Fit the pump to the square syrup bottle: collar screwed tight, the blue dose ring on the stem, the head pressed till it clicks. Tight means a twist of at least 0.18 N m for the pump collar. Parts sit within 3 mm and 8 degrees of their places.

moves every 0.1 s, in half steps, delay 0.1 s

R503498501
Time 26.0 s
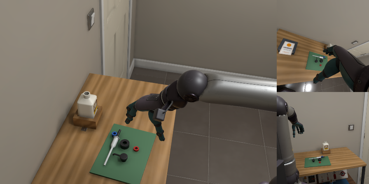C540 R513668409500600500418500558096t515488623i521606624m504606625r487607622l472604602e623608373

hold
Ri501500500r500489501l500498501
R503500501i502500500m501500500r500458494l502476507
Rm502500500r502437467l506446496
Rm502500500r503452448l507440467
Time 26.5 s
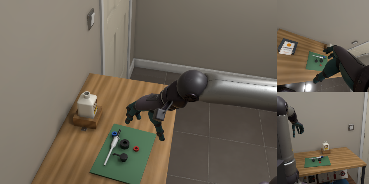C540 R513668409500600500418500558096t515488623i523605624m505606625r487574619l473587608e623608373

Ri501500500l505464455
Rr501497481l501491466
Rr500500496l500501485
Rr500500498l500501496
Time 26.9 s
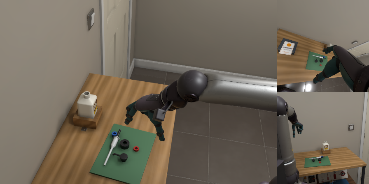C540 R513668409500600500418500558096t515488623i524605624m506606625r490539570l479538563e623608373

Rr500501496l500501498 B501498500
B505493500
Rr500500498 B510486500
B515479500
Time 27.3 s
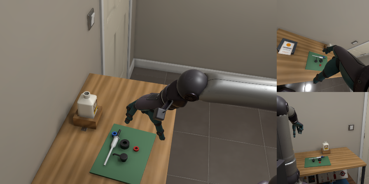C540 R514668411500600500418500557096t515488623i524605624m506606625r490540566l478539560e623608375

B520472500
B524466500
B528460500
B531456500
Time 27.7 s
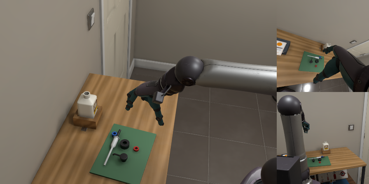C540 R514668427500600500418500558096t515488623i524605624m506606625r490540566l478539560e623608389

B534452500
B536448500
B538445500
B540444499
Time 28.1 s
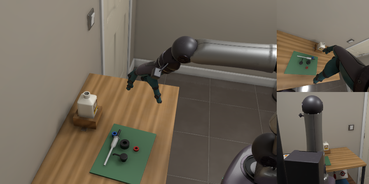C540 R514668458500600500418500558096t515488623i524605624m506606625r490540566l478539560e623608421

B541443499
B540443500
B539443500
B538445500
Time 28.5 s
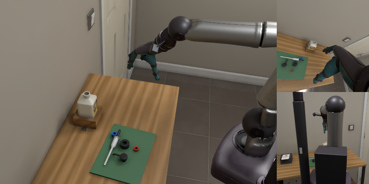C540 R513668485500600500418500558096t515488623i524605624m506606625r490540566l478539560e623608445

B537448500
B535452500
B532456500
B528460500
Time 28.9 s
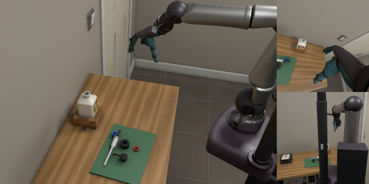C540 R513668512500600500418500558096t515488623i524605624m506606625r490540566l478539560e623608473

B524466500
B519472500
B515478500
B510485500
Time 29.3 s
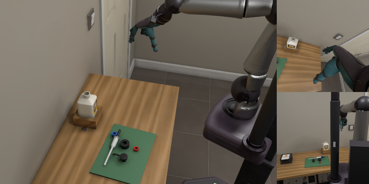C540 R514668531500600500418500558096t515488623i524605624m506606625r490540566l478539560e623608494

B506492500
hold
hold
hold
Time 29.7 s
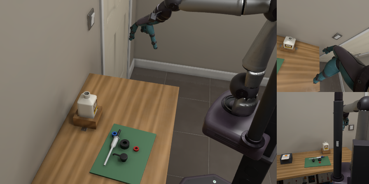C540 R514668533500600500418500558096t515488623i524605624m506606625r490540566l478539560e623608497

hold
hold
R499512487501498502500t500505501i500493501m500494500
R494526471502496503500t500512501i500485501m500488500
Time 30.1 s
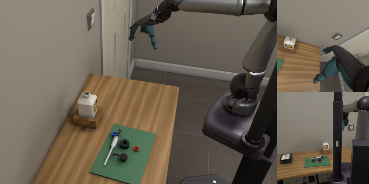C540 R513668533500600500418500558096t515488623i524605624m506606625r490540566l478539560e623608496

R487546447504492507500t500512501i500486501m500488500
R482562431506490510500t500513500i500489500m500488500
R481576421509488511500t500512500i500489500m500488500
R479582417510486513500t500512500i500490500m500488500
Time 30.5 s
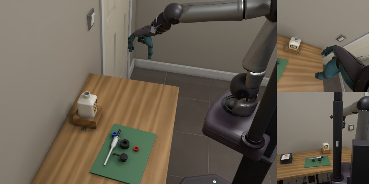C540 R510677523496600503416495553070t515504624i524587626m506590625r490540566l478539560e623608497

R479586417510486513500t500512500i500489500m500488500
R479588417508486514500t500511500i500489500m500488500
R480592419508486514500t500510500i500494500m500495500
R479594422508486514500t500502500i500496500m500495500
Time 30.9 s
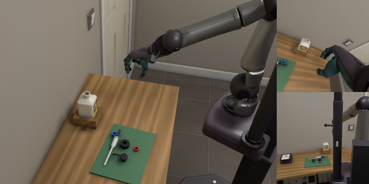C540 R506693508488599509412485545040t515519624i524573626m506574625r490540566l478539560e619607499

R481596425508486514500t500503500m500496500
R481598430508486514500i500497499m500498499
R483600433508486514500t500509499i500495499m500496499r500500498l501500498
R485602439508486514500t500501500i500501500m500499500r500500499l501500500
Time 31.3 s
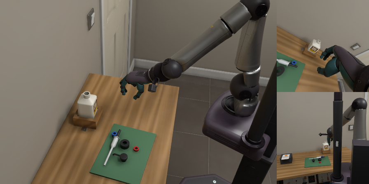C540 R501713493478597514410475535030t515524624i524568625m506570625r490540566l479539559e599610501

R488598449507488512500i500502500
R490592460507488512500r500500501
R494578471504490511500m500501500
R499564482503492510500
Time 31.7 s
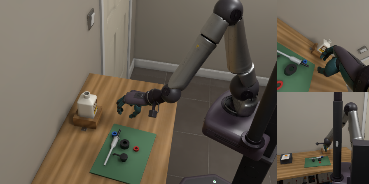C540 R499729486472594516409468528032t515523624i524570625m506570625r490540566l479539560e583615500

R502546492
R502530496502496503500
R502514499501498502500
hold
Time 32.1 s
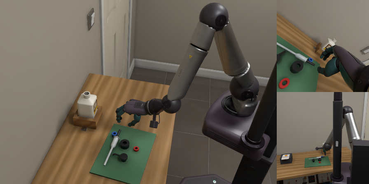C540 R498737484468593517410464524032t515523624i524570625m506570625r490540566l479539560e572621500

hold
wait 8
R505498501
hold
hold
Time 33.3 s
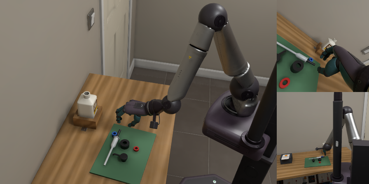C540 R498737484468593516410464524032t515523624i524570625m506570625r490540566l479539560e571621500

hold
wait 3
R498508501t500506500i500496500m500496500
R495518503
R491532505t500505500i500496500m500496500
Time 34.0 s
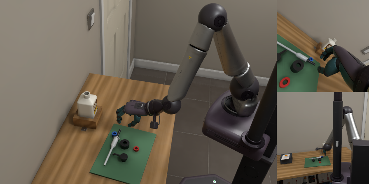C540 R498738484468593516410464524027t515526625i524568625m506568625r490540566l479539560e571621500

R489540509t500504500i500496500m500496500
R489542509i500496500m500496500
R488538507t500503499i500499500m500499500
R490532506t501511497i499496499m500495498r500501498l500500498
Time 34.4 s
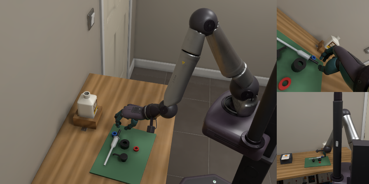C540 R496745485468593516410465524017t515531624i524563625m506563625r490540566l479539560e564626500

R493524504t500503499i500499500m500499500r500500499l500500499
R498516504t500506498i500497499m500497499r500500498l500500498
R501508502t499494502i501501501m500501501r500500501l500500501
R508504498500502500500i500501501
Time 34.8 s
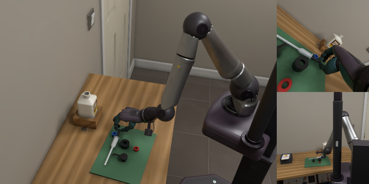C540 R494750486468593516410464524008t516538622i524561624m506561624r490540564l479539558e559631501

R515502494500506500500
R520500490500508500500
R522500489500508500500
R516500484500506500500
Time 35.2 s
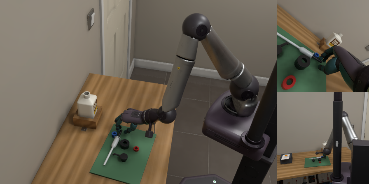C540 R496750485468593518411465527015t515532625i524562626m506562625r490540566l479539560e559631500

R507500480500504500500
R498500478
R498500480
R500500488
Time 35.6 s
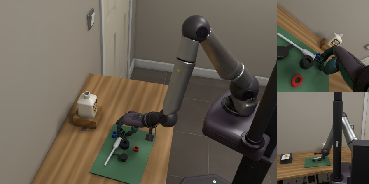C540 R497751481469593518411465529015t515532625i523562626m506562625r490540566l479539560e558632497

hold
hold
hold
R501498497501504502500t500505500i500495500m500496500
R501498497501506502500
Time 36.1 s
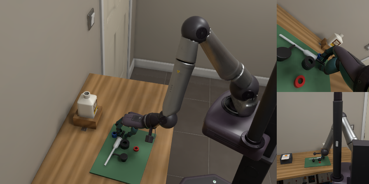C540 R497751480469593518411465530015t515532625i523562626m506562625r490540566l479539560e557632497

Rt500503500i500499500m501500500
R502496499t501507498i500497499m500498499r500500499l500500499
Rt501511496i499495498m500496498r500500497l500500497
Rt501512496i499494498m499494498
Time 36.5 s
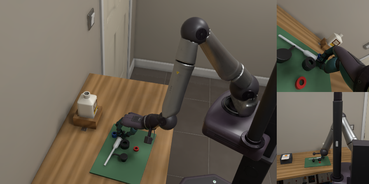C540 R496751480469593520412464532006t515538624i524559625m506559625r490540564l479539558e557633496

Rt501510497i499493498r500500497l501501497
R503496501t501513495i499492497m500493497r500500497
R501480502504500500500t502517493i498491496m500492496l501501498
R498458501511498498500t502518493i498491496r500500497l500500498
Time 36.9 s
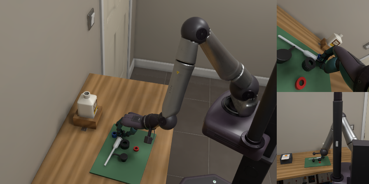C540 R496750480469593520412464532005t515538624i524558625m506558625r490540561l479540555e557633496

R496426500521494497500i498491497m499492496l500500498
R494402501531490498500r500501497l500500498
R490386503542488496500
R485382506550486494500l500501498
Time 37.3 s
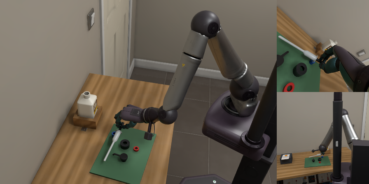C540 R495734480469589535410461520004t515538624i523558625m506558624r491541558l479541553e568623494

R478380511554484493500r499501499
R472382515557484494500
R467386519558484496500
R462388523557484494500r500501499
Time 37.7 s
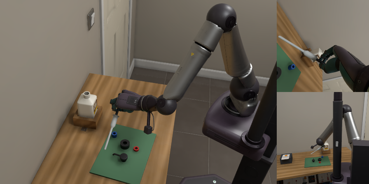C540 R489712484468573560408462497004t515538624i523558625m506558624r490542557l478542551e579617493

R457392526557484494500
R453394530557484494500
R448400534558482496500
R444402538558482496500
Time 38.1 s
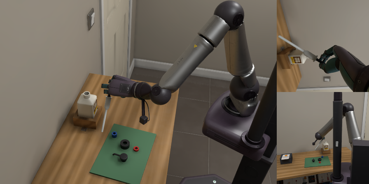C540 R482694489464553577408469478004t515538624i523558625m506558624r490543556l478542551e582615493

R437408542560482495500
R434414546557484494500
R433426547552484494500
R434440546549486496500
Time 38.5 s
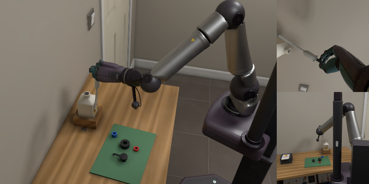C540 R469677497457524587410484459004t515538624i523558625m506558624r490543556l478542551e583615494

R443464541542488496500
R452488533533490497500
R470504525522492498500
R485512514
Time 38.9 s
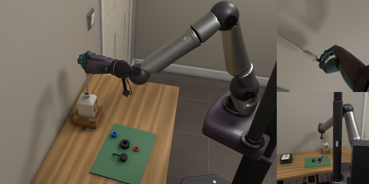C540 R458671504451503587413498451004t515538624i523558625m506558624r490543556l478542551e579617495

R497508507505498501500
hold
hold
hold
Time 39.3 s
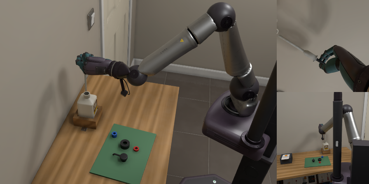C540 R457672505450500586414500450004t515538624i523558625m506558624r490543556l478542551e577618495

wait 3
R503500501
R501502502499500498500
R501506502498500497500
R501508502t501517494
R501508502
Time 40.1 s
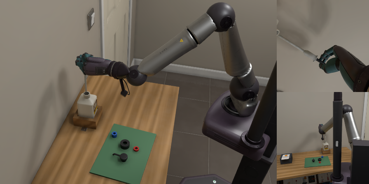C540 R456673505450501586414501450004t515538624i523558625m506558624r490543556l478542551e576618496

R503510501499500498500
R503510501
R503512501
R503508501
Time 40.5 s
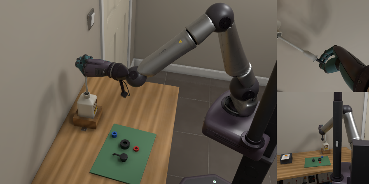C540 R456676505450502586414501450004t514538624i523557625m506558624r490543556l478542551e575619496

hold
R505500501
hold
hold
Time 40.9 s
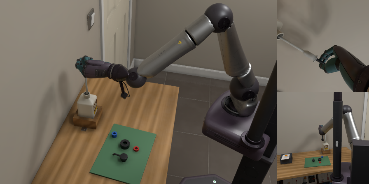C540 R456676505450502586414501450004t514538624i523557625m506558624r490543556l478542551e575619496

R503498501
R503508501
R503524501
R503548501
R503568501
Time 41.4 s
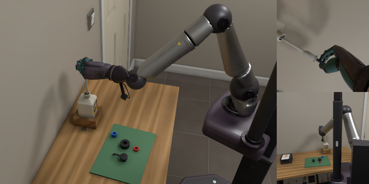C540 R456679505450502586414501450004t514538624i523557625m506558624r490543556l478542551e574620495

R504578500
R504576500
R504564500
R503554501
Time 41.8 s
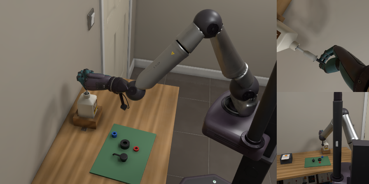C540 R456693505450502586414501450004t514538624i523557625m506558624r490543556l478542551e567625495

R503548501
R503546501
R503546501
R503548501
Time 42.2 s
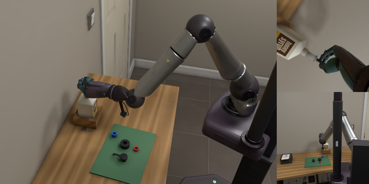C540 R456702505450502586414501450004t514538624i523557625m506558624r490543556l478542551e561629494

R503544501
R503532501
R504518500
R504506500
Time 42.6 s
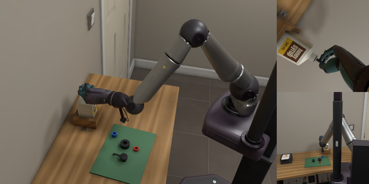C540 R456710505450502586414501450004t514538624i523557625m506558624r490543556l478542551e556634493

hold
hold
hold
R504498502498494501500t501509497i499495498m500496498
R504496502498490501500t501500500i500499500m500499500
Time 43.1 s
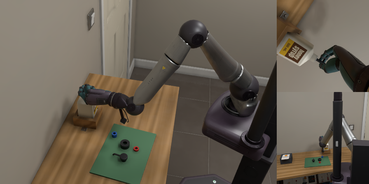C540 R456711505449502586414501449005t514538624i523557625m506558624r490543556l478542551e556634493

R504486502500490500500t500498500i500502500m500502500
R504470500500494500500t500496500i500504500m500504500
R508444498496498498500t500489500i500511500m500511500r500499502l500499501
R517428490489500493500t500477500i500521500m500522501r500497503l501497503
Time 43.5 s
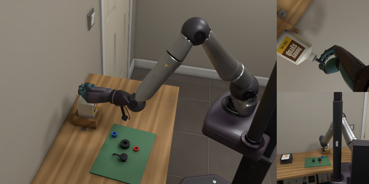C540 R456708505445503583416501445012t514534624i523561625m506561624r490543556l478542551e557632495

R542440468472498480500t500473500i500524500m500524501r500498506l500498505
R568470446454498467500t500481500i500518500m500517500r500499504l500499504
R582506430443496459500
R584530426439496457500r500500502l501500502
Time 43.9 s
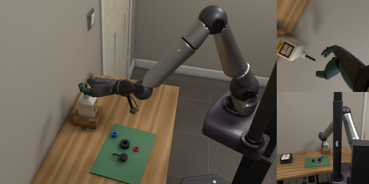C540 R464700498446526580417502444065t514507625i523587626m506587625r490540562l478539556e571622496

R580548431438496455500r500500502
R578556435438496455500r500500502l500500502
R575564439438496455500r500500502l500500502
R572570441439496457500r500500502
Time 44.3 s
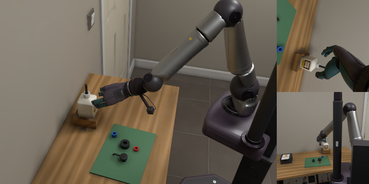C540 R481713483460572557420503440068t514505625i523588626m506588625r490540564l478539559e584615499

R567574444439498457500
R563580449441498456500
R556582457443496459500
R547580465447496462500
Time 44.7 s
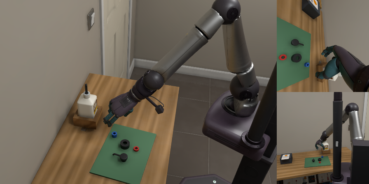C540 R492726473479593530421502438068t514505625i523588626m506588625r490540566l479539559e582616504

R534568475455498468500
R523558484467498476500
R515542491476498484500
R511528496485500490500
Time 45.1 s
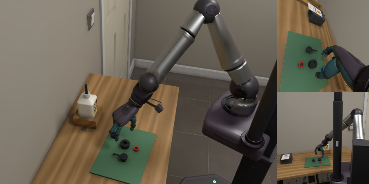C540 R498738468497600505423500436068t514505625i523588626m506588625r490540566l479539559e571626526

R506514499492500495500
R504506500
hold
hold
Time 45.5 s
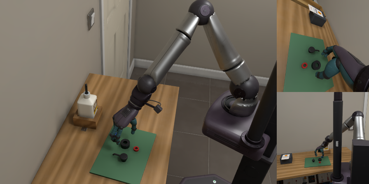C540 R499741467500600500423500436068t514505625i523588626m506588625r490540566l479539559e568632532

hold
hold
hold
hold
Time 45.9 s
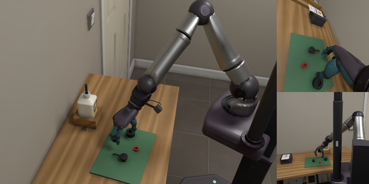C540 R499741467500600500423500436068t514505625i523588626m506588625r490540566l479539559e568632532

R510500520500492500500
R515500537500484500500
R521500555500478500500
R521498555500478500500
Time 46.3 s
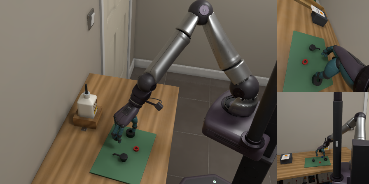C540 R500741471500600500427500432068t514505625i523588626m506588625r490540566l479539559e569635538

R519498544500482500500
R513498530500486500500
R508498514
R504498507
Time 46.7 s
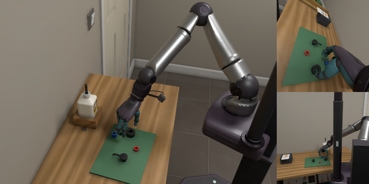C540 R503741479500600500435500424068t514505625i523588626m506588625r490540566l479539559e573643553

hold
hold
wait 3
R507498512500496500500
R511498522500492500500
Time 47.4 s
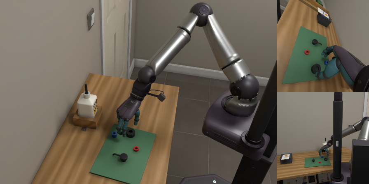C540 R503741479500600500435500424068t514505625i523588626m506588625r490540566l479539559e574645555

R511500526500492500500
R510498520498494501500e514526531
R507500512e508520521
hold
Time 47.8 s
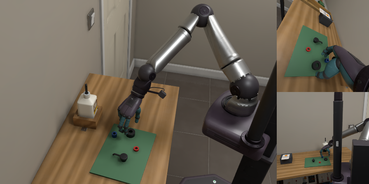C540 R504741483500600500439500421068t514505625i523588626m506588625r490540566l479539559e576648560

hold
hold
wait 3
R503510501t501504500i500496500m500495500
R503522501
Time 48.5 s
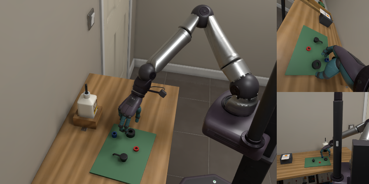C540 R505741483500600499439500421068t514505625i523588626m506588625r490540566l479539559e577650561

R503532498t500504500i500496500m500495500
R503536498t500504500i500495500m500495500
R503534498t500504500m500495500
R503528501t500504500i500495500m500495500
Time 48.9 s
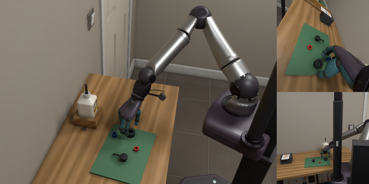C540 R505747483500600500439500421057t515510625i523583626m506582625r490540566l479539559e574651560

R503520501t500504500i500495500m500495500
R503512501t500504500i500495500m500495500
Rt500504500i500495500m500495500
Rt500504500i500495500m500495500
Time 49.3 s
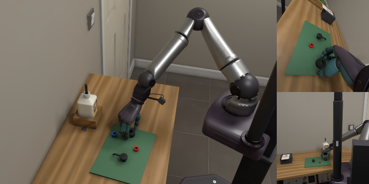C540 R505751483500600499439500421046t515515625i523576626m506575625r490540566l479539559e572653560

Rt500504500i500495500m500495500
Rt500505500i500495500m500495500
Rt500505500i500495500m500495500
Rt500500499i500494500m500501500
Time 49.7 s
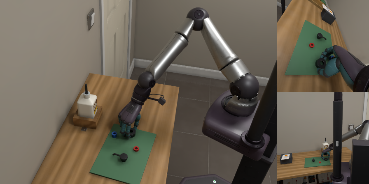C540 R505751483500600499439500421035t515519625i523570626m506569626r490540566l479539559e572653560

Rt500508499i500497499m500497499
Rt501517497i499494498m500493497r500500497l501500498
hold
Rt501515497i499493498r500500497l501500497
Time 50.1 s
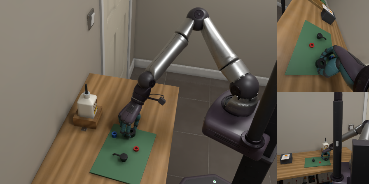C540 R505751483500600499439500421033t515521625i523569625m506569625r490540564l479539558e572653560

Rr500500497
Rr500500497l501500497
Rr500500497
R500496500
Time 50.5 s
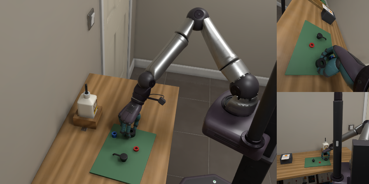C540 R505751483500600499439500421033t515521624i524569625m506568625r490540560l480539555e572653560

R498478501500496500500r500501497l500500498
R497454502500494500500
R488424507500492500500
R479400512500488500500r499501499l500501499
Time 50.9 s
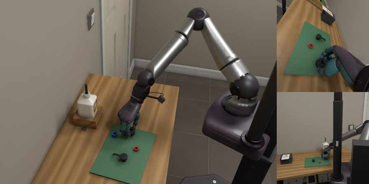C540 R504746484500600500441500419033t515521624i524569625m506568625r491540558l479539553e575653562

R465388519500484500500e516514519
R452386524500482500500t501515497r499501499l500501499e501520513
R438390528500482500500t502517496i499492498m500492497r500501499l500501499e483524503
R429396533500482500500t502519495i499491498m500491497r500502499e467522492
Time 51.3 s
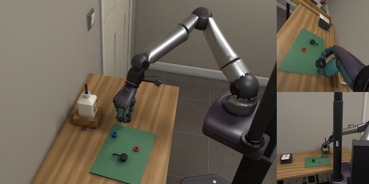C540 R498729486500600500448500415033t515521624i524569625m506568625r490541557l479540552e577654564

R421404536500482500500t502520495i499490498l500501499e454522481
R414412540500482500500e442520469
R408420541500482500500e432522457
R405426543500482500500e421522442
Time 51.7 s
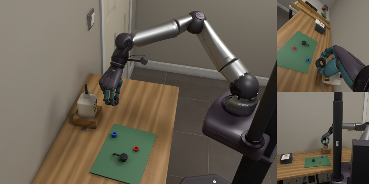C540 R481709494500600500459500409032t516521624i524569626m506568625r490543556l478541551e567659559

R406438545500482500500e417524431
R409452543503484501500e417526419
R422472537503488501500
R437488531501490502500
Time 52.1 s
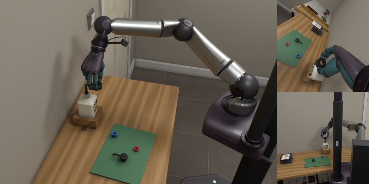C540 R466700501500600499469500405032t516521624i524569626m506568625r490543556l478542551e555662550

R459502522
R478510513
R492510507
hold
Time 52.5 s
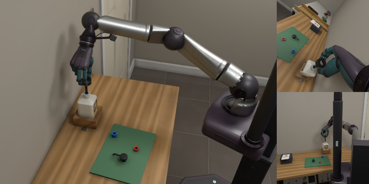C540 R456699505500600500473500404032t516521624i524569626m506568625r490543556l478542551e546667539

R503500501
hold
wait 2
R503498501500498500500
hold
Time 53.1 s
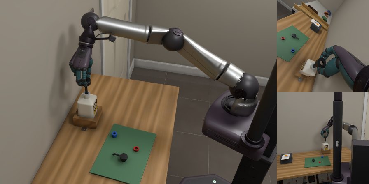C540 R456700505500600500473500404032t516521624i524569626m506568625r490543556l478542551e546667539

hold
R504498500
hold
R505500501
R504510502500496500500
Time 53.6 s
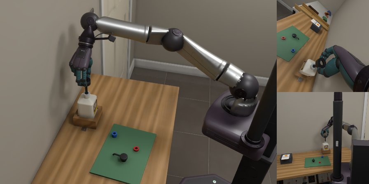C540 R456700505500600500474500404032t516521624i524569626m506568625r490543556l478542551e546667538

R502524503500488500500
R502540503498482501500
R503550501499480503500
R505548501499480503500
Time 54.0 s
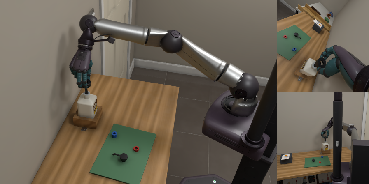C540 R455704506500600500480500402032t516521624i524569626m506568625r490543556l478542551e544669537

R505542501500484500500
R504532500500490500500
R504524500
R504516500
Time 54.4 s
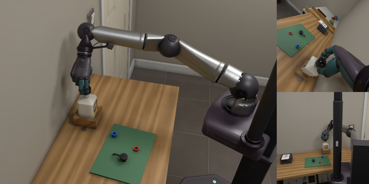C540 R456712506499600499490499401032t516521624i524569626m506568625r490543556l478542551e542674537

R504512502
R503506501
hold
hold
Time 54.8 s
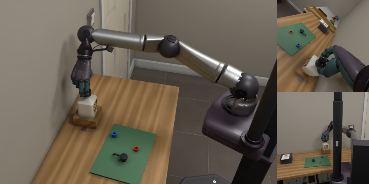C540 R455715506499600499490499400032t516521624i524569626m506568625r490543556l478542551e543675537

R504498500500506500500
R503500501500540500500
R504500502501578502500
R507500503501602502500
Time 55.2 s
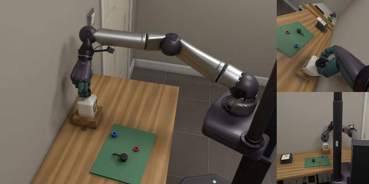C540 R455715506499600500469500405032t516521624i524569626m506568625r490543556l478542551e548671545

R507500503500612500500
R507500500498614501500
R507500500498614501500
R509500499501614502500
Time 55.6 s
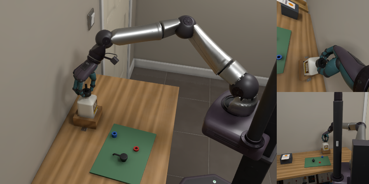C540 R456715506500600501415500448032t514522624i524569626m506569625r490543556l478542551e562652550

R507502500501614502500
R506500499501614502500
R504500500500614500500
R504500500502614499500t504519496i498489497
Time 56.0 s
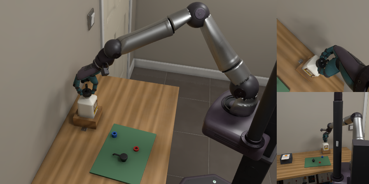C540 R456715506500600500400500507032t514522624i524569626m506569625r490543556l478542551e564635532

R503500501502614499500
R503500501503614501500
R503500498503614501500
R503500498503616498500
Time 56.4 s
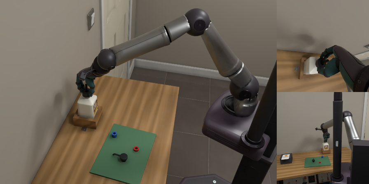C540 R456716506500600500429500570032t516522624i524569625m506569625r490543556l478542551e560631509

R503500498503616498500
R504500495502602499500
R504500495502566499500
hold
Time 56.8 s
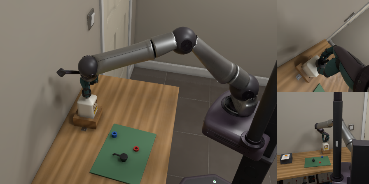C540 R456716506500600501489499599032t515521624i524569625m506569625r490543556l478542551e548643496

hold
hold
R503498498498494501500t502518496i499490498m500492498
R503496498498482501500t501508499i499496499m500496499
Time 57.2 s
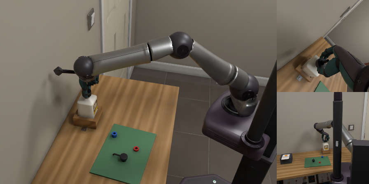C540 R456716506501600501495499600032t516521624i524569625m506569625r490543556l478542551e545647494

R503496498498450501500t500499500i500501500m500501500
R502496496498416501500t499497500i500502500m500502500
R505496497498392501500t499496500i500504500m500504500
R506498499498384501500t499496500m500504500
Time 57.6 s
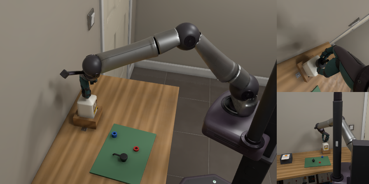C540 R456715506501600500461500592037t516519624i524572626m506571626r490543556l478542551e551639498

R504498500501384502500t500498500i500502500e556454583
R504496500501384502500
R504496500498384501500
R504496502498386501500
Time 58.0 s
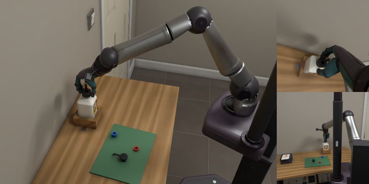C540 R456716505502600501406501533044t516517625i524575626m506576626r490543556l478542551e563630516

R502496503498388501500
R502496503497390502500e497592655
R500494504497388502500m500498499
R500492507497386502500
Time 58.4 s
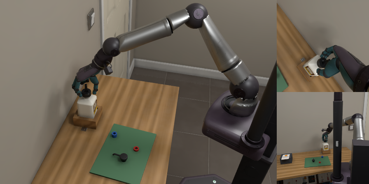C540 R456716505501600501404502473044t516517625i524575626m506575626r490543556l478542551e564637535

R500494507497384502500i500501500m500500499
R501496506497382499500m500501501r500499502l500499501
R503500505497390499500t499501500m500502501r500498506l501498505
R504500502497400499500r500499504l500499504
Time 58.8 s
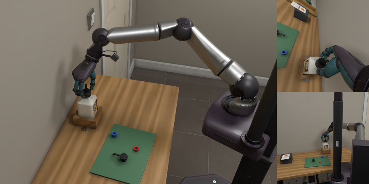C540 R456715506499600501446501416044t516517625i524576626m506575625r490542557l478541551e556660549

R505502501498416497500r500497504l501499506
R505500501498446497500r500498504
Rl501499504
Rl500500502
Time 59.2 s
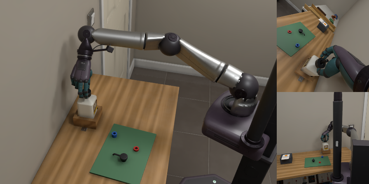C540 R455715506500600500490500401044t515517624i524576626m506576626r490539564l479539559e543672536

R507500503502498499500r500501502
R504500500
hold
hold
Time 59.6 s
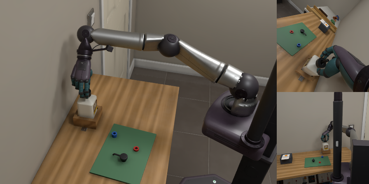C540 R456715506500600500491500400044t515517624i524576626m506576626r490540566l478539560e542673536

hold
R505498501
hold
R505498501
hold
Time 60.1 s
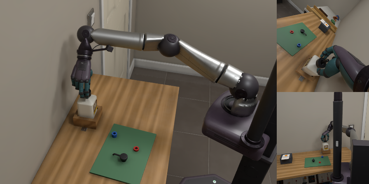C540 R456715506500600500491500400044t515517624i524576626m506576626r490540566l479539560e543672536

hold
R504498500498502501500t500505500i500494500m500495500
R504498500498506501500
R504498500500514500500t500505500i500494500m500494500
R503498501500522500500t500500499i500498500m500499500
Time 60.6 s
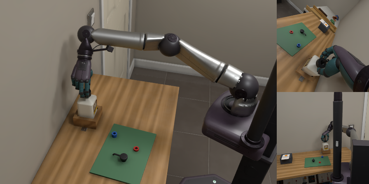C540 R456715506500600500488500401036t515521625i524571626m506572626r490540566l479539560e544672538

R503498501500534500500t501508499i499495499m500496499r500500499l500500499
R504498502501562502500t502516497i499492498m500493497r500500497l501500497
R504498502501590502500t502521495i499490497m500490496
R505500501501606502500i499490497r500500497l501501497
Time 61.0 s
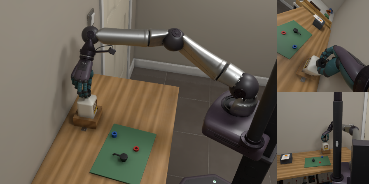C540 R456715506500600501461501408033t515523624i524570626m506571625r490540564l479539558e553664547

R507500500498612501500t502520495i498488497m500489497r500500497
R506498499498612501500l500500498
R506500499499612503500t503520495r500500497l500500498
R504500500501612502500
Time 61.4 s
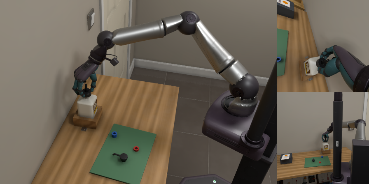C540 R456716506501600500411501454032t514523624i524569625m507571625r490540561l479540555e563642542

R504500500501612502500t504520495r500501497l500501498
R504500500500612500500
R505500501500614500500
R504500500503614501500t504520495r500501499l500501498
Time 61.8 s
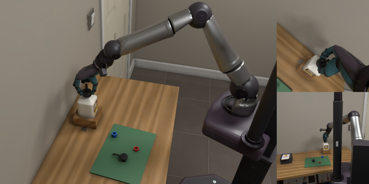C540 R456716505501600499401501514032t514523624i524569625m507571625r490541558l479541553e564630521

R503500501504614500500
R504500500504614500500
R504502500502614499500r499501499
R503502498502614499500
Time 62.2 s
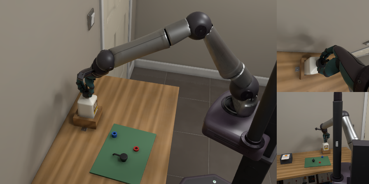C540 R456716506500600499434501575032t516523624i524569625m507571625r490542557l478542551e559631499

R503500498502606499500
R505500497502572496500
R507500496501536497500
hold
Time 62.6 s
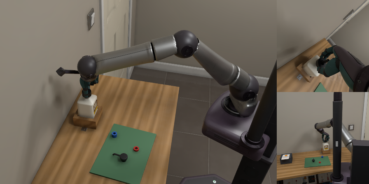C540 R456716506499600500491500600032t516523624i524569625m507570625r490542556l478542551e548644490

hold
hold
R504498500500494500500t500516496i499491498m499493498r500501500
R503498498500482500500t500505499i500497499m500497499r500501500
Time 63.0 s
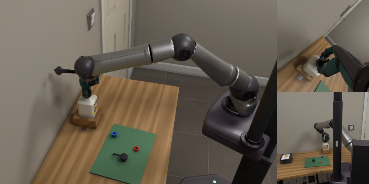C540 R456716506500600500496500600032t516523624i524569625m507570625r490542556l478542551e547646489

R503498498500448500500t500499500i500501500m500501500r500499500
R505498497502414499500t500497500i500503500m501503500r500499500
R506498499500392500500t500495500i500505500m500505500
R506498499500384500500m500504500
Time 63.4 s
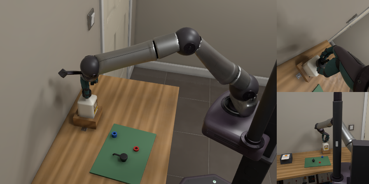C540 R456716506500600500469500595036t517521624i524572625m506572625r490542556l478542551e552639492

R504496500500382500500t500498500
R504496500499382503500t499500500r500500503l500499503e544468602
R503496501498384501500i499501500r500499504
R503496501498386501500r500497504l501498506
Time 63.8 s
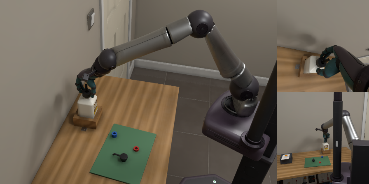C540 R457716506501600500413501550044t517517624i525575625m506576625r490542557l478541551e562628505

R501496502498388501500r500499506
R501494502498388504500t499500500l501499504
R499492503498386504500e485610658
R500490504497384502500l500500501
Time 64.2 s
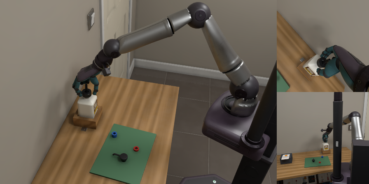C540 R457717505502600501402502482044t516517624i524576625m506576625r490540564l479539558e564634531

R500492507496384500500r500500501l500500501
R501496506496384500500r500500501
R502498503496390500500r500500501
R504500502497398499500
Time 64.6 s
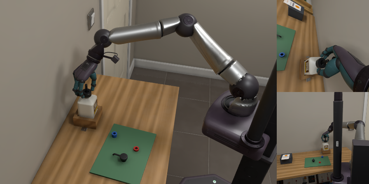C540 R456715506500600501438501421044t515517624i524576625m506576625r490540565l479539559e557657547

R504500502499414498500
R505502501499446498500
R505500501499474498500
hold
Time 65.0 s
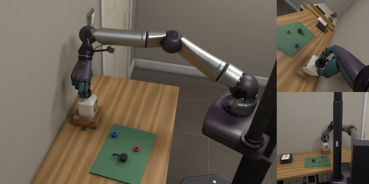C540 R456715506499600500487500401044t515517624i524576625m506576625r490540566l479539559e544670537

R505498501
hold
hold
R503498501500502500500t500505500i500495500m500495500
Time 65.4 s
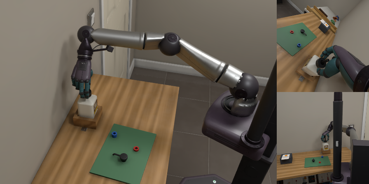C540 R456716506500600500491500400044t515517624i524576625m506576625r490540566l479539559e543671536

R502498499500508500500
R503498498500514500500t500505500i500495500m500495500
R504498500500522500500t500499500i500495500m500495500
R504498500501538502500i500495500m500495500
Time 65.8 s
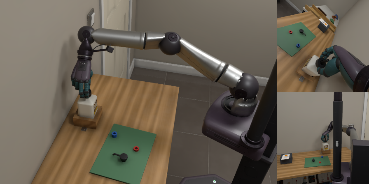C540 R456716506500600500487500401036t515520625i524571625m506572626r490540566l479539559e544670537

R504500502501566502500t501506499i500498499m500498499
R505500504501592502500t502515497i499497499m500496498r500500498l500500498
R507500503498608501500t502522495i499493498m499493497r500500497l501500497
R507500500498612501500t502521495i499490498m499490497r500500497
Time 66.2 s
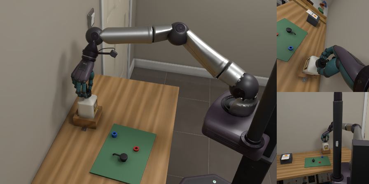C540 R456716506500600501452501412034t515521624i524570625m507570625r490540565l479539559e553661546

R506502499498612501500m500489496r500500497l501501497
R504502500501612502500i498489497r500500497
R504502500501612502500r500500497l500500498
R504500500501612502500i498490498r500501497l500500498
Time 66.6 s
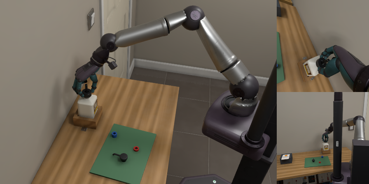C540 R456716506501600500404501472032t513523624i524570625m506570625r490540561l479540555e564635531

R504500500500614500500
R504500500500614500500t505519496r500501498l500501498
R504500500503614501500
R504500500503614501500
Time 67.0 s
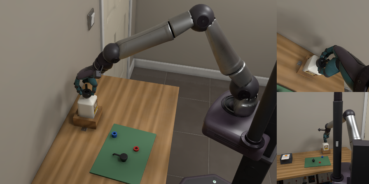C540 R456716506501600499405501533032t514523624i524570625m506571625r490541558l479540553e563628509

R503500498503614501500t502519495r500501499l500501499
R503500498503614501500
R503500498503614498500
R502502496502604499500m499490497r499501499
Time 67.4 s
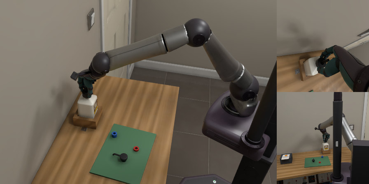C540 R456716506500600499457501590032t516523624i524570625m507570625r490542557l478542551e553638488

R502502496502570499500
hold
R505500497
hold
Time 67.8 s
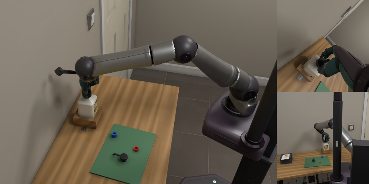C540 R456716506500600500495500600032t515523624i524570625m506570625r490543556l478542551e547646486

hold
R503498501500494500500t501513497i499492498m500493498
R504498500499482498500t500504499i500498499m500498499
R504498500499450498500t500499500i500501500m500501500
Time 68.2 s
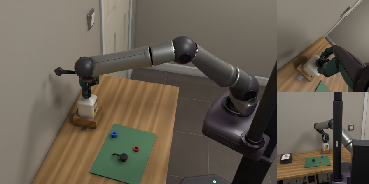C540 R456716506500600500495500600032t515523624i524570626m506570625r490543556l478542551e547646485

R503498498500416500500t500497500i500503500m500503500
R504498500500392500500t500496500i500504500m500504500
R506498499500384500500
R504496500498382501500i500503500m500502500r500500501l500500501
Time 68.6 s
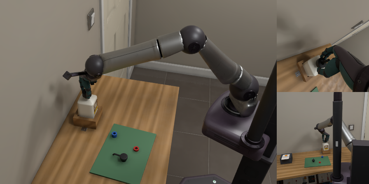C540 R456716506501600500453500588039t516520624i524574625m505574625r490543556l478542551e555635489

R504496500499382503500i500501500r500499502
R503496501499384503500m501501500r500498506l501498505
R503498501499388503500r500499504l500499503e517512653
R501496502498388501500
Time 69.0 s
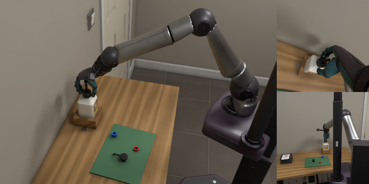C540 R457717505502600501406501533043t516518624i524576625m506576625r490541559l478541553e563627506

R502494503497388502500r500500502l500500502
R500490504497386502500
R501490506497386502500r500500502
R501492506497384502500r500500502l501500502
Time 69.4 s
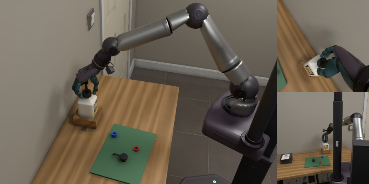C540 R456717505501600502407502464043t516518624i524576625m506576625r490541563l478540557e563638535

R501496506496384500500r500500502
R502498503496390500500r500500502
R502500503497398499500l500499501
R504500502499414498500r500499501
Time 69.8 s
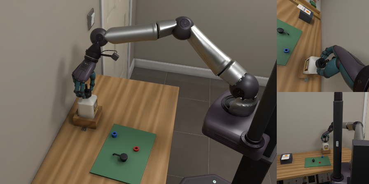C540 R456716506499600501460500408043t516518624i524576625m506576625r490541565l479540559e550663543

R505500501498446497500
hold
R507500503499494498500
hold
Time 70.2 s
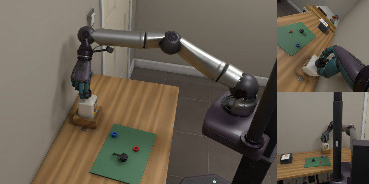C540 R456716506500600500490500401043t516518624i524576625m506576625r490540566l478539559e543669536

hold
R504498500502502499500t499504500i500495500m500495500
R504498500502508499500
R504498500500514500500t500504500i500495500m500495500
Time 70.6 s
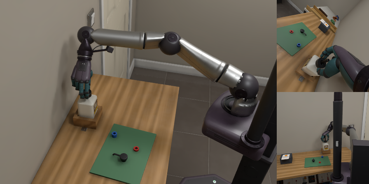C540 R456716506500600500490500400041t515519624i524575625m506575625r490540566l478539559e543670535

R503498501500522500500t500499500i500495500m500495500
R503498501500536500500i500495500m500499500
R504498502501566502500t501505499i500498499m500498499
R507500503501592502500t502515498i499496499m500496498r500501498l501500498
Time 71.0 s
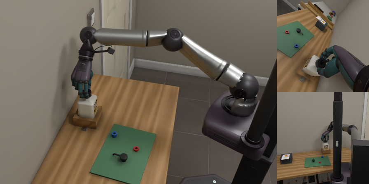C540 R456716505500600501477501403036t514519624i524569626m506570626r490540566l478539559e547666539

R507500503499608503500t502521495i498493498m499492497r500500497
R507500500498612501500i498491498m499490497r500500497l501501497
R506500499498612501500t502519496i499489498m500489497r500500497
R504502500500612500500i499488497r500500497l501500498
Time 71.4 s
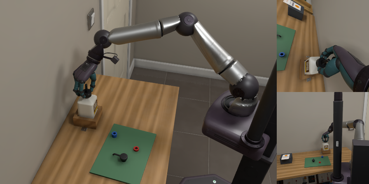C540 R456716506501600501425501434033t514523624i524570625m506571625r490540563l479539557e560649544

R504502500501612502500t503518496r500500497l500500498
R506500499501612502500i498489497r500500497l500500498
R506500499501612502500
R504500500501614502500t505519496r500501497l500501498
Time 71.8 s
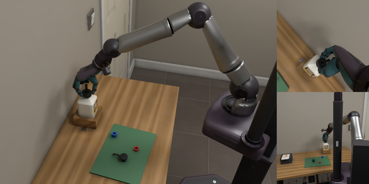C540 R456717506501600500400501498032t513523624i524569625m506571625r490540560l479540554e564630521

R504500500503614501500
R504500500503614501500
R503500498502614499500r500501499l500501499
R502502499502614499500
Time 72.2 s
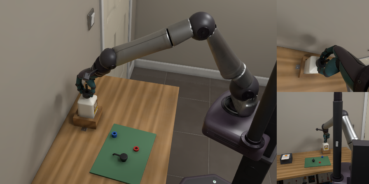C540 R456716506500600499428501570032t516523624i524570625m506570625r490541557l478541552e559631491

R503502498502614499500
R504502495503604498500t501519495r500501499l500500499
R504502495502570499500
hold
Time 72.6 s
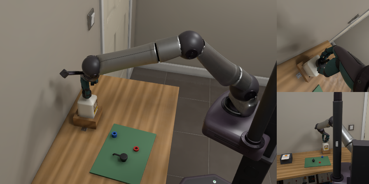C540 R456717506500600499481501598032t516522624i524569625m506570625r490542556l478542551e550642484

hold
hold
R503498501i498490498
R503498498500494500500t501509498i499495499m500495499
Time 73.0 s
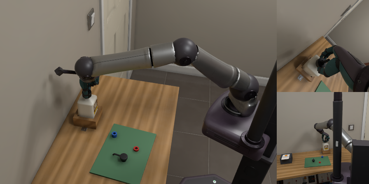C540 R456717506499600500496500600032t515523624i524569625m506570625r490542556l478542551e547646483

R503498498502482499500t500499500i500501500m500501500
R505498497502450499500t500498500i500502500m500502500
R505498497500416500500t500496500i500504500m500504500
R505498497500392500500t500496500m500504500
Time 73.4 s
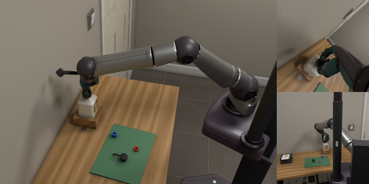C540 R456717506500600500477500597037t515520624i524572626m506572626r490542556l478542551e553639484

R506496499500384500500t500498500i500502500
R504496500500382500500i500501500r500499502l500499501
R503496501498382501500i500501500r500498502
R503498501498384501500r500499502l500500501
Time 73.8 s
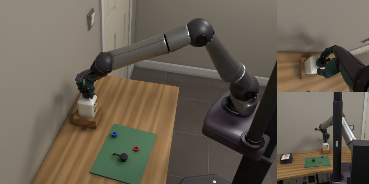C540 R456717505501600500424501565043t515518624i524575626m506576626r490542556l478541551e560630492

R504498502499388503500r500500503l501500501
R504496502499388503500r500500502l501500501e509534674
R501492502497388502500r500500502l500500501
R500490504497386502500l500500502
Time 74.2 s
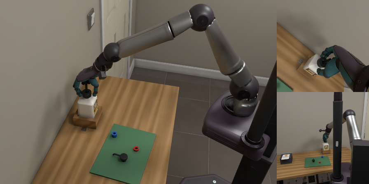C540 R457718505502600502400502499043t515518624i524575626m506576626r490541560l478541552e564629517

R500490507497384502500r500500501l500499502
R501492506497384502500r500500502l501498503
R501494506496384500500r500499504l501499503
R503498505496390500500r500499504l501499503
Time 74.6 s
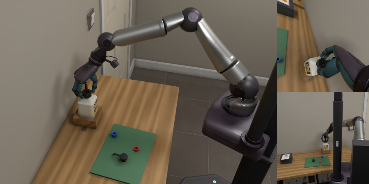C540 R456716505500600502425502433043t515518624i524575626m506576626r490541561l478540555e560647542

R503500505497398499500
R504500502497416499500r500500502l500500502
R505500501499446498500
hold
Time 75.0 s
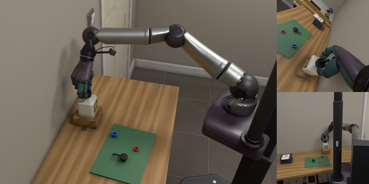C540 R456716506499600501480500402043t515518624i524575626m506576626r490540565l479539558e547665539

Rl500500501
hold
hold
R503498501499502498500t500505500i500495500m500494500
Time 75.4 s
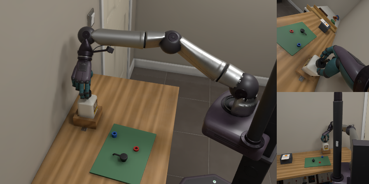C540 R456716506499600500490500400043t515518624i524575626m506576626r490540566l479539560e544668535

R503498501499506498500
R503498501500514500500i500494500m500494500
R504496500500522500500t500499500i500494500m500499500
R504498500500538500500t500502500i499499500m500498499
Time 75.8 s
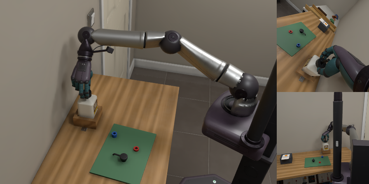C540 R456716506500600500487500401036t515520624i524571626m506571626r490540566l479539560e544668536

R504498502500566500500t501511498i499496499m500495498r500500498l500500499
R504500502501592502500t502519496i499494498m500492497r500500497l501500497
R505500501501606502500t502521495i499491497m499490497
R506500499499612503500i499490497r500500497l501501497
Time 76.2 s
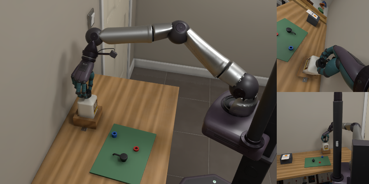C540 R456717506501600501445501417033t515522624i524569625m506570625r491540564l479539558e557652544

R506500499499612503500i498489498m500489497r500500497
R506500499498612501500t503520495l500500498
R506500499500612500500r500500497l500500498
R504502500500612500500
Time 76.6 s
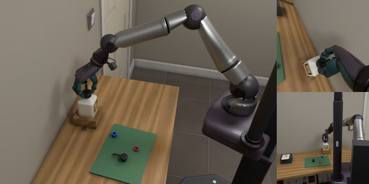C540 R456717506501600500407501464032t513523624i524569626m506570625r491540561l479540555e563637534

R504500500503612501500t505519495i499489497r499501497l500501498
R504500500503614501500
R504500500503614501500
R503502498503614501500r500501499l500501498
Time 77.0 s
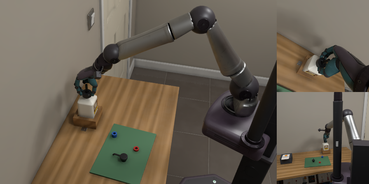C540 R456717506501600499405501532032t515523624i524570626m507570625r490541558l479540553e563627504

R503502498502614499500
R502502496502614499500
R502502496502612499500t502520495r500501499
R504502495503604498500
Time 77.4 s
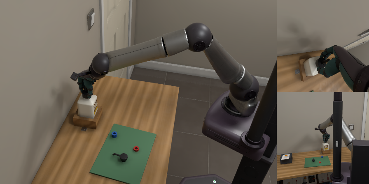C540 R456717506500600499450501586032t516522624i525569625m507569625r490541557l478541551e556635485

R504502495502570499500
hold
R504502495499508498500
R504502495
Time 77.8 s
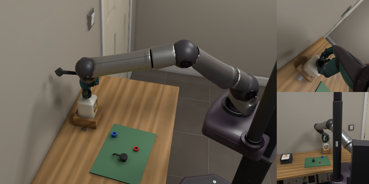C540 R456717506499600500495500600032t515522624i524569625m507569625r490542556l478541551e548647480

hold
R503498501500498500500t501514497i498493498m499493498r500501500
R503498498500494500500t500504500i500498500m500498500r500501500
R503498498500480500500t500499500i500501500m500501500r500499500
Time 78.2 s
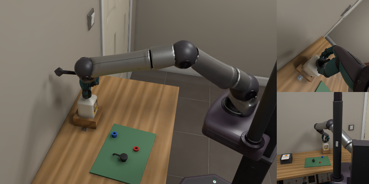C540 R456717506500600500496500600032t516522624i524569625m506569625r490542556l478541551e547647480

R504498495499446498500t500497500i500503500m501503500r500499500
R504498495500412500500t500496500i500504500m500504500
R505496497500390500500
R506496499500384500500t500499500i500502500m500502500
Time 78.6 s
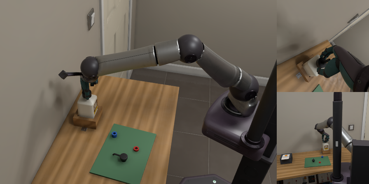C540 R456717506501600500467500595039t515519624i524573626m507573626r490542556l478541551e553640481

R505496501500382500500
R503498501499382503500
R503498501499384503500
R503496501499386503500
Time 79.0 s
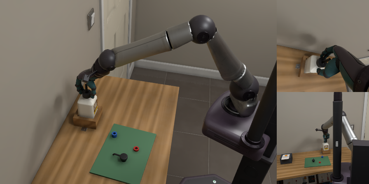C540 R456718505502600500408501540043t515518624i524575626m507576626r490542556l478541551e563627501

R502494503498388501500
R502492503497388502500e498564683
R500490504497386502500m500499499e485592670
R501490506495384503500i500501500m500500499r500499502l500499501
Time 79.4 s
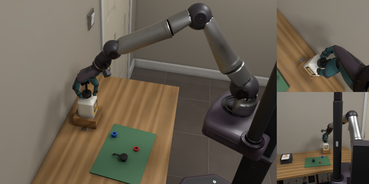C540 R457718505502600502402502480043t515518624i524575626m507576626r490542556l478541551e563632524

R500492507497384502500r500499504l500499503
R501494506496384500500m500501500l501498506
R503496505497392499500r500499506
R504500502497400499500i499500500l500500503
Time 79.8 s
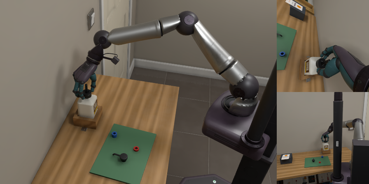C540 R456717505500600502440501420043t515518624i524576626m507576625r490541560l478540554e556652542

R505500504497418499500r500500504l500500503
R505500504499448498500l500500502
R507500503499478498500r500500502
Rl500500501
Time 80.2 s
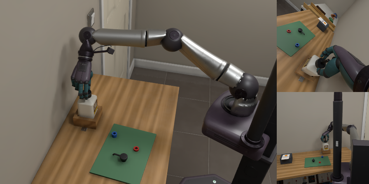C540 R456717506499600500488500401043t515518624i523576626m507576625r490540565l479539559e544667535

hold
hold
R503498501500502500500t500505500i500494500m500496500
R503498501500508500500
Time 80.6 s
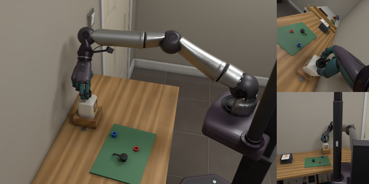C540 R456717506500600500490500400043t515518624i523576626m507576625r490540566l478539559e543668534

R503496501500514500500i500494500m500495500
R503496501500522500500t499499500i500499500m500496500
R503498501500540500500t499500500i500498500m499500500
R504500502500568500500t501508499i500496499m500498499r500500499l501500499
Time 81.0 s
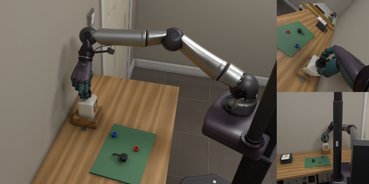C540 R456717506500600500476500403037t515519624i524571626m506571625r490540566l478539559e547664538

R505500501500594500500t502517497i499492498m500495498r500500497l501500497
R507500500501608502500t503521495i499489497m500492497
R506500499501612502500r500500497l501500497
R506500499499612503500t504520495i498488497m500491497r500500497
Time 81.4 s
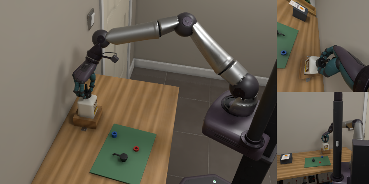C540 R456717506501600501430501429032t514523624i524570625m506570624r491540563l479539557e557651542

R506500499498612501500l500500498
R506502499500612500500r500500497l500500498
R506502499500612500500
R505500497503614501500t505519495m499491498r499500497l500501498
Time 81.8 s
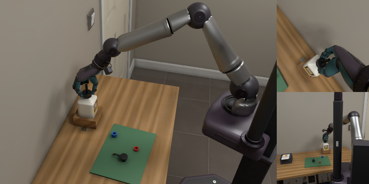C540 R456717506501600499400501491032t514523624i524570625m506570624r491540560l479539554e564632525

R503500498503614501500
R503500498503614501500
R503502498503612501500r500501499l500501499
R503502498504612500500
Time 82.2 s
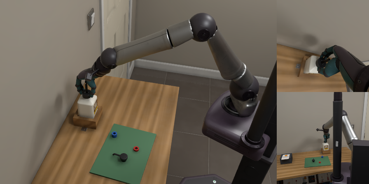C540 R456717506500600499418501558032t516523624i524570625m505570625r490540558l479540552e562628495

R502502496503614498500
R502502496502614499500r500501499l500501499
R502502496502602499500
R502502496502566499500
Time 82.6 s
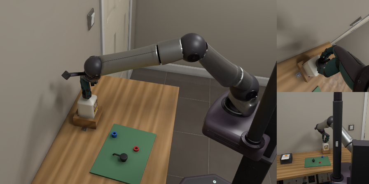C540 R456717506499600499476501597032t516522624i524570625m505569625r490541557l478542551e553640480

Rt502520495r500502499
hold
hold
R503498501500494500500t503518496i499489498m501493498
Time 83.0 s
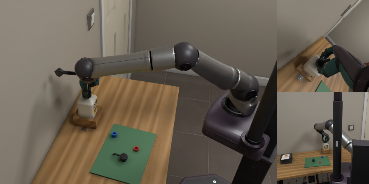C540 R456717506499600500496500600032t515523624i524570625m505569625r490543556l478542551e548648478

R503498498499482498500t501508499i499495499m500497499
R503496498499448498500t500499500i500501500m500501500
R503498498499414498500t499498500i500503500m499503500
R505498497500392500500t500496500i500504500m500504500
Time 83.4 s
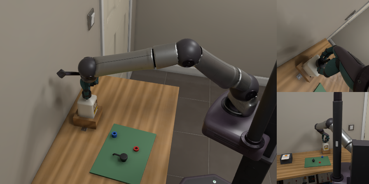C540 R456717506501600500477501597035t516521624i524571626m505571625r490543556l478542551e550645478

R506498499501384502500
R504496500501382502500t500498500
R504498500499382503500i500502500m500501500r500498502l500499502
R504498500498386501500i500501500r500498504l500499503
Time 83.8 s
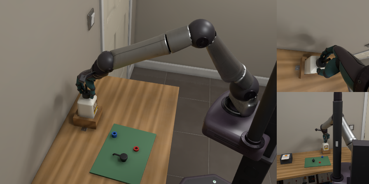C540 R456718506501600500418501557042t515518624i524575626m505574625r490543556l478542551e560630488

R503496501498388501500m500501500r500499502l501499502
R503494501498388501500r500500501
R501492502499388503500r500500501l500500501
R500492504497386502500
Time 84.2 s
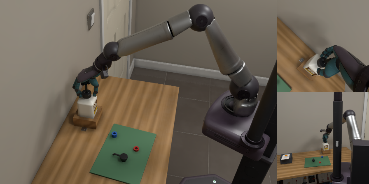C540 R457718505502600502402502482043t515518624i524576626m505576625r490541559l478541553e563631521

R500492504497384502500
R501492506494382501500r500500502l500500501
R501494506496382500500m501500500r500499504l500500502
R503496505496390500500r500499504
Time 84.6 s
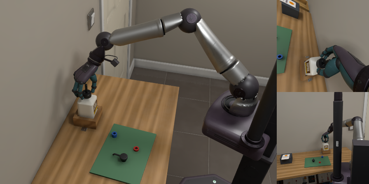C540 R456717505500600502432501427043t515518624i524576626m505576625r490541561l478541555e559644539

R503500505497400499500l500500502
R504500502497416499500r500500502
R505500501499446498500r500500502l501499503
Rl501498503
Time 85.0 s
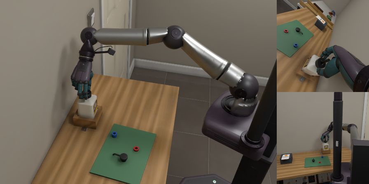C540 R455717506499600500484500401043t515518624i524576626m506576625r490540565l478541557e547663537

hold
hold
R504500502
Rt500505500i500494500m500496501
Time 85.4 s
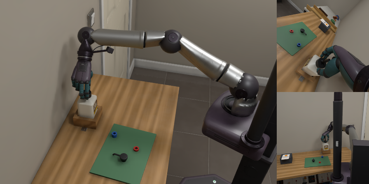C540 R456717506500600500490500400043t515518624i524576626m506576625r490540566l479539560e543666534

R503500501500506500500
R504498500500514500500t500505500i500494500m500495500
R504498500500524500500t500499500i500499500m500494500
R504498500500538500500t500501500i500498500m500499500
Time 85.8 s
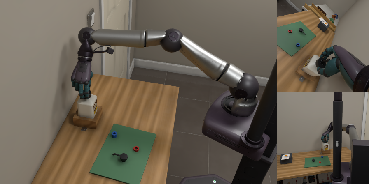C540 R456717506500600500485500401035t515521625i524571626m506572626r490540566l479539560e544666535

R503500501500566500500t501509498i499494498m500496498r500500499l500500499
R504500502500592500500t502518496i499491498m500493497r500500497l501500497
R507500503500608500500t502522495i499490498m500491497
R507500500499614503500r500500497l501501497
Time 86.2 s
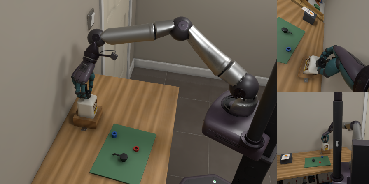C540 R456717506501600501445501417033t515522624i524570625m506570625r490540564l479539558e553655541

R506500499501614502500t503520495i498489497m499490497r500500497l501500497
R506500499501614502500l500500498
R504498500501602502500r500500497l500500498
R503498501501584502500
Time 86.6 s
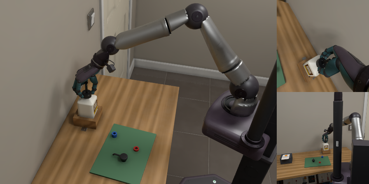C540 R456718506501600500404501473032t514523624i524569625m506570625r491540561l479539555e563635529

R503500501501568502500t504519495r499501497l500501498
R503500501500560500500
R504500500500558500500
R504500500502558499500i499488497r500501499l500501499
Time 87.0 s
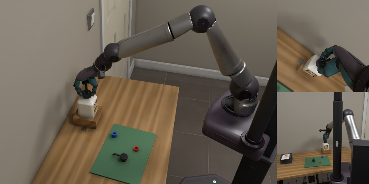C540 R456718506500600499401500516032t515523624i524570625m506570625r490540558l479540553e564627509

R504502500502560499500
R504502500502560499500
R504502500502560499500r500501499l500501499
R504500500502558499500
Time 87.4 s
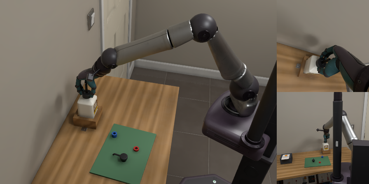C540 R456718506500600499414500551032t516523624i524570625m506570625r490541557l478541552e562628493

R503502498502558499500
R503502498502558499500t501519495r500502499
R503502498502558499500
R503502498502558499500
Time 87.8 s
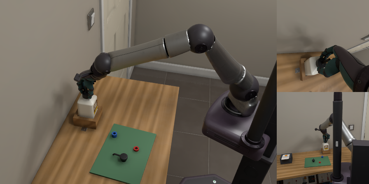C540 R456718506499600499438500579032t516523624i524570625m506570625r490543556l478542551e559633483

R504502500502560499500
R504502500502560499500
R504502500501558497500
R505502497499558498500
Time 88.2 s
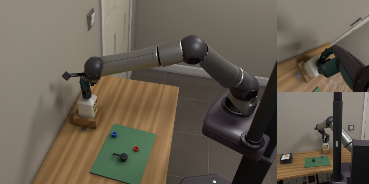C540 R456718506499600500471500596032t514522624i524569625m506570625r490544555l478542551e554640477

R506502499499546498500
Rt506520496
R508502498501510497500
Rt509520495
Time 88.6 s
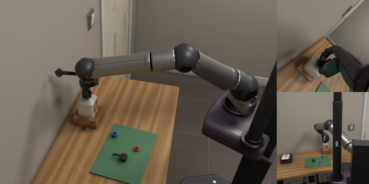C540 R455718506499600500494500600032t511523624i525568625m506571625r490544555l478542551e548648476

R503498501500498500500
Rt510520495
hold
R505498501500502500500
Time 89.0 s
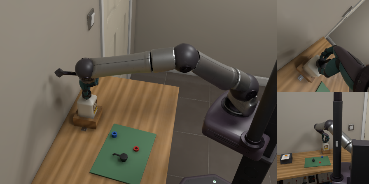C540 R455718506499600500493500600032t512522624i525569625m506571625r490544555l478542551e548648476

hold
R504498500500500500500t506511498i498494499m500494498
R504498500500494500500t500501500i500499500m500499500
R504492500500492500500t500498500i500502500m500502500
R504482500500494500500t500496500i500504500m500504500
R504460500t501492500i500510500m500509500r500499502l500499501
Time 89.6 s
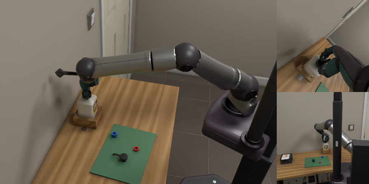C540 R456717506499600500489500599037t512520624i525571626m506572626r490544555l478542551e549647476

R503432501t502493500i499509500m500507500r500498504l501498503
R506408499500494500500t502496500i499505500r500496505l501498506
R514392492500482500500t502500500r500498506l500499503
R532408476500468500500l500500502
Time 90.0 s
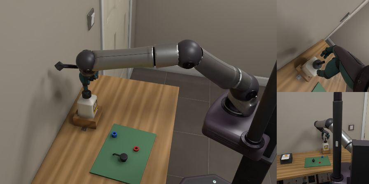C540 R456707506499600500488500599051t513513624i524580626m506580626r490541559l479540554e551644477

R559456455500454500500r500501503l500500502
R578514439500446500500r500500502
R585558435500440500500r500500502l500500502
R578580439500440500500
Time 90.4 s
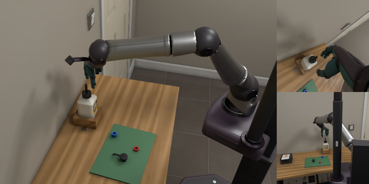C540 R464698499500600500463500593051t514514624i524579626m506580626r490540564l478540557e565630476

R572592445500440500500l500500501
R568598450500440500500r500500501l501499501
R563604453500440500500
R556604457500440500500
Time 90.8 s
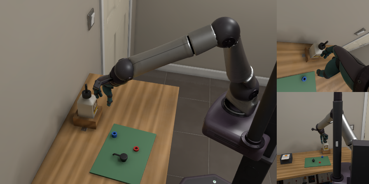C540 R477714489500600500431500573051t515514624i524579626m506580626r490540566l478539559e577621476

R547600465499444498500
R536592474499452498500
R526578485498462501500
R517560490498472501500
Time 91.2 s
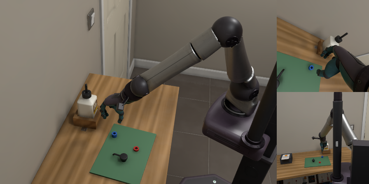C540 R486732482501600500410500544051t515514624i524579626m506580626r490540566l479539559e577621475

R510540494498482501500
R506522499500490500500
R503510501
R503502501
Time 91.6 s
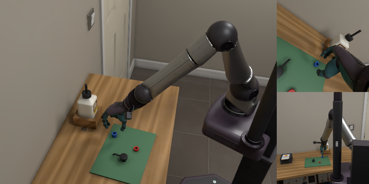C540 R487741480500600500405500531051t515514624i524579626m506580626r490540566l479539559e574624473

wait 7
R501498502
hold
hold
hold
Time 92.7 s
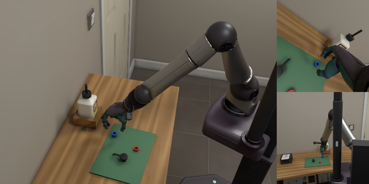C540 R487742480500600500405500531051t515514624i524579626m506580626r490540566l479539559e574624473

R502510499t500505500i499495500m500495500
R502522499
R503534501t500505500i500494500m500494500
R501536502t500504500i500494500m500494500
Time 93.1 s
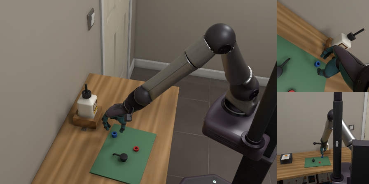C540 R487745480501600500405500531042t515518624i523575626m506575626r490540566l479539559e573626472

R503534501t500504500i500494500m500494500
R503528501t500504500i500494500m500494500
R503520501t500504500i500494500m500494500
R503512501t500504500i500494500m500494500
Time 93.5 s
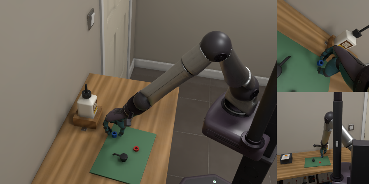C540 R487751480501600500405500530030t515523624i524567626m506568626r490540566l479539559e570630467

Rt500504500i500494500m500494500
Rt500504500i500494500m500494500
Rt500504500i500494500m500494500
Rt500502500i500494499m500494499
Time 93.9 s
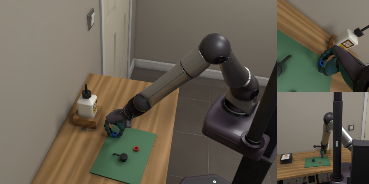C540 R487752480500600500405500530018t515527624i524560626m506560626r490540566l479539559e569631465

Rt500504499i500497499m500498499
Rt501513497i499495498m500496497r500500498l500501498
Rt502521494i498493497m499493496r500500497l500500497
Rt502521493i498491496m499491495l501500497
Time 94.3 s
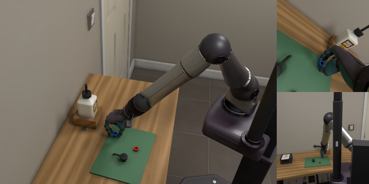C540 R487752480500600500405500530015t515528624i524558626m506559625r491540565l479539558e569631465

Rt503521493i498489496m499489495r500500497l501500498
Rt503519494m500490496r500500497l501501498
Rl500500498
Rr499500497l500500498
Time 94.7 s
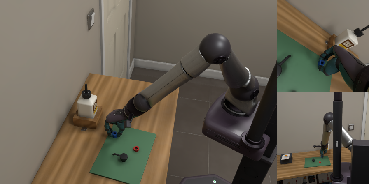C540 R487752480500600500405500530013t515530624i525558625m506558625r491540561l479540555e569631465

hold
R503496501r500501497l500501498
R501480502498498501500
R499460503498496501500
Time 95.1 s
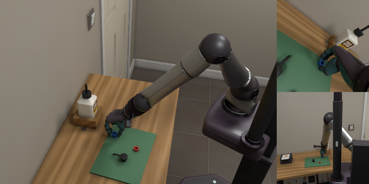C540 R487752480500600500405500530013t515530624i525558626m506558625r490540558l479540552e569631465

R495432508500494500500r499501499l500501499
R490410511500492500500
R480394517500490500500
R472388524500488500500i497488496r500501499
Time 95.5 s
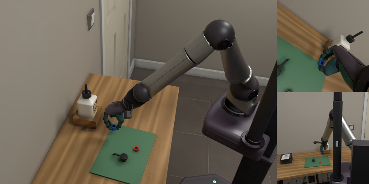C540 R485737482500600499403500526013t515530624i525558625m506558625r490541557l478541551e574622480

R463390531500488500500
R457394537500486500500
R449400544500486500500
R444404547500486500500
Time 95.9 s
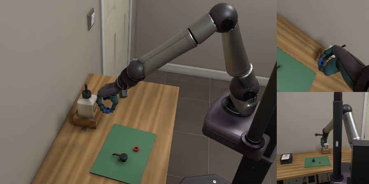C540 R477718489500600500402500518013t515530624i525558626m506558625r490542556l478541551e578617497

R439412550500488500500
R437420554498488501500
R435434555498488501500
R439446553498490501500
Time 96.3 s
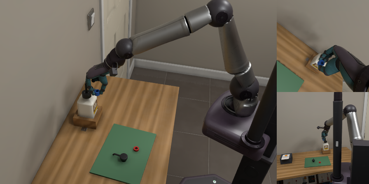C540 R466704497500600500401500511013t515530624i525558626m506558625r490542556l478541551e576618504

R448468545500492500500
R457486537501494502500
R473502525501496502500
R486508515
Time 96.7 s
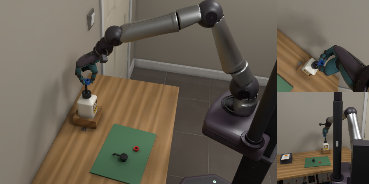C540 R456699505500600500400500506013t515530624i525558626m506558625r490542556l478541551e570623511

R496508505
hold
hold
hold
hold
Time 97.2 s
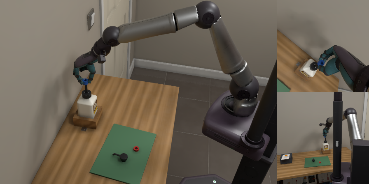C540 R455701506500600500400500506013t515530624i525558626m506558625r490542556l478541551e568625512

Rt504520494i496487495m500491496r500501499
hold
hold
hold
R505500501
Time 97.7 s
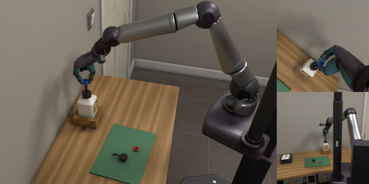C540 R455701506500600500400500506014t515529624i523558626m506558625r490543556l478541551e568625512

R507500503498500501500
R507502503499500503500
R504502502
R503504501499500503500
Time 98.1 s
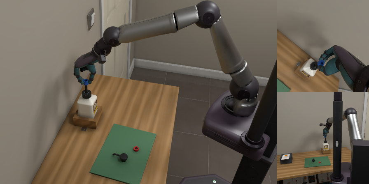C540 R455701506500600499400500506014t516529624i523558626m506558625r490543556l478541551e569624513

R503504501
R503506501
R503508501
R504510500
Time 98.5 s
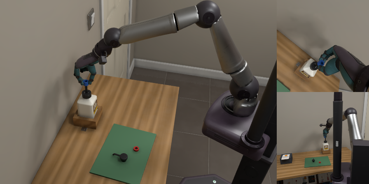C540 R455702506498600499400499506014t516529624i523558626m506558625r490543556l478541551e569624513

R504510500
R503510501
R503510501
R503510501
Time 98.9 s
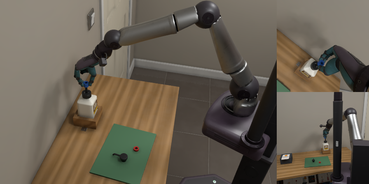C540 R455704506498600499400498506014t516529624i523558626m506558625r490543556l478541551e568625513

R504510500
R504510500t502520493i498487495m500492497
R503510501
R503510501
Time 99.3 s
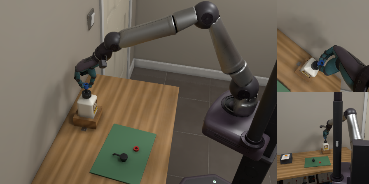C540 R455706506498600499400498506014t515529624i524558626m506558625r490543556l478541551e568625513

R503510501
R503510501
R503510501
R503510501
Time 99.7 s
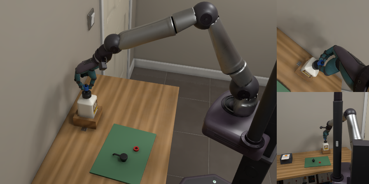C540 R455709506499600499400499506013t515530624i524558626m507558626r490543556l478541551e567626513

R503510501
R504510500
R504510500
R504510500
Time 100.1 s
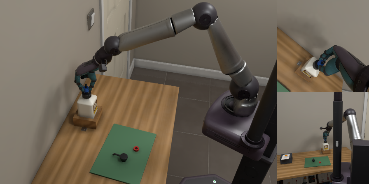C540 R455711506498600499400498506013t515530624i524558626m507558626r490543556l478541551e566626513

R503510501
R503508501
hold
hold
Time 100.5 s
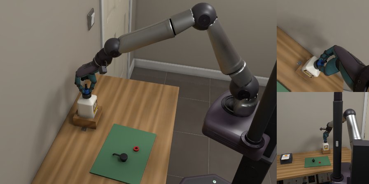C540 R455713506498600499400498506013t515530624i524558626m507558626r490543556l478541551e566627513

R503500501500494500500t503515496i497490496m499493497
R503498501500490500500t501505499i499497499m500498499
R504488502t500499500i500501500m500501500
R504472500500496500500t500497500i500503500m501504500
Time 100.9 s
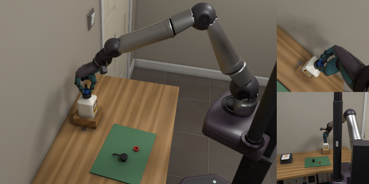C540 R455713506498600499400498503014t515529624i524558626m506558626r490543556l478541551e565627514

R504442500500496500500t500496500i500505500m500505500
R509422492500492500500t500484500i500518499m500520499r500498504l500500503
R527426467500472500500t500480500i500524499m499523499r500499504l500499503
R549450438500452500500t500487500i499518500r500498507l501498506e537486538
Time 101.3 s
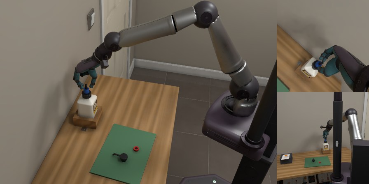C540 R456705506499600499400499499030t515522624i524567626m507567626r490542557l478541552e568625515

R566488416500436500500t500496500i499508500m500507500
R575516407500428500500r500499505l500500503
R575538404500426500500r500500502l500500502
R574548405500426500500r500500502
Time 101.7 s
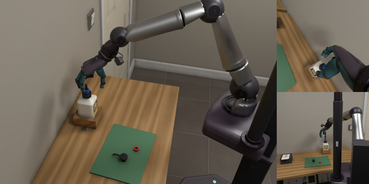C540 R466701492499600500406499465060t515509624i524584626m507584625r490540564l479539558e574623522

R573556408499426498500
R572560410499426498500l500500501
R569564412499428498500
R567566413500428500500
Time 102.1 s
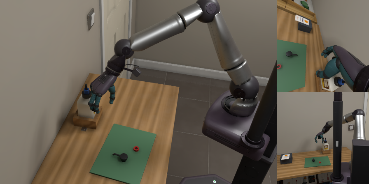C540 R480712473500600500437500423060t515510625i524584625m507584625r490540566l479539559e570631533

R565572414500428500500
R563574418500428500500
R559576427499432498500
R551572437499438498500
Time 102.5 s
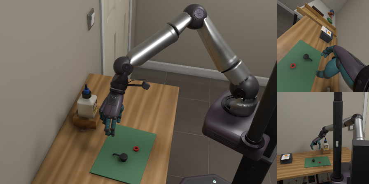C540 R491725458500600500477500403060t515510625i524584625m507584625r490540566l478539560e559643535

R540566453499448498500
R529558466500460500500
R518542480500474500500
R512528488500484500500
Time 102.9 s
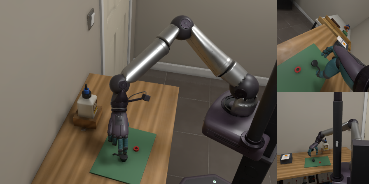C540 R497736450501600500506500400060t515510625i524584625m507584625r490540566l478539560e551651534

hold
hold
hold
hold
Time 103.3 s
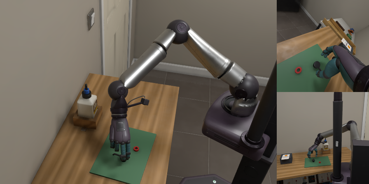C540 R498740449501600500513500401060t515510625i524584625m507584625r490540566l478539560e549654533

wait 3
R503510501t500505500i500495500m500495500
R503522501
R503534501i500495500m500495500
R503536501t500504500i500495500m500495500
R503534501499500503500t500504500i500495500m500495500
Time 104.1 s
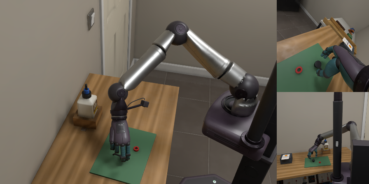C540 R498743449501600500513500401051t515514625i523579625m507580625r490540566l478539560e548656533

R503528501t500504500i500495500m500495500
R503520501t500504500i500495500m500495500
R501512502500500500500t500504500i500495500m500495500
Rt500504500i500495500m500495500
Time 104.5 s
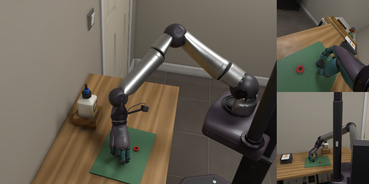C540 R498749449500600500513500401040t515519625i523573626m507573625r490540566l478539560e546659533

R503500501t500505500i500495500m500495500
Rt500505500i500495500m500495500
Rt500505500i500495500m500495500
Rt500501500i500494500m500499500
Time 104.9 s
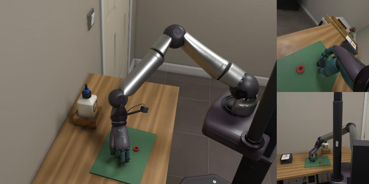C540 R498750449500600500513500401028t515524625i524567626m507567625r490540566l478539560e546660533

Rt501513497i499494498m499495498r500500499l500500499
Rt502526492i498489496m499489495r500500497l501500497
Rt503528491i498489496m499488495
Rt503524492m500489495r500500497l501501497
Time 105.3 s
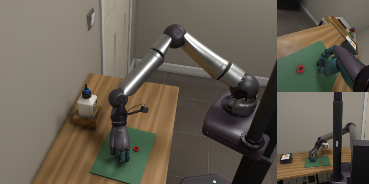C540 R498750449500600500513500401025t515525624i523565625m506565625r490540565l479539558e546660533

Rr500500497
Rr500500497l500500498
Rr500500497l500500498
hold
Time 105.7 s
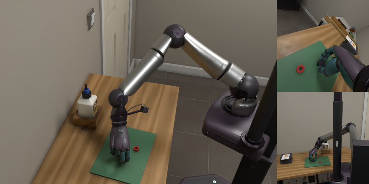C540 R498750449500600500513500401024t515526624i523565625m506565625r490540561l479540555e546660533

Rm499489496r500501497l500501498
hold
R503496501500502500500
R500478504500514500500t502523493r499501499l500501498
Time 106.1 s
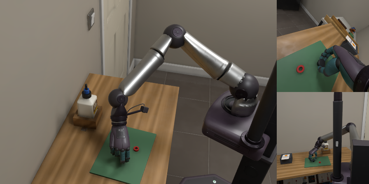C540 R498750449500600500513500401024t515526624i523565625m506565625r490541557l479541552e546660533

R498458508500528500500
R492434514500546500500
R489420521500562500500r500501499
R483416526500572500500
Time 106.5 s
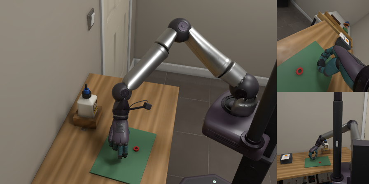C540 R497742450501600500493500400024t515526624i523565625m506565625r490542557l478542551e550653534

R481422530500576500500t502525492i499488496m500488495r500501499
R477430535501576502500t503528490i498486495m500487494
R474432541501576502500t503531489i498485495m500485494
R471436545501576502500t504532487i498484494
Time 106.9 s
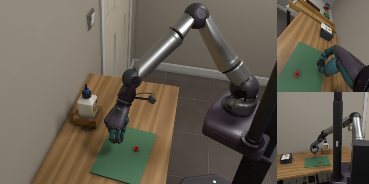C540 R493728456500600500448501415024t514526624i524564625m506565625r490543556l478542551e563634529

R468440547500576500500
R466444548500576500500m499484493
R464444552501576502500
R463446555501576502500
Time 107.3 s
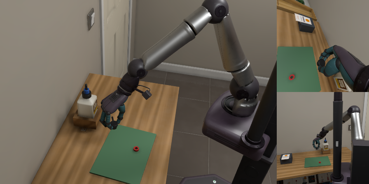C540 R486718465501600500414501449023t514527624i525564625m506566625r490543556l478542551e576621515

R463448555501576502500
R461450556501578502500
R459454557501578502500
R459458560503576501500
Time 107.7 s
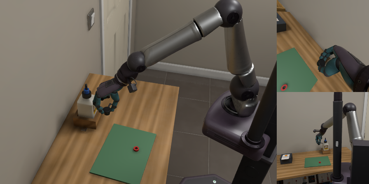C540 R479709475500600499400500495023t514527624i525564625m506566625r490543556l478542551e582615499

R459462560502576499500
R458464562502576499500t505531488i496484494
R458466562503578501500
R456470563504578500500
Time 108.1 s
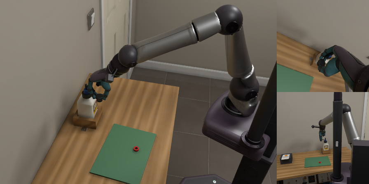C540 R471702486500600498409501542023t514527624i524565625m506566625r490543556l478542551e581617488

R456474563503578498500
R456480563502576499500
R456484563502574499500
R462492558502566499500
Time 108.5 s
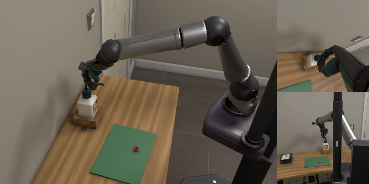C540 R462697497500600499439500580023t515527624i523565625m506566625r490543556l478542551e570624481

R469500549502556499500
R480508533500538500500
R489512521500524500500
R497508511
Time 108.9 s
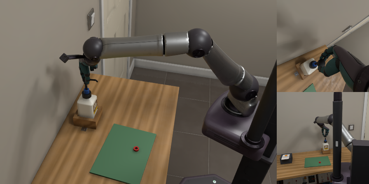C540 R456698505500600500469500595023t515527624i523565625m506566625r490543556l478542551e556636480

R500504504
hold
hold
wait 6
R503500501500496500500
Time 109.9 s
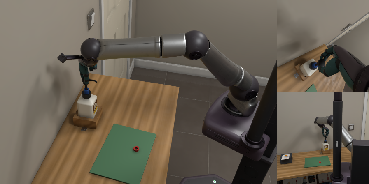C540 R456698506500600500471500596023t515527624i523565625m506566625r490543556l478542551e555637480

R503502501498492501500
R503502501499490503500
R503502501
R504506500500496500500
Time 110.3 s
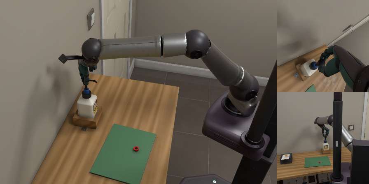C540 R456699506500600499467500594023t515527624i523565625m506566625r490543556l478542551e556636480

R503508498
R503510501
R503508501
R504510500
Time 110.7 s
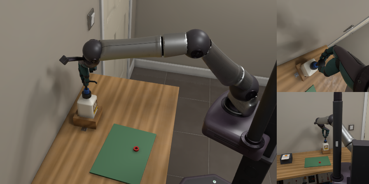C540 R455700506500600500466500594023t515527624i523565625m506566625r490543556l478542551e556636480

R504512500
R503514501
R502516499
R503518501
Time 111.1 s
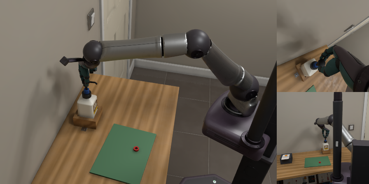C540 R456701506500600500466500594023t515527624i523565625m506565625r490543556l478542551e556636480

R504520500
R504524500
R504522500e496502505
R504524500
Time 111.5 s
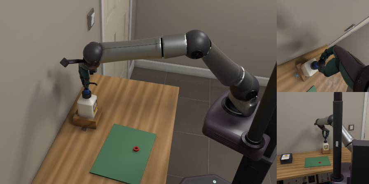C540 R456703506499600500466500594023t515526624i523564625m506565624r490543556l478542551e556637480

hold
R501500502500500500500
R503498501
R503500501
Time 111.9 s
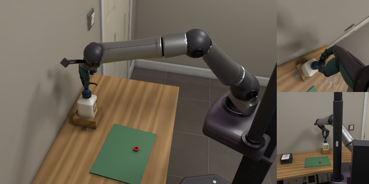C540 R456703506499600500465500594023t515526624i523564625m506565624r490543556l478542551e556636481

hold
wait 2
R504498500499500498500
R504494500
hold
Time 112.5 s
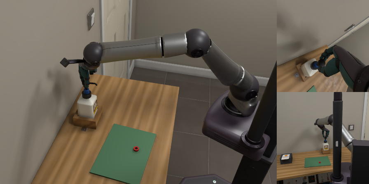C540 R456703506499600500465500594023t515526624i523564625m506565625r490543556l478542551e556636481

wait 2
R503496501t502519495i499491498m500491497
Rt500502500i500499500m500499500
R503488501t500498500i500502500m500502500
R504474500t500497500i500504500m500504500
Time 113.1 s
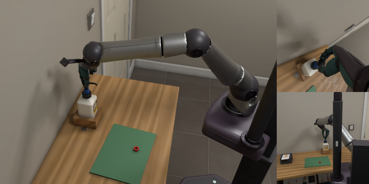C540 R456702506500600499465500594025t514525624i523565625m506566625r490543556l478542551e556636481

R509448499500498500500t500492499i500509499m500509499r500499502l500499501
R520430498500494500500t500488500i500513500m500513500r500499504l500498504
R551432493500482500500t501492500i500509500m500509500l501497504
R584446485500470500500r500499506l501499505
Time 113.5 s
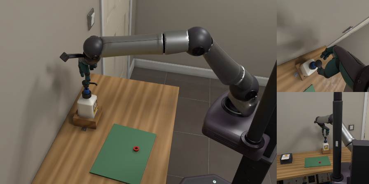C540 R457695506500600500464500593043t514517624i523575625m506576625r490542558l478541552e558634482

R604462482500464500500
R601472482500464500500r500499505l500500503
R584480485500470500500r500500502
R567484488500476500500t500501500r500500502l500500502
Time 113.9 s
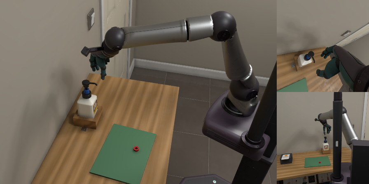C540 R474687502500600499444500583051t515514624i523579625m506580625r490540565l478539558e582617485

R549488492500484500500
R532492495500490500500
R518494499500494500500
hold
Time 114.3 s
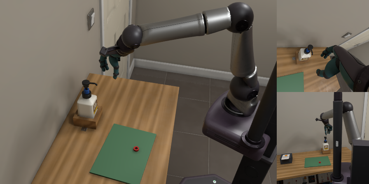C540 R482685501500600500436500577050t515514624i523579625m506580625r490540566l478539559e589613487

hold
hold
hold
hold
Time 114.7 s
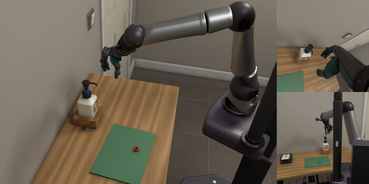C540 R482685501500600500435500576050t515514624i523579625m506580625r490540566l478539559e590613487

hold
hold
hold
hold
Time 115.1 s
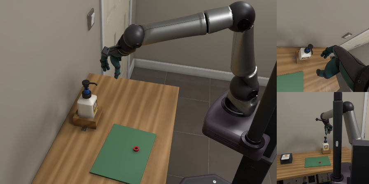C540 R482685501500600500435500576050t515514624i523579625m506580625r490540566l478539559e589613487

hold
hold
hold
hold
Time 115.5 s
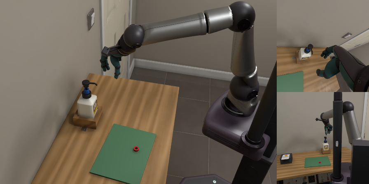C540 R482685501500600500435500576050t515514624i523579625m506580625r490540566l478539559e589613487

done
